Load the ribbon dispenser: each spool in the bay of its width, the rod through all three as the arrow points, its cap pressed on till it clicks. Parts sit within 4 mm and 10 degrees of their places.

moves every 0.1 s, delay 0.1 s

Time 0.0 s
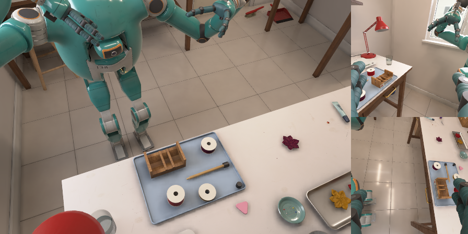C553 R437608418568574504533474409126t500425646i512574647m488574647e358607371 L528621454432506427426493567126t500575645i512426647m488426647e535678525

hold
R500496501e494493502 L500496500
R499488502499500500500e487481507 L499488501499500500500e499493492
R498479502498500499500e483471511 L499479502498500499500e498486487
R499473502e482468513 L499473502e499479488
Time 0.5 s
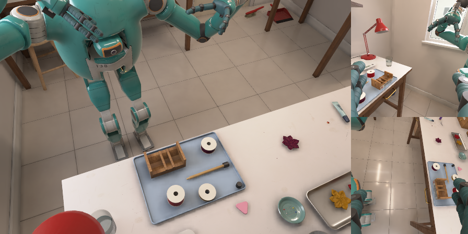C553 R437601419568573503533472410126t500425646i512574647m488574647e353599373 L528614454432505426426495567126t500575645i512426647m488426647e535675522

R500473501e484470513 L499473501e499476492
R500477500500500500500e486474513 L500477500500500500500e497477495
R500481499e486478513 L501481500e495478498
R501487498501500500500e485483514 L501487499501500500500e492481500
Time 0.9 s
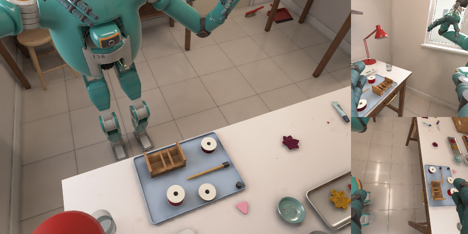C553 R437590420568573503533472410126t500425646i512574647m488574647e347587379 L528603455432505427426496568126t500575645i512426647m488426647e534664519

R502497496502500501500e487491512 L501497497502500501500e490487502
R502503496 L501504497
R501504497
hold
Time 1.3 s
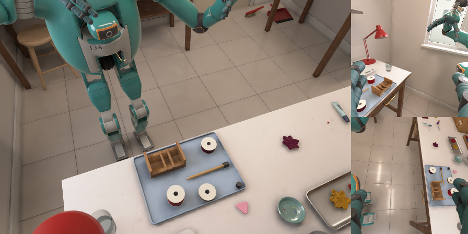C553 R438591418567574505534475409126t500425646i512574647m488574647e344585382 L528605454432506427427493567126t500575645i512426647m488426647e531662520

hold
L500498501
B503502499
B510506498
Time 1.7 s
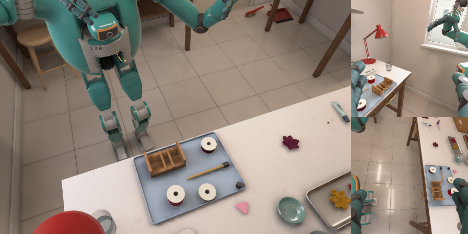C553 R437591418568574504534474409126t500425646i512574647m488574647e344585382 L528604454432506427426494567126t500575645i512426647m488426647e532661519

B519512496
B529519494
B538524492
B545528490
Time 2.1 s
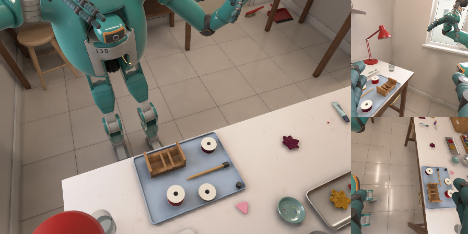C553 R448591411568574503532474409126t500425646i512574647m488574647e354585376 L539604444431506428428494569126t500575645i512426647m488426647e544661510

L501500498501500500500 B549531489
B552533489
B554534489
B554534489
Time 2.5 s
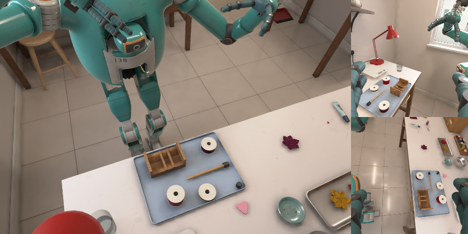C553 R468591395568574500529474408126t500425646i512574647m488574647e373585364 L560604425429507430430493571126t500575645i512426647m488426647e567661491

B551532489
B546529490
B540525491
L498499502 B533521492
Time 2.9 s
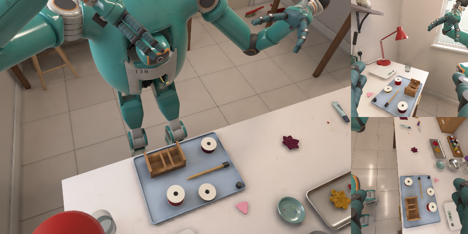C553 R488591378567574498526474407126t500425646i512574647m488574647e389585352 L581604406426507433432493573126t500575645i512426647m488426647e588661473

B525516494
B516510497
hold
hold
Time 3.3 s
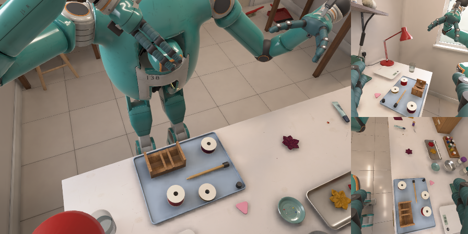C553 R493591374567574498525475407126t500425646i512574647m488574647e396585347 L587604400426507433433493574126t500575645i512426647m488426647e596661466

hold
hold
hold
hold
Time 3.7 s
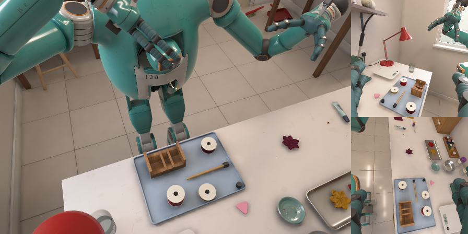C553 R492591375568574498525474407126t500425646i512574647m488574647e395585347 L586604401426507433433493574126t500575645i512426647m488426647e595661467

hold
hold
R493509494496497503500t500508500i500492500m500492500 L495500495503503509500t500492500i500509500m500509500
R485519487492494507500t500512500i500488500m500488500 L490500489507506518500t500488500i500512500m500512500
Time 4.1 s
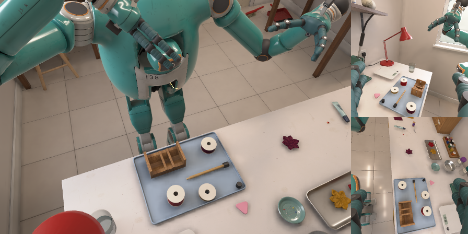C553 R490594373565576497529471409122t500430646i512569647m488569647e394586348 L584604400423502436436484576122t500571646i512431647m488431647e595662466

R477527480489492510500t500511500i500489500m500489500 L485500483510508526500t500489500i500511500m500511500
R472533476487490512500t500509499i500490499m500490499 L481500480512510532500t500491500i500511500m500511500
R469538474486488514500t500507500i500489500m500489500 L481501477515512535500t500493500i500511500m500511500
R469539473485487514500t500506500i500489500m500489500 L482502475516512536500t500494500i500511500m500511500
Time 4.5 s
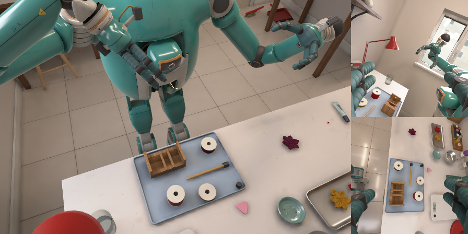C553 R477609363551586491549462422096t500442646i512555647m488555647e385592351 L576604391419475446467444576096t500559646i512446647m488446647e587668462

R469539473485486515500t500506500i500488500m500488500 L483503473517511537500t500494500i500511500m500511500
R468539473486486516500t500507500i500496500m500496500 L484505471518511537500t500493500i500504500m500504500
R468539473487486516500t500507500i500496500m500496500 L486508469519511537500t500493500i500504500m500504500
R468539473488486516500t500508500i500497500m500497500 L487510467519509537500t500492500i500504500m500504500
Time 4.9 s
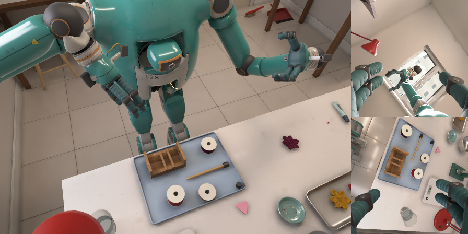C553 R464624352535592483570462440082t500448646i512547647m488547647e375598357 L570606379430450448512421560082t500552646i512452647m488452647e574677459

R468539473489485517500t500499500 L487513464520508537500t500501500i500503500m500503500
R468539473489485517500t500508500i500489499m500489499 L487517463520507537500t500492499i500510499m500510499
R468540473490485518500t500503500i500499500m500499500 L486521461520505537500t500497500i500501500m500501500
R469539473491485518500t500501500i500501500m500501500 L486525460521503537500
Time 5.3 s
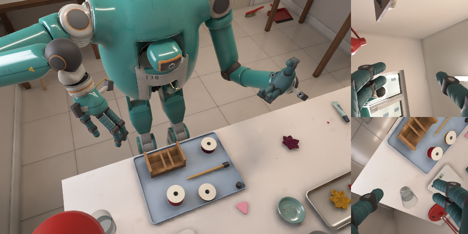C553 R448644339513596474592478467069t500455646i512541647m488541647e368601363 L564614360462435434567431529070t500545646i512458647m488458647e558683459

R470537474492486517500t500500499 L485530460521502537500t500499500i500497500m500497500
R472535477493487516500 L484535461521500537500t500499500
R478528482495489513500t500501500 L482538463521498535500
R484520487497493510500 L480540467521496532500
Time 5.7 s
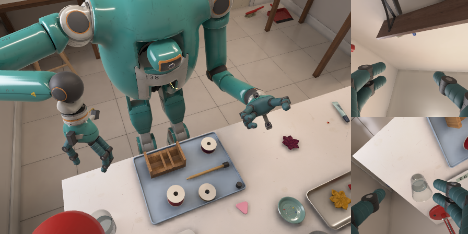C553 R437656331499595468599495484072t500455645i512544647m488544647e365604366 L558628345492445417592465514071t500545646i512456647m488456647e545686461

R492510493498496505500 L480542472520495530500
L479543475520494527500
L478544479522494524500
L478545482524494522500e505498486
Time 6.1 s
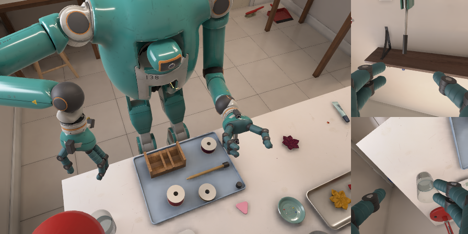C553 R435659329496594466599500488072t500455646i512544647m488544647e365605366 L548647334517474405599500517071t500545646i512456647m488456647e545686460

R500500500 L477545485527494519500
L474543488529495517500
L474541493531497514500
L474539498532499512500
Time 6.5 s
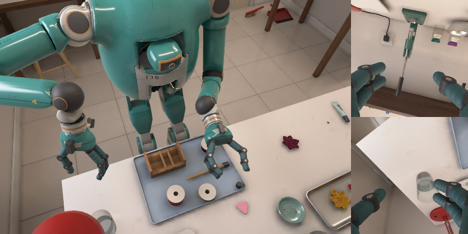C553 R435659329496594466599500488072t500455646i512544647m488544647e365605366 L537667329525521405595515528071t500545646i512456647m488456647e541685450

L474535503533502510500
L475531506532504508500
L479523509527505506500
L484516509521504504500
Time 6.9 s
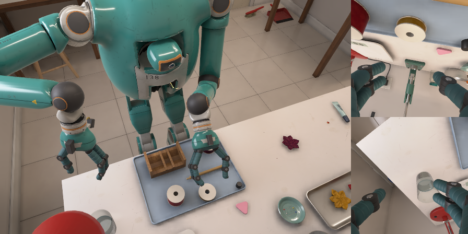C553 R435659329496594466599500488072t500455646i512544647m488544647e365605366 L525682333515566426595512530071t500545646i512456647m488456647e535682439

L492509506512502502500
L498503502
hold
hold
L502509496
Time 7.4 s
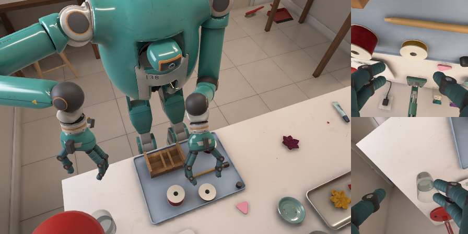C553 R435659329496594466599499488072t500455646i512544647m488544647e365605366 L524684334513571431595511530071t500545646i512456647m488456647e534681436

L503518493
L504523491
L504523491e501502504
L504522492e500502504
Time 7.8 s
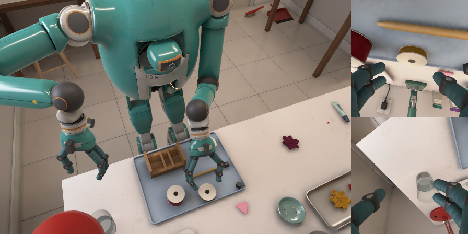C553 R435659329496594466599500488072t500455646i512544647m488544647e365605366 L525693331513571431595511530071t500545646i512456647m488456647e535682437

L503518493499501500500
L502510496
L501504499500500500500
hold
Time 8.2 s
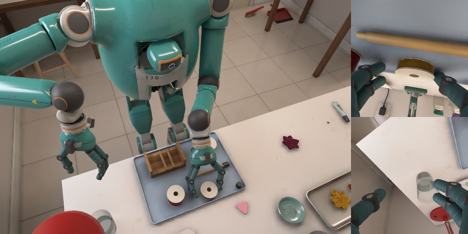C553 R435659329496594466599499488072t500455646i512544647m488544647e365605366 L526698329513570430595511529071t500544646i512456647m488456647e535682438

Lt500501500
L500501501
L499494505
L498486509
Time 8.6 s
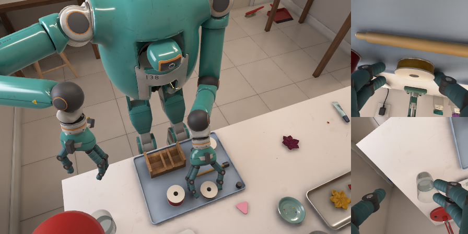C553 R435659329496594466599500488072t500455646i512544647m488544647e365605366 L526698329513570430595511529071t500545646i512456647m488456647e535682438

L498477513
L499475516500499500500
L501479515
L502485513500499500500
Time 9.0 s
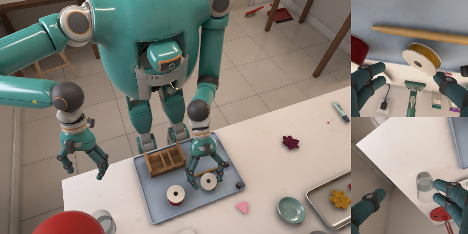C553 R435659329496594466599499488072t500455646i512544647m488544647e365605366 L526688335514570430595511530072t500545646i512456647m488456647e535682439

L501492507
hold
L500500500
hold
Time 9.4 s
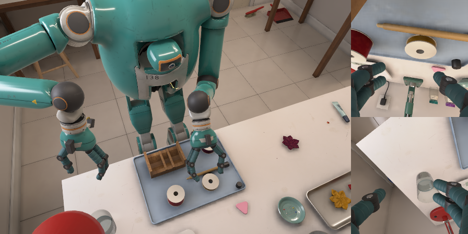C553 R435659329496594466599499488072t500455646i512544647m488544647e365605366 L526685338514570430595511530072t500545646i512456647m488456647e535683440

L501500501
L502500507500499500500
L504500514
L504501517501499500500
L504501515
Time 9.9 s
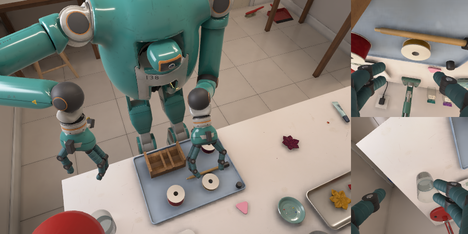C553 R435659329496594466599499488072t500455646i512544647m488544647e365605366 L527685343515571431594511532072t500545646i512456647m488456647e535684444

L502500509500499500500
hold
hold
hold
hold
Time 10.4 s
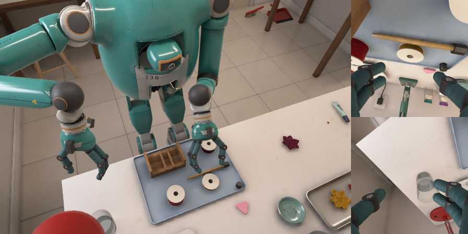C553 R435659329496594466599499488072t500455646i512544647m488544647e365605366 L528685345516571431594511532072t500545646i512456647m488456647e535684446

L501509495
L502517491
L503521489
L503522488
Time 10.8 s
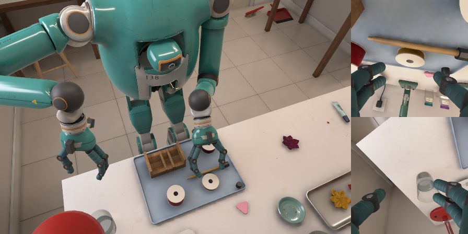C553 R435659329496594466599499488072t500455646i512544647m488544647e365605366 L529691342516571431594511532072t500545646i512456647m488456647e536684446

L502520489500501500500
L502517491
L502510495
L500503498
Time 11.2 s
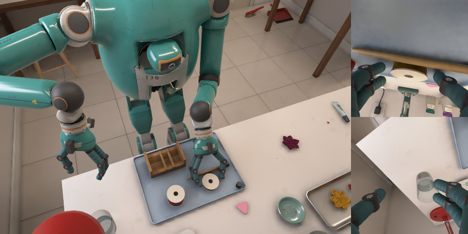C553 R435659329496594466599499488072t500455646i512544647m488544647e365605366 L529698338515570431594511532072t500545646i512456647m488456647e537684446

L500503499
hold
Lt500496500i500504500m500504500
Lt500495500i500505500m500505500
Lt500495500i500505500m500505500
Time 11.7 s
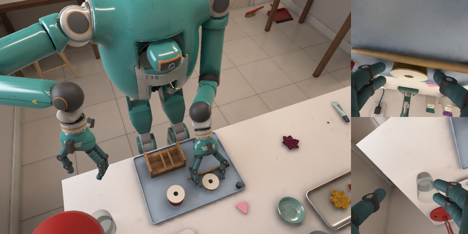C553 R435659329496594466599499488072t500455646i512544647m488544647e365605366 L529698338516571431594510532069t500545645i512459647m488459647e537684445

Lt500495500i500505500m500505500
Lt500495500i500505500m500505500
Lt500495500i500505500m500505500
Lt500499500i500505500m500505500
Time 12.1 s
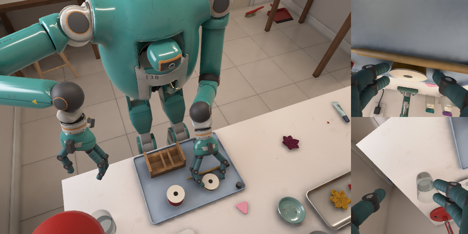C553 R435659329496594466599499488072t500455646i512544647m488544647e365605366 L530698338516571431594510532063t500544645i512464647m488464647e537684445

Li500505500m500505500
Li500505500m500505500
Li500505500m500505500
Lt500499500i500505500m500505500
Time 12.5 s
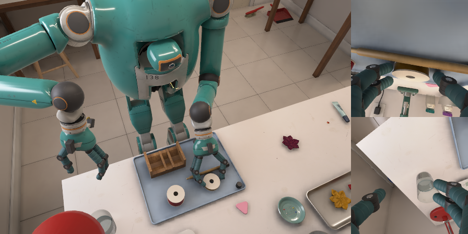C553 R435659329496594466599499488072t500455646i512544647m488544647e365605366 L529698338516571431594510532058t500544645i512469647m488469647e537684445

Li500505500m500505500
Li500505500m500505500
Li500505500m500505500
Lt500499501i500506500m500505500
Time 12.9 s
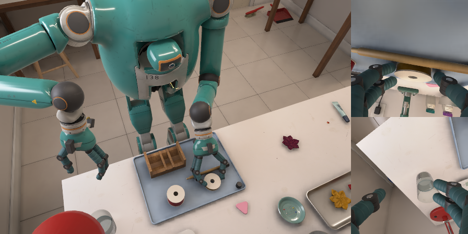C553 R435659329496594466599499488072t500455646i512544647m488544647e365605366 L529698338515570431594511532054t500545645i512472647m488476647e537684445

Lm500505500
Li500506499m500505500
Lt500499500i500507499m500505500
Lm500505500
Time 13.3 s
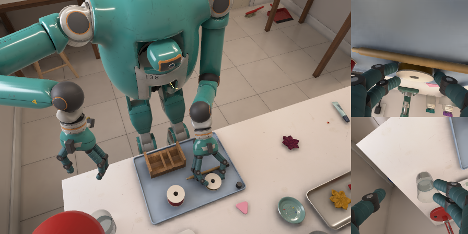C553 R435659329496594466599499488072t500455646i512544647m488544647e365605366 L529698338515570431594511532051t500546646i512475647m488481647e537684445

Li500501500m500505500
Lt500499500m500505500
Lt500499500m500506500
hold
Lm500507499
Lt500499500m500507499
Lm500507499
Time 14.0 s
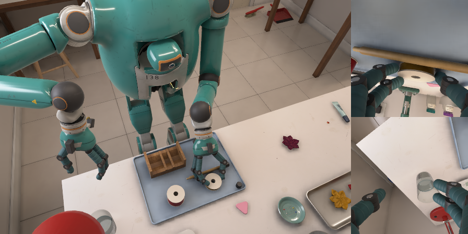C553 R435659329496594466599499488072t500455646i512544647m488544647e365605366 L529697338515570430594511531049t500547645i512476647m488486647e537684446

hold
Lm500506499
Lt500499500m500507499
hold
Lm500507499
Lt500499500m500507499
Lt500494500i500505499m500505498
Lt500488500i500509498m500509496
L502502501t500484499i500511497m500512495
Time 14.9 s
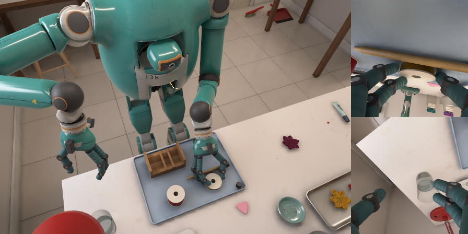C553 R435659329496594466599499488072t500455646i512544647m488544647e365605366 L529697338514570430594512531046t500547645i512478647m488489648e537684446

L501492501502499501500m500512495e494499496
L498479501501498504500t500485499i500513496
L491467505501493512500i500517495m500505498
L486464509503489522500t500493499i500514496m500500501
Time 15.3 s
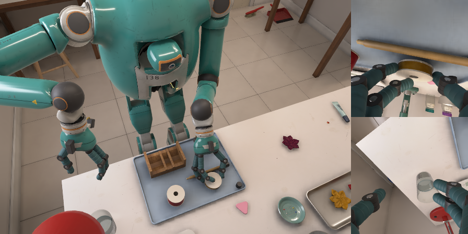C553 R435659329496594466599499488072t500455646i512544647m488544647e365605366 L528691338513572431593516534037t500542646i512476647m488501643e533683442

L482469511504486529500t500496499i500511497m500497502e481493484
L479477511505484532500t500496500e494494486
L479483512506483532500e498495489
L479486512507483532500t500494500e499497491
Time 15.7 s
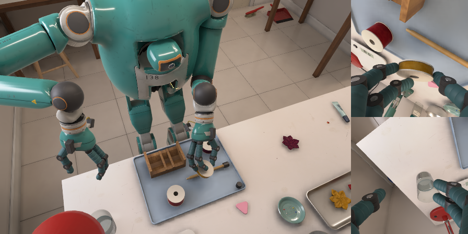C553 R435659329496594466599499488072t500455646i512544647m488544647e365605366 L520679343495578437568549555039t500544645i512477647m488499644e528681437

L478489512509483532500t500491499i500511497m500501499e503498492
L478491511511483532500t500490499i500512497m500502499e506498494
L479493511512483531500t500489499i500513496m500503499e508499497
L479496512513483530500t500488499i500515496m500503499e508501500
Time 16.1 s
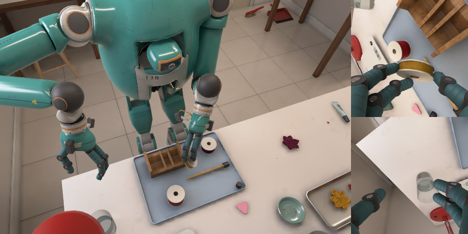C553 R435659329496594466599499488072t500455646i512544647m488544647e365604366 L510674349473579445523561576038t500543645i512477647m488500644e530680434

L479499512515483530500t500486499m500503499e508502503
L479500512516483530500t500489499i500514496m500501500e508503506
L480504511517484528500t500488499i500516495m500501500e501503509
L482507510516486525500i500517495e497504512
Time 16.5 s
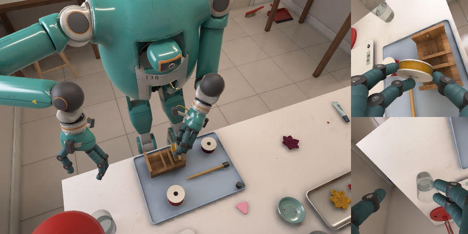C553 R435659329496594466599499488072t500455646i512544647m488544647e365605366 L500673354453574453477541588036t500542645i512476648m488502643e532681437

L486505508513489520500t500490499i500515495m500499500e493503511
L490505506510493514500t500495499i500512496m500497501e495503509
L494503503505496507500t500496500i500511497m500496502e498502505
L499501501501499502500
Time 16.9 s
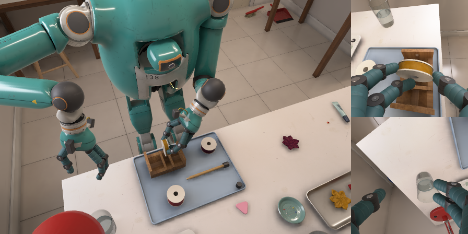C553 R435659329496594466599499488072t500455646i512544647m488544647e365605366 L494675358440568458456516589038t500544645i512477647m488501644e530682440

Lt500494500
Lt500493500
L500502499t500490499i500511497m500501499
L501510495501498498500t500489499i500512496m500502498
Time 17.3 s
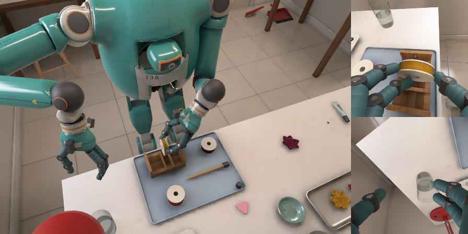C553 R435659329496594466599499488072t500455646i512544647m488544647e365605366 L494675358440568458456516588039t500544645i512477647m488499645e530683440

L503518492503497497500t500488499i500513496m500503498
L502523494502498497500t500493499i500510497m500499500
L501525497t500495500m500497502
L501522500
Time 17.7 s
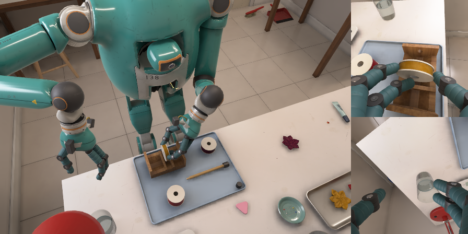C553 R435659329496594466599499488072t500455646i512544647m488544647e365605366 L494684355444571458454515588038t500544645i512477647m488500643e531683443

L501516500t500494500
L500509500t500492500m500501500
Lt500490499i500511497m500502499
Lt500489499i500512497m500503498
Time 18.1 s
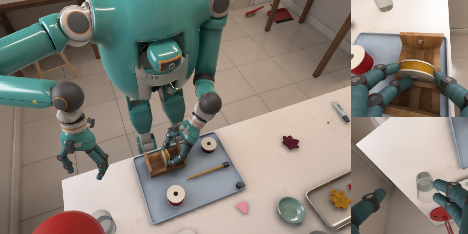C553 R435659329496594466599499488072t500455646i512544647m488544647e365605366 L495689355444571458454516588039t500544645i512477647m488499645e531684445

Lt500488499i500513496m500503498
R501500501500502500500 Lt500490499i500511497m500502499
R507498503502508498500 L500500499t500497500i500504499m500500501
R515497505505516494500 Lt500501500i500499500m500497501
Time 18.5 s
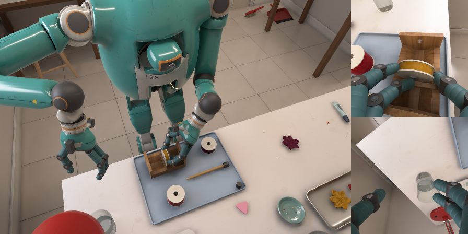C553 R435659329496594467599499485072t500455646i512544647m488544647e366606365 L495689356444571458454516588037t500544645i512477647m488501643e531684445

R522496507508524491500 L500499499t500503500i500498500m500496501
R528494510509531489500 L500499500t500504500i500497500m500495501
R531494511510534488500 L500498500t500504500i500496500m500494501
R531495512511535487500 L500497501t500511500i500483499m500479501
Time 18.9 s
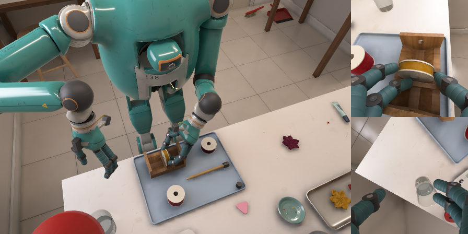C553 R446657333499598479584490447072t500455646i512544647m488544647e376612357 L495689355444571458454516588045t500547645i512474647m488497645e531684445

R531497512511536488500 L503489502t500510500i500482500m500472502
R531498512512537490500e522503487 L508480504499501498500t500506500m500467502
R532500512513537492500e521498488 L520473508498505492500t500499500i500494500m500475501
R532502512514537494500e522504489 L532470512497509486500t500495500e538493480
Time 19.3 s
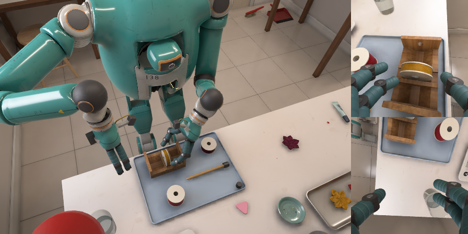C553 R460656338507600494542492410072t500455646i512544647m488544647e386615351 L497683357445572458456518588077t500557645i512457647m488467647e534683441

R532505512515536495500 L541476515495513481500t500493500m500493499e568487481
R531507511515536496500 L547484517495516477500t500493500e589477486
R531507511515537497500 L550486517495517475500t500493500e594463489
R531508512516536499500 L550487517496518476500e590451494
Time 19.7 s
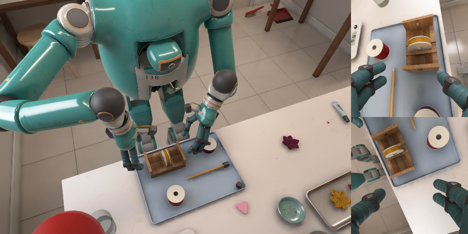C553 R476658344517598512481515403072t500455646i512544647m488544647e396621347 L520673364464585461488537592074t500548645i512456647m488457646e569673434

R531509513518535501500 L550488517498519476500e583440500
R531509512518535502500 L551488517499519476500e571433506
R531511512518535503500 L552488516500519476500e555437511
R531513512519535505500 L552489516502519476500e542443515
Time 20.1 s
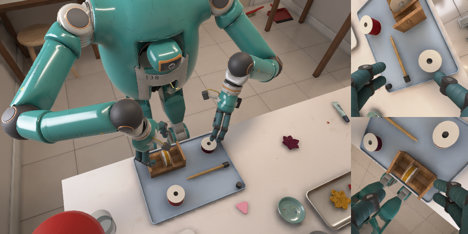C553 R488661349523594526440535428072t500455646i512544647m488544647e406627346 L540668370484592465523538590072t500546645i512456647m488456646e600646436

R531514512520534506500 L551488516503520477500e531451517
R531515512520533507500 L551487516504520477500e523460519
R531518512521532509500 L549489516505519478500
R530517512520529509500e520510502 L543489513505516481500
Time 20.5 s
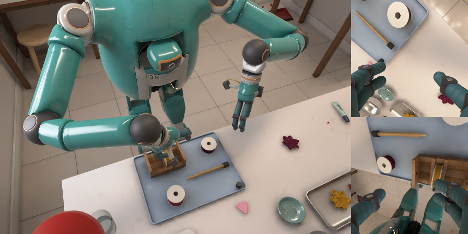C553 R502668355531586540411541479072t500455646i512544647m488544647e416635347 L563663377507595471559519578072t500546645i512456647m488456646e612627445

R523513511514518507500e510478491 L527494508504510488500
R511507504508510504500e499448482 L512498504502505494500
R503504497505509503500e497455487 L505499502501502497500
R503504498504508502500e500476494 L504499501501501498500
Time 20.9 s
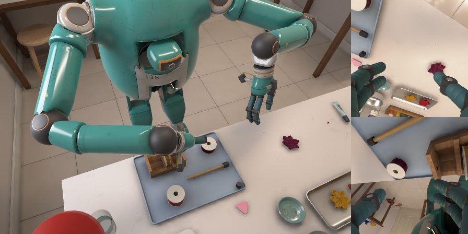C553 R511673358534581548406532512072t500455646i512544647m488544647e418621342 L574660381519595474572505569072t500546645i512456647m488456646e614622448

R505504502504505502500e505481496 L504499501501502498500
R506505502504505502500e508478496 L504500502501502498500
R506504501504506502500e508479497 L505499502500502498500
R505505502505506503500e508483498 L505499502500502498500
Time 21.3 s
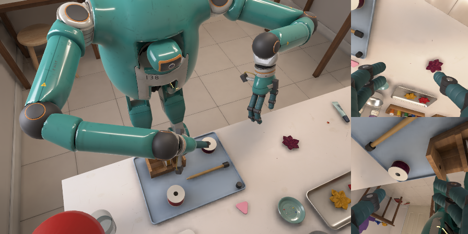C553 R513675359536579550407529521072t500455646i512544647m488544647e421613341 L576660381521594474574502568072t500546645i512456647m488456646e614621449

R505505502505506503500e509486498 L504499501501501498500
R508505502505507503500e512486498 L504499501501501498500
R516512506511514506500e524481499
R523517509517520509500e535481501
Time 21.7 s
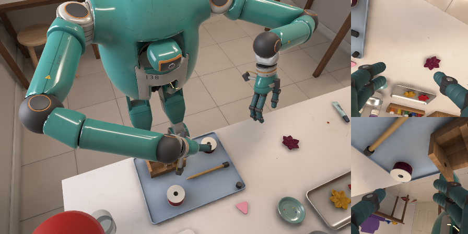C553 R517677360537576554408521534072t500455646i512544647m488544647e428606340 L578659382523594475575500566072t500546645i512456647m488456646e615620450

R521516507516519509500e532488503
R515513505512515507500e522495503
R508506503506509503500e511498502
R502502501502503501500
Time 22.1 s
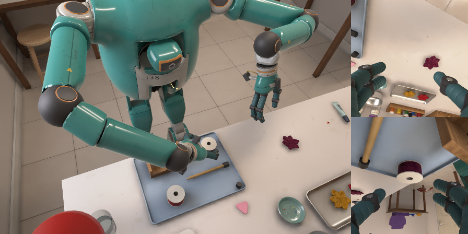C553 R525684364543568559419500559072t500455646i512544647m488544647e438602341 L578659382523594475575500566072t500546645i512456647m488456646e615620450

hold
hold
hold
hold
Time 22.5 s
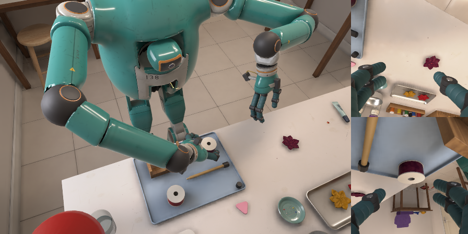C553 R525684364544568559420500560072t500455646i512544647m488544647e438602341 L578659382523594475575500566072t500546645i512456647m488456646e615620450

R502507505
R505515509
R506520512
R506520512
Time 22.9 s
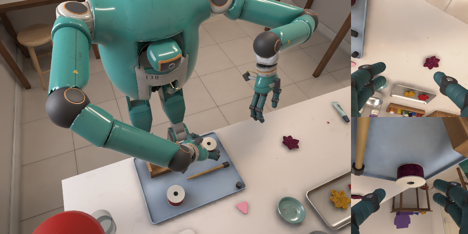C553 R527690368543568559420500560072t500455646i512544647m488544647e441606341 L578659382523594475575500566072t500546645i512456647m488456646e615620450

R506518511
R505515509499500499500
R503509505
R500503502
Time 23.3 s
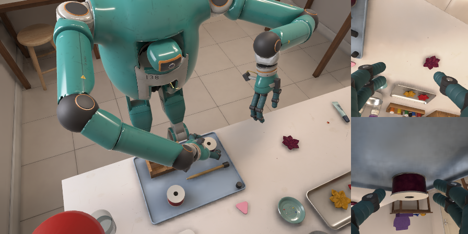C553 R529695371544568559420501559072t500455646i512544647m488544647e443611342 L578659382523594475575500566072t500546645i512456647m488456646e615620450

R500500500
hold
R500500500t500504500i500496500m500496500
R500501500i500495500m500495500
Rt500504500i500495500m500495500
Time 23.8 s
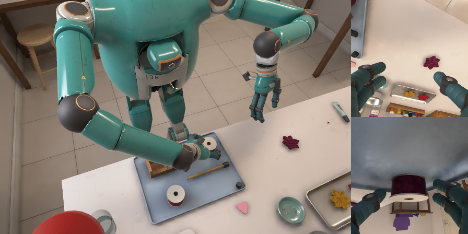C553 R529696371544568558420501560067t500457646i512541647m488541647e443611342 L578659382523594475575500566072t500546645i512456647m488456646e615620450

R500501500t500505500i500495500m500495500
Rt500505500i500495500m500495500
Rt500505500i500495500m500495500
Rt500505500i500495500m500495500
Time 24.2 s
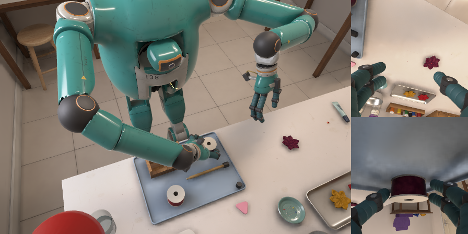C553 R529696371544568559420501559057t500462646i512538647m488536647e443611342 L578659382523594475575500566072t500546645i512456647m488456646e615620450

Rt500505500i500495500m500495500
Rt500500499i500495500m500499500
Ri500495500
R500498500t500499500i500495500
R500487500499499499500i500495500
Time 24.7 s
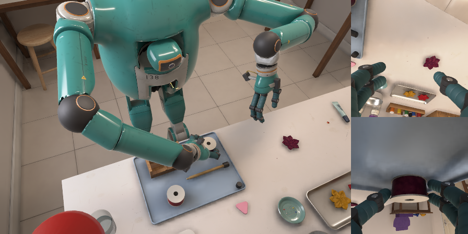C553 R529695371544568559420501559055t500462646i512533647m488535647e443611342 L578659382523594475575500566072t500546645i512456647m488456646e615620450

R498474499497497497500i500499500
R493468497490490490500t500507499i500497499m500496499 L500499500
R488469497483482483500t500512498i500493499m500492499e478473495
R485474496479478479500t500515497i500490498m500489498
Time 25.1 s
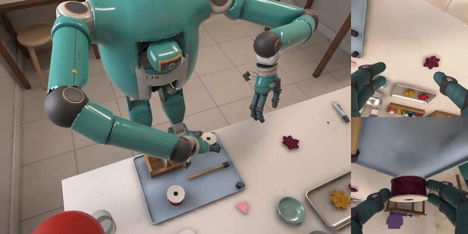C553 R525682369546571553413526541052t500464645i512532647m488534647e437601341 L578659382523594475575500566072t500546645i512456647m488456646e615620450

R484480495478477478500
R484484495477476478500t500514497i500488498m500488498
R484487495476476479500
R484490495476476480500
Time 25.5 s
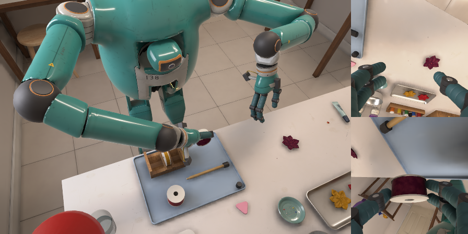C553 R518675367553572545421561493051t500465645i512532647m488533647e423597340 L578659382523594475575500566072t500546645i512456647m488456646e615620450

R485491495476476481500
R485493495475476482500
R484493495474476482500e475496504
R484495495474476483500
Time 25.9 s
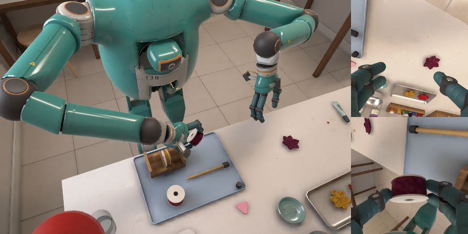C553 R512672365557573537447568449051t500465645i512532647m488533647e412596341 L578659382523594475575500566072t500546645i512456647m488456646e615620450

R484496495473477483500
R484498495472476484500
R484498495472476486500
R485501495472477487500
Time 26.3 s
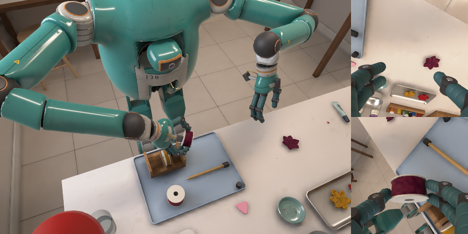C553 R505671362563572528487545412051t500465645i512531647m488533647e401597344 L578659382523594475575500566072t500546645i512456647m488456646e615620450

R485503495471477487500e480501507
R484505495472477488500e481501507
R486505495474479489500
R489505497479484492500
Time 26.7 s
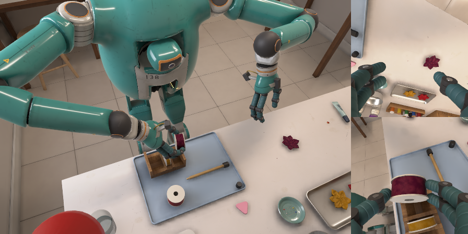C553 R499673360569570520524504403051t500465645i512531647m488533647e392598347 L578659382523594475575500566072t500546645i512456647m488456646e615620450

R492503498484488494500
R496502499492494497500
R499501499498498499500
hold
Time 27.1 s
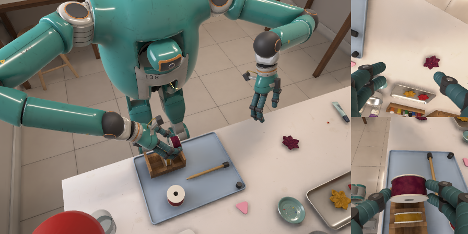C553 R497674359571569517534488407051t500465645i512531647m488533647e389599348 L578659382523594475575500566072t500546645i512456647m488456646e615620450

R500500500
hold
R500502500
R500511498500500502500
R500522497500500503500
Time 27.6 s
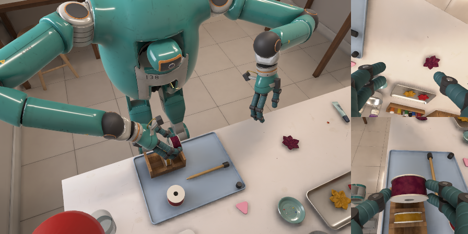C553 R497674359570569517534488407051t500465645i512531647m488533647e390600348 L578659382523594475575500566072t500546645i512456647m488456646e615620450

R500527498
R500528499
R500523500e507512497
R500517500
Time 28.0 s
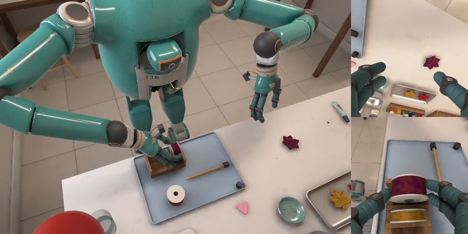C553 R497686359569571517535489407051t500465645i512531647m488533647e393606346 L578659382523594475575500566072t500546645i512456647m488456646e615620450

R500509500
hold
hold
hold
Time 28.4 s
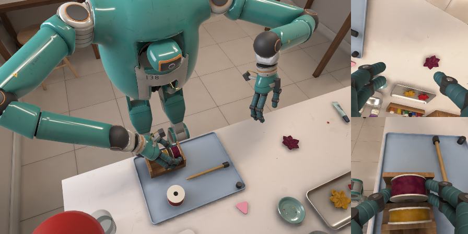C553 R497689359569571517535489407051t500465645i512531647m488533647e394607346 L578659382523594475575500566072t500546645i512456647m488456646e615620450

Rt500507499i500494499m500494499 L489504492499506501500
R500500500t500501500i500499500m500500501 L477508484497512502500
R500499500t500498500i500501500m500501500 L466511476495517503500
R500498500t500497500i500503500m500503500 L459513471494522504500
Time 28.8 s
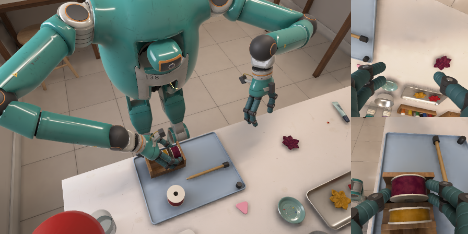C553 R497689359569571517535489407054t500463645i512533647m488535647e394607346 L566663374513593466587506549072t500546645i512456647m488456646e612625444

Rt500496500i500504500m500504500 L454515468493524503500
R500496499t500493500i500510500m500507500 L453515468492524502500
R496487498499500501500i500510500m500507500 L452516467491524502500
R490477496497499502500 L452516467490523502500
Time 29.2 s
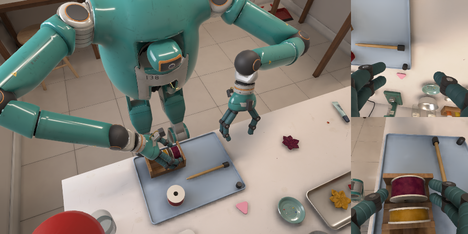C553 R496686358568571517535489407067t500457645i512541647m488541647e393605346 L547669361498589455598512518072t500545645i512456647m488456646e605634433

R478471491491494505500 L452516468488523501500
R465469485483489510500m500502500 L453516467487523500500
R456472480477485515500 L453516467486522499500
R452478477474482518500e479465518 L453516467485521498500
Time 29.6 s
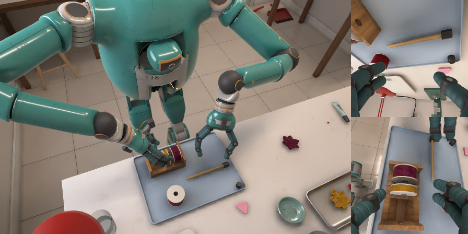C553 R482674352555583508551474418071t500455645i512544647m488544647e383591352 L526676346480580444598512482072t500545645i512456647m488456646e596642424

R450482475474480520500e482470518 L455516468485519498500
R449482475475479521500 L458514470485518498500
R448482475477478523500 L466512477487514498500
R449483475479478525500 L476509483491510499500
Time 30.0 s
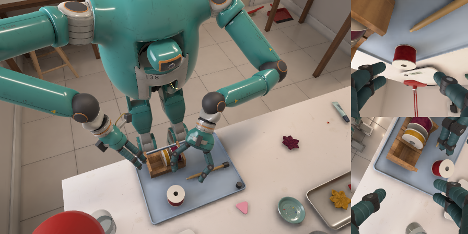C553 R456665340524596485585472455072t500455645i512544647m488544647e375580361 L505683333465567435589501453072t500545645i512456647m488456646e586648417

R451484476482479525500 L488505491495505500500
R455485478485480524500
R464488482488484520500
R474491487491489515500
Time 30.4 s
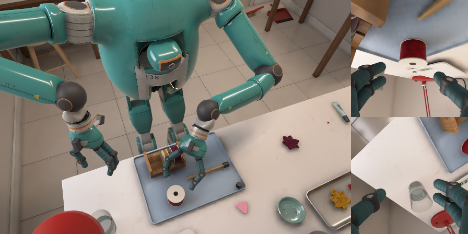C553 R439660332502595470598492482072t500455645i512544647m488544647e370578367 L504684332463565434587500451072t500545645i512456647m488456646e584649416

R486496493495494509500
hold
R500500500
hold
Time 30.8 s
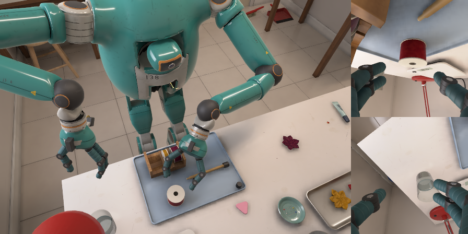C553 R435658330496594466599499488072t500455645i512544647m488544647e369577367 L504684332463565434587500451072t500545645i512456647m488456646e584649416

L500501499
L499508495
L497516492
R500501500 L497520490
L497521489
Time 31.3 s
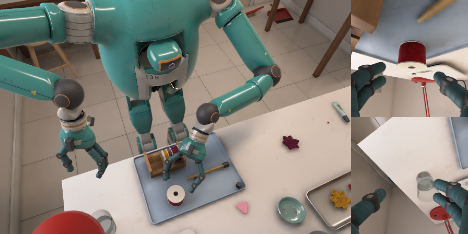C553 R435658330496594466599499488072t500455645i512544647m488544647e369577367 L503689328463566434587500451072t500545645i512456647m488456646e582651415

L497520489
L498517491
L499510495
hold
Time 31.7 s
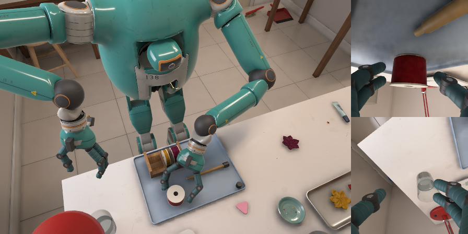C553 R435658330496594466599499488072t500455645i512544647m488544647e369577367 L502696325463566434587500451072t500545645i512456647m488456646e578653414

hold
hold
L500501500t500495500i500504499m500505500
hold
Lt500495500i500505500m500505500
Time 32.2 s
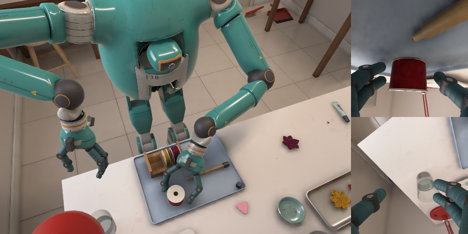C553 R435658330496594466599499488072t500455645i512544647m488544647e369577367 L502697325463566434587500451066t500542645i512459646m488459646e578653414

Lt500495500i500505500m500505500
Lt500495500i500505500m500505500
Lt500495500i500505500m500505500
Lt500495500i500505500m500505500
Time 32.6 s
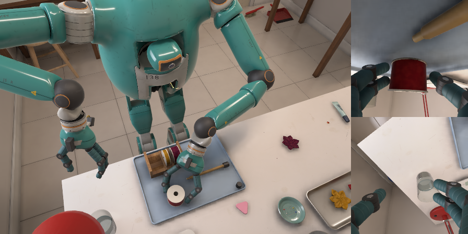C553 R435658330496594466599499488072t500455645i512544647m488544647e369577367 L502697325463565434587500451056t500537645i512464646m488464646e578653414

Lt500499500i500505500m500500501
Lt500501500i500505500
L499498500t500495499i500503500m500504499
L499486500501499501500t500489498i500506499m500508498
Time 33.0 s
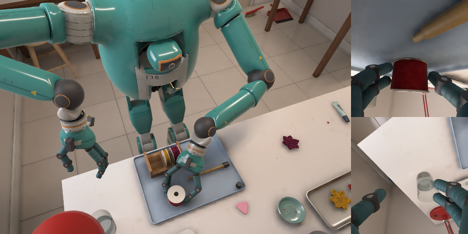C553 R435658330496594466599499488072t500455645i512544647m488544647e369577367 L502697325463566434587500451054t500537646i512467647m488465647e578653414

L499473502503497504500t500484497i500508498m500511498
L497467506509490512500i500509498
L494468511516483520500t500485497i500510498m500511498
L491474513519480525500t500486497
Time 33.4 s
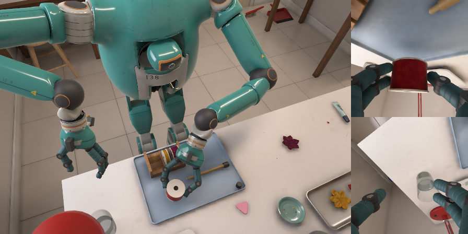C553 R435658330496594466599499488072t500455645i512544647m488544647e369577367 L500684327461568437592521466051t500535645i512467646m488465647e579652413

L491480513520478526500
L491485513521477526500
L491487513522477526500
L491489513522477525500
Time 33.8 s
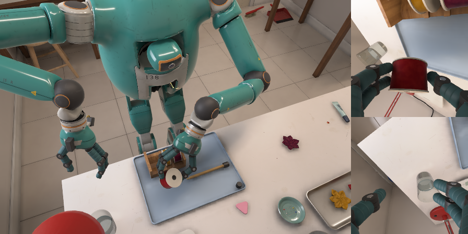C553 R435658330496594466599499488072t500455645i512544647m488544647e369577367 L495676334454570446576563516051t500535645i512467646m488465647e573658415

L492491513523477524500
L491493513523477523500
L491495513524477523500
L491496513525476522500
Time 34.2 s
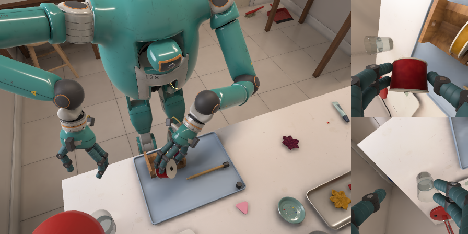C553 R435658330496594466599499488072t500455645i512544647m488544647e369577367 L492673340448571453544570557051t500535645i512467646m488465647e565665418

L491498513525476521500
L491500513525476520500
L491502513526476520500e472516511
L492504513526477519500
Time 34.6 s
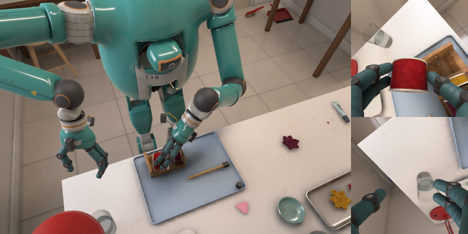C553 R435658330496594466599499488072t500455645i512544647m488544647e369577367 L488673346442571461497547588051t500535645i512467646m488465647e554672422

L492506512524479517500
L494506509520483513500
L496504507514488509500
L498502503507494505500
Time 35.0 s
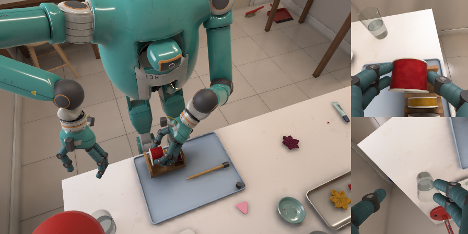C553 R435658330496594466599499488072t500455645i512544647m488544647e369577367 L485675351437570466465513593051t500535645i512467646m488465647e546676427

hold
L500500500
hold
L499502501500500499500
L496510504502500497500
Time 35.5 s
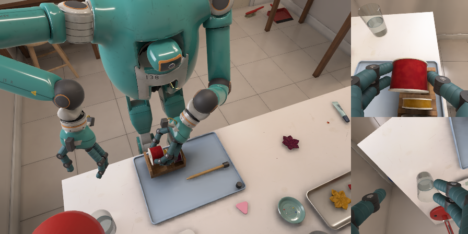C553 R435658330496594466599499488072t500455645i512544647m488544647e369577367 L485675351437570466465513593051t500535645i512467646m488465647e545676427

L493518507503499496500
L495525506502499497500
L498527503
L501523500
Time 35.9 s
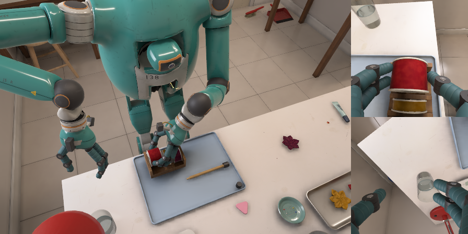C553 R435658330496594466599499488072t500455645i512544647m488544647e369577367 L483685353440574468465512593051t500535645i512467646m488465647e544678431

L500518499
L500509500
L500503500
hold
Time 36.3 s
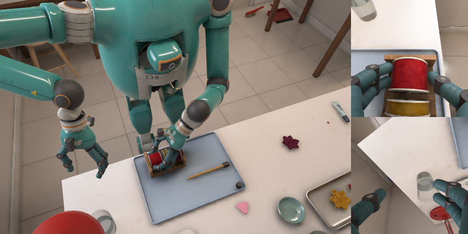C553 R435658330496594466599499488072t500455645i512544647m488544647e369577367 L483690353440574468465512593051t500535645i512467646m488465646e545679433

hold
Rt500504500i500496500m500496500 L500500500t500489498i500508499m500508499
Rt500512500i500489500m500488500 L500499500t500496500i500503500m500503500
Rt500512500i500489500 Lt500501500i500499500m500499500
Rt500512500i500488500m500488500 L500498500t500502500i500498500m500498500
Lt500503500i500497500m500497500
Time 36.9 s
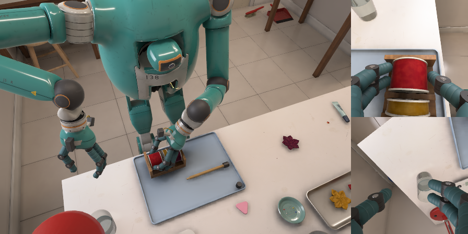C553 R435659330496594466599499488049t500467646i512533647m488533647e369577367 L483690353440574468465512593055t500537646i512466647m488464647e545679433

R502500500t500504499i500496499m500496499 L500496500t500504500i500496500m500496500
R513503500501497500500t500503500i500496500m500496500e512496490 L504487502499501499500t500508500i500491500m500492500
R527506501502494501500t500503499i500497499m500497499 L511477505499502497500m500494500
R542509501503491502500t500507499i500494499m500494499 L526472509497505492500
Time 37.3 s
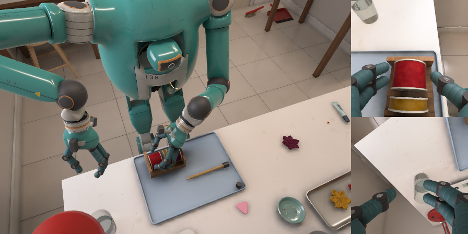C553 R441660330497594467600500492038t500472645i512528647m488527647e375576363 L485684354441575468466513593068t500543646i512459647m488457647e546679431

R553512501503488502500t500501500i500499500m500499500 L540472514495509486500
R558513502504487502500t500505499i500496499m500496499 L550478517493513481500e545482490
R559513503504487502500t500498501i500501501m500501501 L555484518493515478500e566470492
R560513503503487501500t500503500i500497500m500498500 L556487519494516477500e579455494
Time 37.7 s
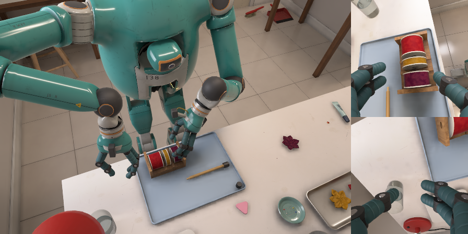C553 R468666331500596473599503513032t500476645i512525646m488524646e397578348 L509673362460586469493531595071t500545645i512457647m488456647e567670426

R560514502503487501500t500498501i500500501m500501501 L557488519495517477500e572452500
R559514502503487501500 L557488519496517478500e561451507
R559513503503486501500 L556489519497517478500e555448512
R559512502503486501500 L557488518498517478500e547448517
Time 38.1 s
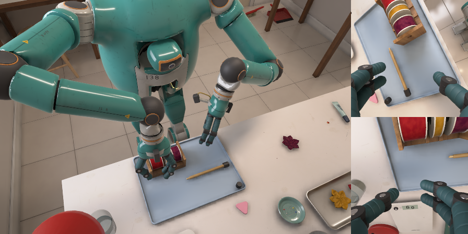C553 R492672331503597478595504531033t500475645i512524647m488525647e422583342 L532669369480593470524534591071t500545645i512456647m488456647e595648429

R559514502503487501500 L557488518500518478500
R559513502502487500500 L557488518501518478500
R559513503502486500500e550519507 L556489518502518478500
R559513502502486500500e551520512 L555488518503517479500
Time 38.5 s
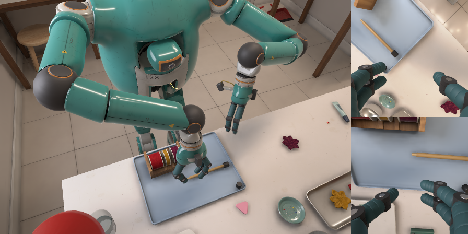C553 R518678332506598484587503550033t500475645i512524647m488525647e445592343 L558664377504596473557520580071t500545645i512456647m488456647e609630439

R558513502502487499500e550523516 L551489517503516480500
R557512501502488499500e548524521 L541492513503513484500
R553512501502488499500e548525525 L529495509503509488500
R542510501501490499500 L515497505
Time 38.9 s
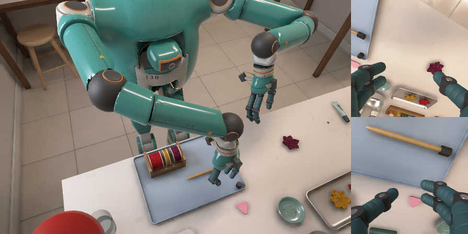C553 R545684334509599490574500567033t500475645i512524647m488525647e468603352 L578660383523594474575500566071t500545645i512456647m488456647e615619450

R529506500500493499500 L505499502500501498500
R515503499 L500500500
R505501499500499500500
hold
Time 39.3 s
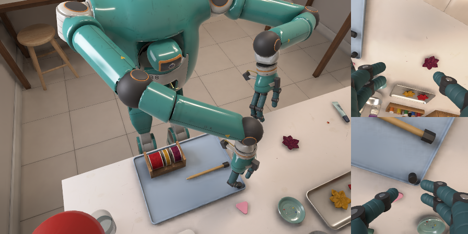C553 R551685333510599491571499571033t500475645i512524647m488525647e476607358 L578659383523594474575500566071t500545645i512456647m488456647e615618451

hold
R500511500
R501523500499500500500
R501527501
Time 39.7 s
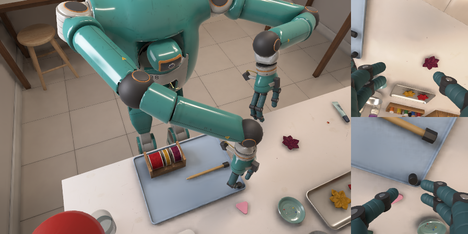C553 R551691334510599491571499571033t500475645i512524647m488525647e477611359 L578660383523594474575500566071t500545645i512456647m488456647e615618451

R501523501499501500500
R501514500
hold
hold
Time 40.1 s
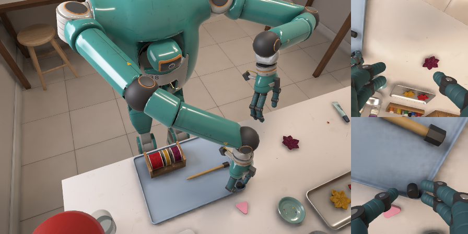C553 R552697334510599490571500570033t500475645i512524647m488525647e478615361 L578659383523594474575500566071t500545645i512456647m488456647e615618451

hold
R500501500t500504500i500495500m500495500 Lt500496500i500504500m500504500
R500502500t500505500i500494500 Lt500488500i500512500m500512500
Ri500494500m500495500 Lt500488500i500512500m500512500
Rt500505500i500494500m500495500 Lt500488500i500512500m500512500
Rt500505500i500494500m500495500 Lt500488500i500512500m500512500
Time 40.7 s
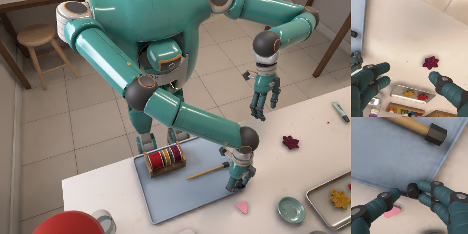C553 R551697334510599490572500570023t500479645i512519647m488520647e478615361 L578659383523594474575500566051t500534646i512467647m488467647e615618451

Ri500494500m500495500 L499500499501502500500t500497499i500502499m500502499
Rt500504501i500494500m500494500 L495504495503508499500t500493499i500506499m500506499
Rt500504501i500494500m500494500 L489508489505516498500t500498500i500501500m500501500
Rt500502500i500494500m500494500 L482512483508524497500t500494499i500505499m500505499
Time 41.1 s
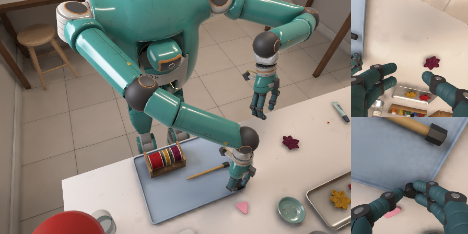C553 R552697334510599490571500570012t500484646i512512647m488514647e479616361 L576661381521595475583496556033t500525645i512475646m488475646e614620448

R499498500t500503499i500497499m500498499 L477515480510531497500t500498500i500502500m500502500
R496489500501502499500t500508496i500495497m500495497 L474517478511535497500t500498500i500502500m500502500
R491478500502505497500t500514494i500492496m500491496e481479481 L474518478510535497500t500494498i500505499m500505499
R479477501504511494500t500515494i500491496m500490496e465474470 L476516480509532497500t500499500i500500501m500500501
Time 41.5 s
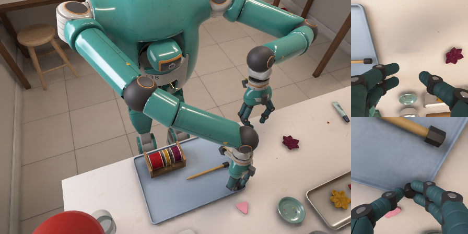C553 R550694334511599490573499568010t500485646i512510647m488513647e474611357 L566668373515597481598487515028t500522645i512477646m488477646e609624433

R467483503506517491500t500513495i500491496m500489496e450478466 L479514482508529498500t500496499i500503499m500504499
R458487504508521489500e440482467 L479514482507530499500t500503502i500499501m500499501
R450488505511526487500e429484471 L477515479507533500500
R443491507514529486500e420490476 L474519478508536500500
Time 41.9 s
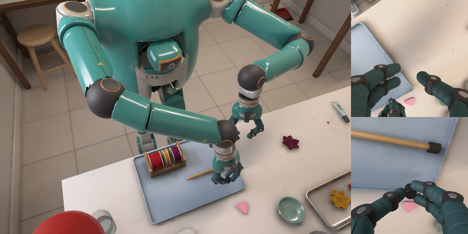C553 R536686335523597494588482545008t500486645i512509646m488513647e448602343 L556674365510599487593486467025t500521645i512479646m488479646e602626422

R440491507516530485500e416494485 L473518477507538501500t500502500
R440493508518530486500e416499495 L474518477506537502500
R440492507519529486500e418501505 L475516478505535502500
R440494507520529487500e419502514 L478515482504531502500
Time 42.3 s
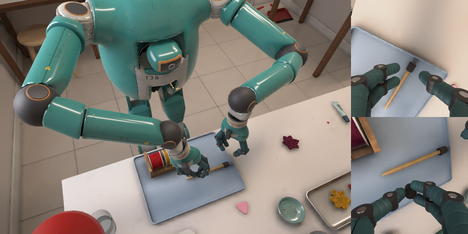C553 R507681339545589502589455489008t500486645i512509646m488513647e412601341 L543684354502600496557496418028t500523645i512478647m488478647e593628410

R440496506522528488500e423501522 L483511486503525502500
R440497506524527488500e428500530 L489508490502517501500
R440498506525526488500e433500536
R441500505525524489500 L499500499500502500500
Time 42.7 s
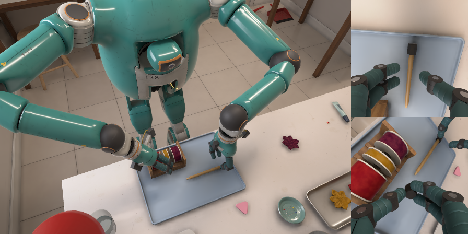C553 R484679342561579507569453445008t500486645i512509646m488513647e379600354 L538687349500600500533500406028t500523645i512478647m488478647e587628405

R444503505525522490500
R450502504523519492500
R461502504519515493500
R475501503513510495500t500509497i500494498m500491497
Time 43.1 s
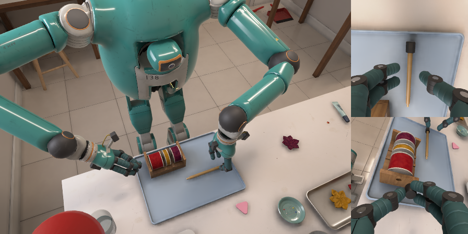C553 R461679344574567511540470413008t500486645i512509646m488513647e362601370 L538687349500600500533500406028t500523645i512478647m488478647e588629405

R489500501t500508497
hold
R500500500501500500500m500492497
hold
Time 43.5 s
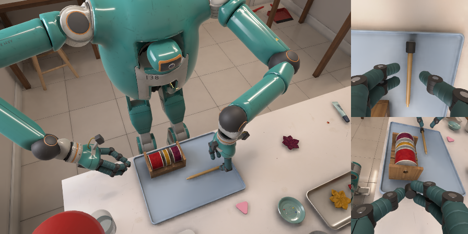C553 R457679345577563512533476409009t500486645i512510647m488513647e360601372 L538687349500600500533500406028t500523645i512478647m488478647e588629405

hold
L501512501
L502523501
R501501500 L502526501500499500500
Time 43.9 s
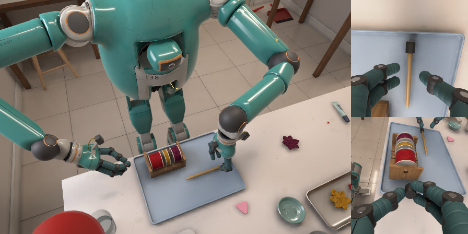C553 R457679345577563512533477409009t500486645i512510647m488513647e360601372 L538692350500600500533500406028t500523645i512478647m488478647e587631406

L502522500
L501514500
hold
hold
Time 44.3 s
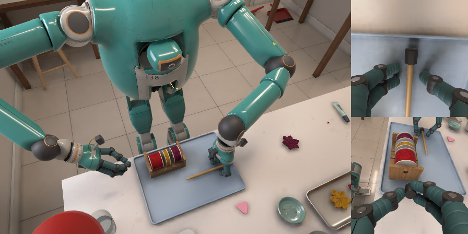C553 R457679345577563512533477409009t500486645i512510647m488513647e360601372 L539698350500600500534500406028t500523645i512478647m488478647e587634407

hold
Lt500495500i500505500m500505500
hold
Lm500505500
Lt500495500i500505500m500505500
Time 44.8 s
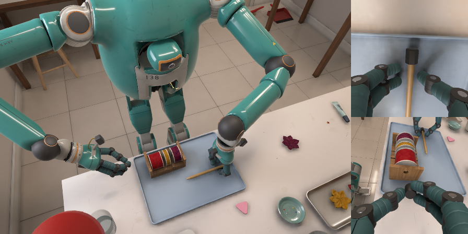C553 R457679345577563512533477409009t500486645i512510647m488513647e360601372 L539698350500600500534500406020t500519645i512479647m488483647e587634407

Lt500495500i500506500m500505500
Lm500505500
L500502499t500495500i500507499m500505500
Lt500495500i500507499m500505500
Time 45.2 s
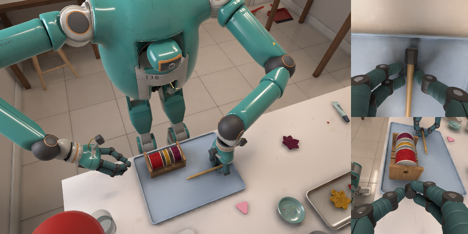C553 R457679345577563512533477409009t500486645i512510647m488513647e360601372 L539698350500600500534500406012t500514645i512480647m488488647e587634407

Lt500495500i500507499m500506500
Lt500501500i500507499m500501499
Li500506500
L500502500500500499500i500505500m500501499
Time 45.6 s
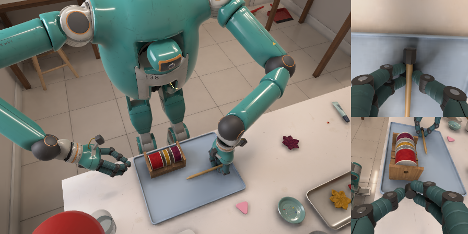C553 R457679345577563512533477409009t500486645i512510647m488513647e360601372 L538698350500600500534500406008t500513646i512487647m488488647e587634407

Li500505500
Li500506500
L501501499
Lt500496498i500503498m500503499
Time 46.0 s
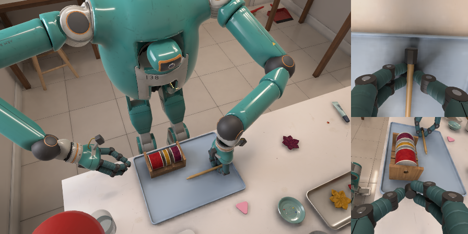C553 R457679345577563512533477409009t500486645i512510647m488513647e360601372 L538698350501600500534500406008t500514646i512489648m488489647e586634406

Lt500491496i500507496m500506497
L501502499t500487494i500510495m500510496
L501495500t500487495
L500484501
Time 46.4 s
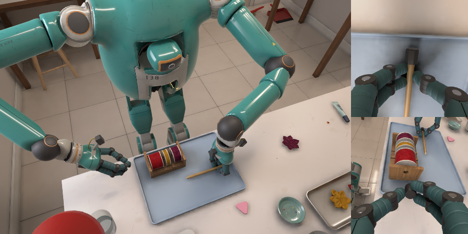C553 R457679345577563512533477409009t500486645i512510647m488513647e360601372 L539698350501600500534500406005t500512645i512490646m488490646e587634407

L500471506498500500500
L500461514496500499500
L501463525493500498500
L501473538489500498500
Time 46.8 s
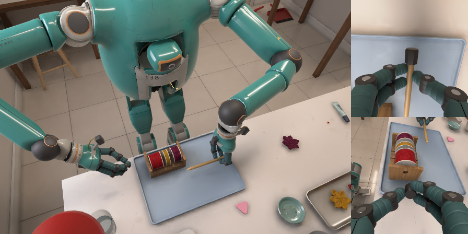C553 R457679345577563512533477409009t500486645i512510647m488513647e360601372 L539683356502600493534493406005t500512645i512490646m488490646e593627410

L502493543488499497500
L501514539490499497500
L500525529493500498500
L500524519495500499500
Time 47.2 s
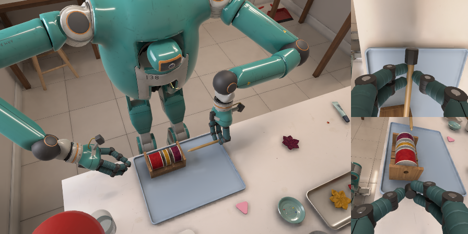C553 R457679345577563512533477409009t500486645i512510647m488513647e360601372 L540686372506597477534477409005t500512645i512490646m488490646e601631422

L500517511
L500508504499500500500
hold
hold
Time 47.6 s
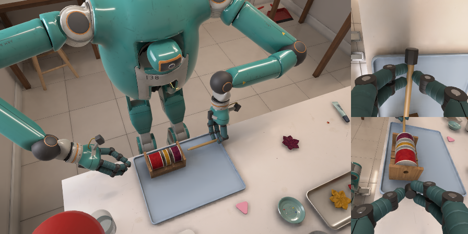C553 R457679345577563512533477409009t500486645i512510647m488513647e360601372 L540690374507597475534474410005t500512645i512490646m488490646e602633425

hold
L493499497500499501500
L486499494500498502500
L485500494
L487500495
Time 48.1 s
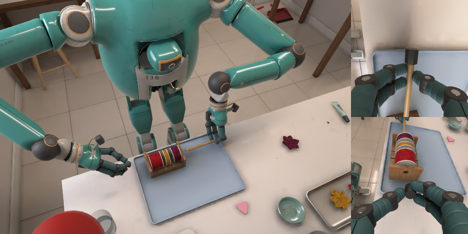C553 R457679345577563512533477409009t500486645i512510647m488513647e360601372 L536690373505597475536475410005t500512645i512490646m488490646e599635421

Rm500491496 L489500496
L491500496
L491500496
L492500497
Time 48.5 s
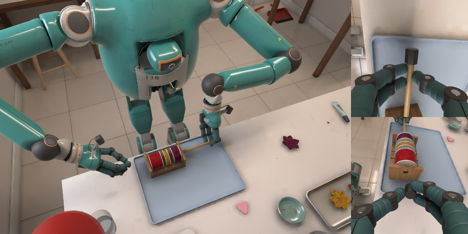C553 R457679345577563512533477409009t500486645i512510647m488513646e360601372 L531690371505597475536475410005t500512645i512490646m488490646e595636417

L495500498
hold
L500500500
hold
L498500500
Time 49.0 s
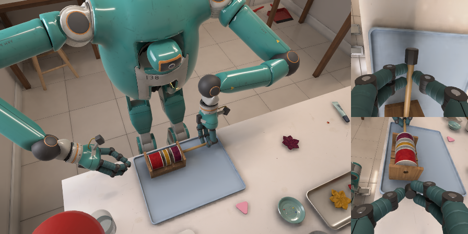C553 R457679345577563512533477409009t500486645i512510647m488513646e360601372 L529690370505597475536475410005t500512645i512490646m488490646e594636416

L491500497
L484500494
L480501492
L479501492
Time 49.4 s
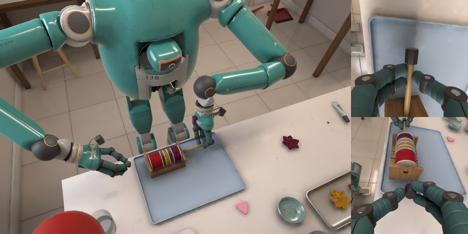C553 R457679345577563512533477409009t500486645i512510647m488513646e360601372 L523690368505597475536475410005t500512645i512490646m488490646e589638412

L480500492500500499500
L480500492
L480500492
L482500493500499500500
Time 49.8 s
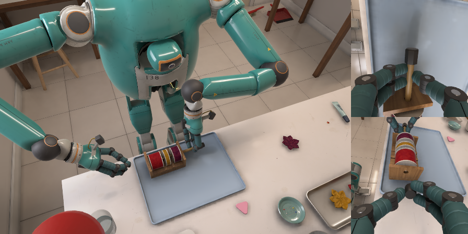C553 R457679345577563512533477409009t500486645i512510647m488513646e360601372 L515690365506597475536474410005t500512645i512490646m488490646e581639405

L489500496
hold
hold
hold
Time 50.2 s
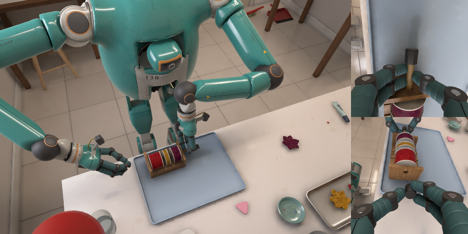C553 R457679345577563512533477409009t500486645i512510647m488513646e360601372 L512690364507597475536474410005t500512645i512490646m488490646e578639403

R503507501505498492500 Lt500494498i500505498m500505498
R506516502510495484500e501545500 L501500501t500501500i500501500m500501500
R510523503514493477500t500509496e505569504 L501501501t500501500i500498500m500498500
R511524503516493473500t500510496m500491496e514583509 Lt500502500i500497500m500497500
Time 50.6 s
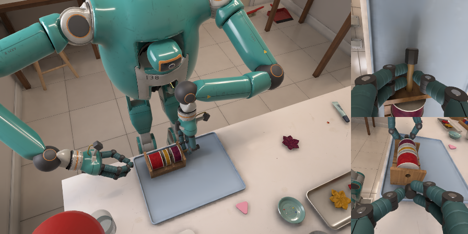C553 R460685346587543524535481408009t500486645i512510647m488513646e361619372 L512690364507597475536474410007t500514646i512489647m488489646e578639403

R510521503514495476500i500493497m500490496e519576513 L500500502t500503500i500496500m500496500
R508517503510497482500e520558512 L501501503500501501500t500508500i500491500m500492500
R505509502505498490500e513531507 L508501504497503508500t500515500i500484500m500484500
R502503501502499497500e505510503 L516500505493505515500t500514500i500485500m500485500
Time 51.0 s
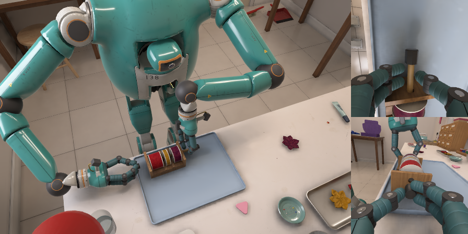C553 R463691347593513533535485407008t500486645i512509647m488513646e369644376 L513691365501596473536475410024t500522646i512481647m488481646e582640407

L522500507490507520500
L523501507489508523500
L524501507489509524500
L524501506488509524500
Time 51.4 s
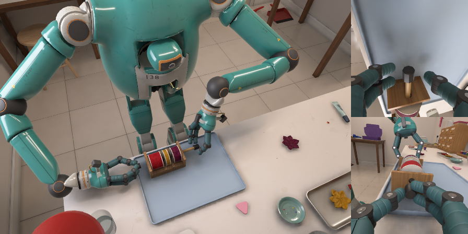C553 R463691347593512534535486407008t500486645i512509647m488513646e369644376 L522691367467586461534473410043t500531646i512471647m488470646e603639433

L522501502489508523500e524489554
L520501498490508521500
L516501490490506518500
L512502482492504514500
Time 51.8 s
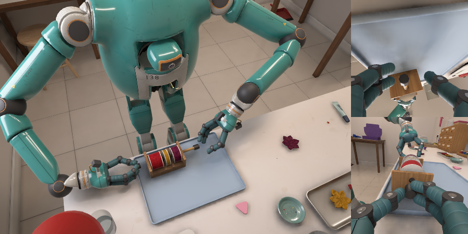C553 R463691347593513534535486407008t500486645i512509647m488513646e369644376 L530691367438565455533470411043t500531646i512470647m488470646e611634450

L504502484495502508500
L496500491498501503500
L489500496
L483500495
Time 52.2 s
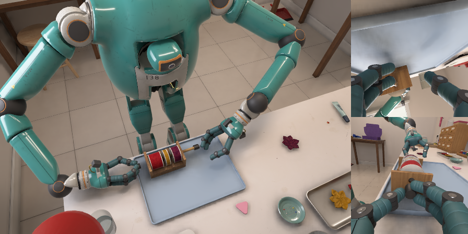C553 R463691347593513534535486408008t500486645i512509647m488513646e369644376 L530692362433558454534469411043t500531646i512470647m488470646e609636448

L481499493
L483499493
L486500495
L488500496
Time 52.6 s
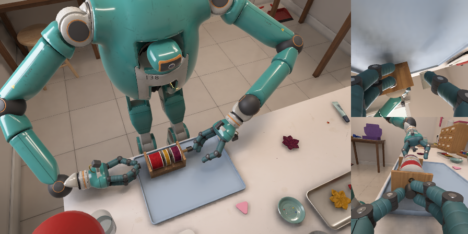C553 R463691347593513534535486408008t500486645i512509647m488513646e369644376 L522691359433558454533469411043t500531646i512470647m488470646e606639442

L492500497
L497500499
hold
Lm500499501
hold
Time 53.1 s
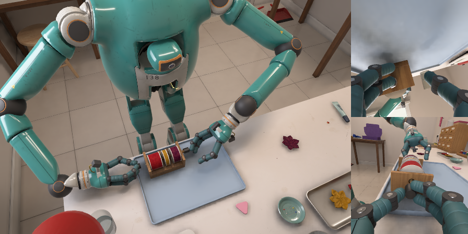C553 R463691347593513534535486408008t500486645i512509647m488513646e369644376 L520691358433559454533469411043t500531646i512470647m488471646e606640441

R502500500
R505501500501500500500 Lm500499501
R507501501e503508503
R507500502e502509505 Le501497498
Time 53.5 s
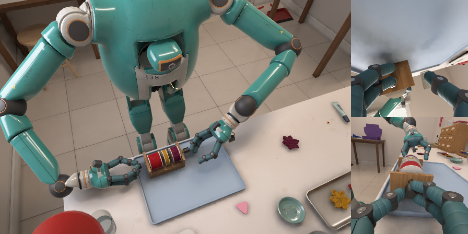C553 R465691347593512534535486407008t500486645i512509647m488513646e370646376 L520691358433559454533469411043t500531646i512470647m488471647e606640441

R507500503e502507505 Lm500498500
R506500502e502506504
R504501502e501506504
R504500502e501505504
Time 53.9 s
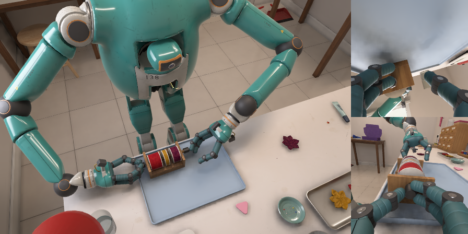C553 R467691348593512534535487407008t500486645i512509647m488513646e371649378 L520691358433558454533469411044t500531646i512470647m488470647e606639441

Re501504504
R501498500
Rt500511495e500504504
R500498500t500512495i500493497
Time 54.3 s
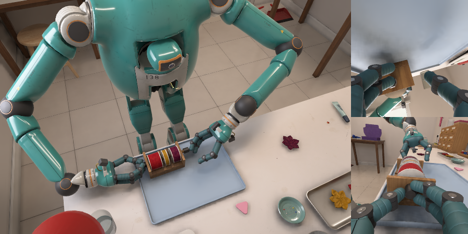C553 R468690348593512534535486407008t500486645i512509646m488513646e371650380 L520691358433558454533469411044t500531646i512470647m488470647e606639441

R499498500t500513495i500492497m500489496e500504505
R499498499e500505505 L499500500m500501500
R498499499t500512495e500505504
R497500499e500504504 L499500499
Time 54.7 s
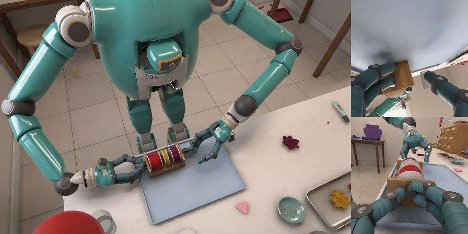C553 R468690348593512534535486407008t500486645i512509647m488513646e371653381 L520692358433558454534469411044t500531646i512470647m488470647e606640440

Re501504504 L498499498
R500502500 L496500498
L495501499
R501501500e502506505 L496500498
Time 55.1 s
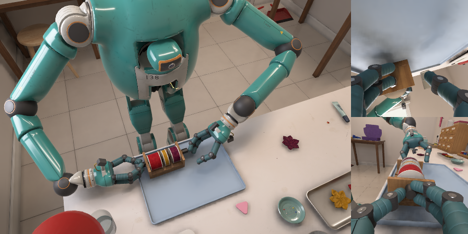C553 R467690348593512534535486407008t500486645i512509647m488513646e372654382 L518691358433558454534469411043t500531646i512470647m488470647e605640439

L497500498
hold
hold
R502501501 L498500500m500499500
R502502501t500518491i500486494m500483493 L497499500
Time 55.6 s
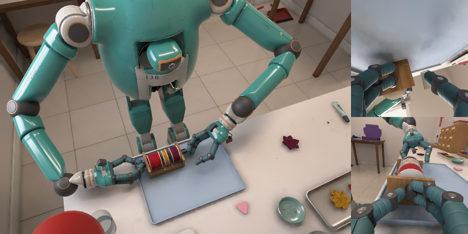C553 R467691348593513534535486407008t500486645i512509647m488513646e373655384 L518692357433559454533469411043t500531646i512470647m488471646e605640439

R504502502t500524487i500482491m500479490 L496499499
R507501503500500499500t500524487 L494499497
R508501504m500478490 L491499496m500498501
R510501505 L489498496m500497502
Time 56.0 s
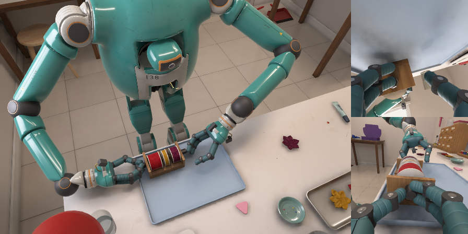C553 R468691348594512533534486407006t500487644i512508646m488512646e373656384 L517692357433559455533469411042t500531646i512470647m488472644e604641438

R511501505t500524487i500482491m500480491 L488498496m500496503
R512501506 L487497495m500495504
R512501506 Lm500493505
Lm500491505
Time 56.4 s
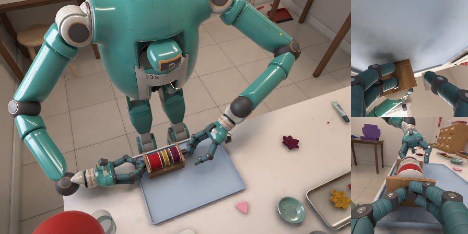C553 R468690348594512532534486407004t500488644i512505644m488514646e373656384 L517692357433560455532469410041t500531646i512470647m488475644e604640437

R507502504 L491498497
R502502502 L495499498m500488506
R499502501 L498500499m500487505
R497502500 L501502501m500488504
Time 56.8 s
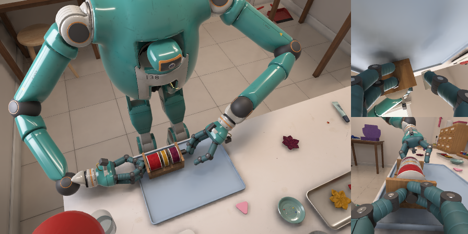C553 R468691348594512533534486407004t500489644i512505644m488514646e373656384 L517691357433559455532469411043t500531646i512470647m488472647e604640438

R496502499 L504501502m500491502
R496502499 L508501503m500495501
R496502499500500501500 L511500504m500504498
R495502498t500521489m500476490 L511500504m500507497
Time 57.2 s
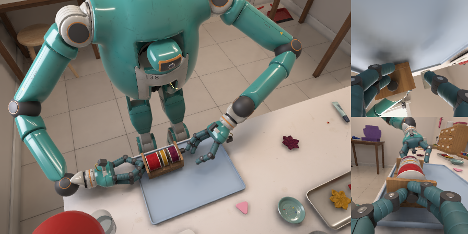C553 R467691348594511533535486407004t500489643i512505645m488515647e373656384 L519691358433558454533469411048t500531646i512470647m488462650e606639440

L506500502m500507498
Lm500504499
hold
hold
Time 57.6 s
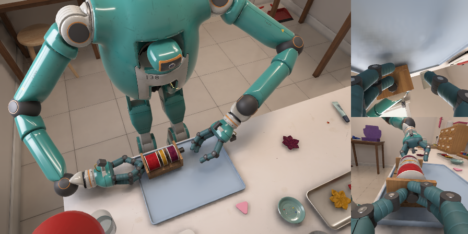C553 R467691348594511533535486407004t500490643i512505645m488515647e373656384 L522691359433558454534469411044t500531646i512470647m488470647e607638441

Rt500511495i500492496m500487495
Rt500499500i500499500m500499500
Rt500499500i500502500m500501500
R497502499t500498500i500503500m500502500
Rt500497500i500504500m500503500
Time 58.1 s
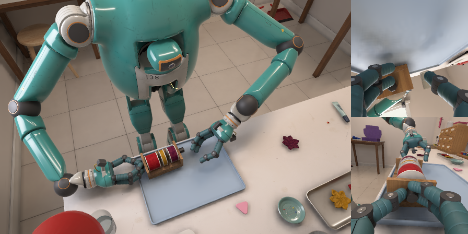C553 R467691348594512534535486407008t500487644i512507646m488517647e373656384 L522691359433558454533469411044t500531646i512470647m488470647e607638441

Rt500491500i500513500m500507499
Rt500487501i500520500m500512499
Rt500489501i500522500m500510499
Rt500493501m500504500
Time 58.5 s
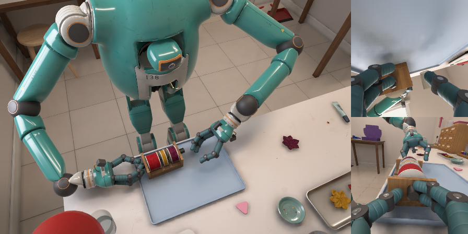C553 R466691348593512533535486407029t500477645i512521646m488526647e373656384 L522691359433558454533469411044t500531646i512470647m488470647e607638441

Ri500504501m500499500 L501500500
Ri500498500
Rt500499500
Ri500497500
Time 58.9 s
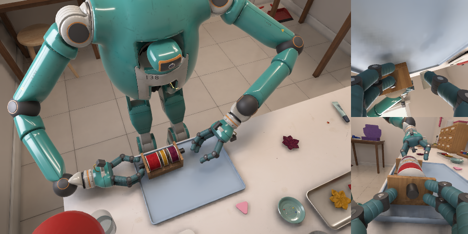C553 R466691348593512533535486407038t500472645i512528646m488527646e373656384 L522691359433558454533469411044t500531646i512470647m488470647e607638442

hold
hold
R491496496500500501500 L510494506
R481490493499500502500 L519486511501500499500
R480479495497500507500 L517473513502500496500
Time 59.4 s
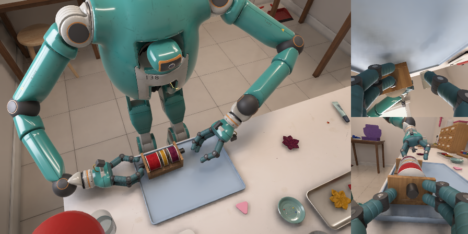C553 R463690346593513533535486407038t500472645i512527646m488527646e370653384 L525689360433559454534469411044t500531646i512470647m488470647e609634445

R484471499495500511500e473462496 L510463513503501494500
R487467501494500513500 L507459511503501493500
R489467502494500514500 L505460511503500493500
R491466502494500514500 L504464510503500493500
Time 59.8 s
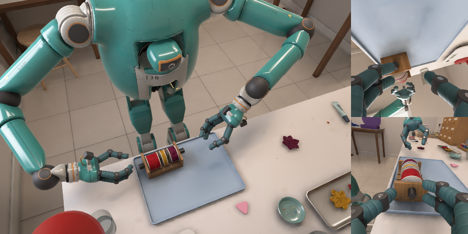C553 R456676346588534531538486409038t500472645i512527646m488527646e359635383 L530671366440567457530469410044t500531646i512470647m488470647e614620447

R492467503494501513500 L504473508502500495500
R493472502495501511500 L502485504501500497500
R494479502496500509500
R497488500
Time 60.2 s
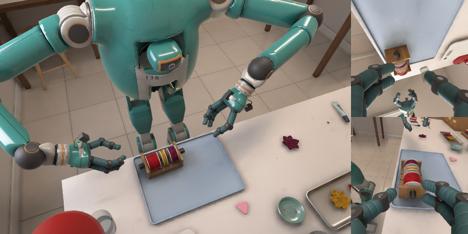C553 R453665347582551528540486409038t500472645i512527646m488527646e354617382 L531664368444571458529469409044t500531646i512470647m488470647e615614447

hold
hold
R500500500500500500500
hold
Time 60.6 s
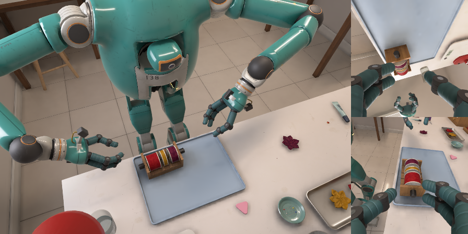C553 R453663347580553528540486410038t500472645i512527646m488527646e354616382 L531664368444571458529470409044t500531646i512470647m488470647e615614447

hold
hold
hold
hold
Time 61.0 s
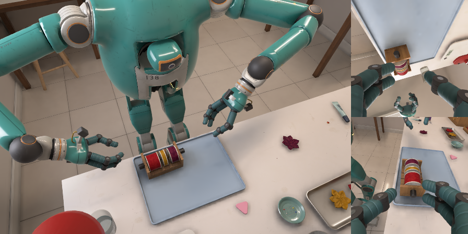C553 R453663347580553528540486410038t500472645i512527646m488527646e354616382 L531664368443571458529470409044t500531646i512470647m488470647e615614447

hold
hold
hold
hold
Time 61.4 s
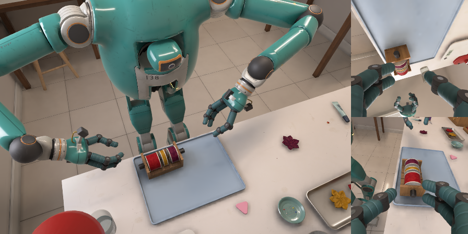C553 R453663347580553528540486410038t500472645i512527646m488527646e354616382 L531664368443571458529470409044t500531646i512470647m488470647e615614447

done
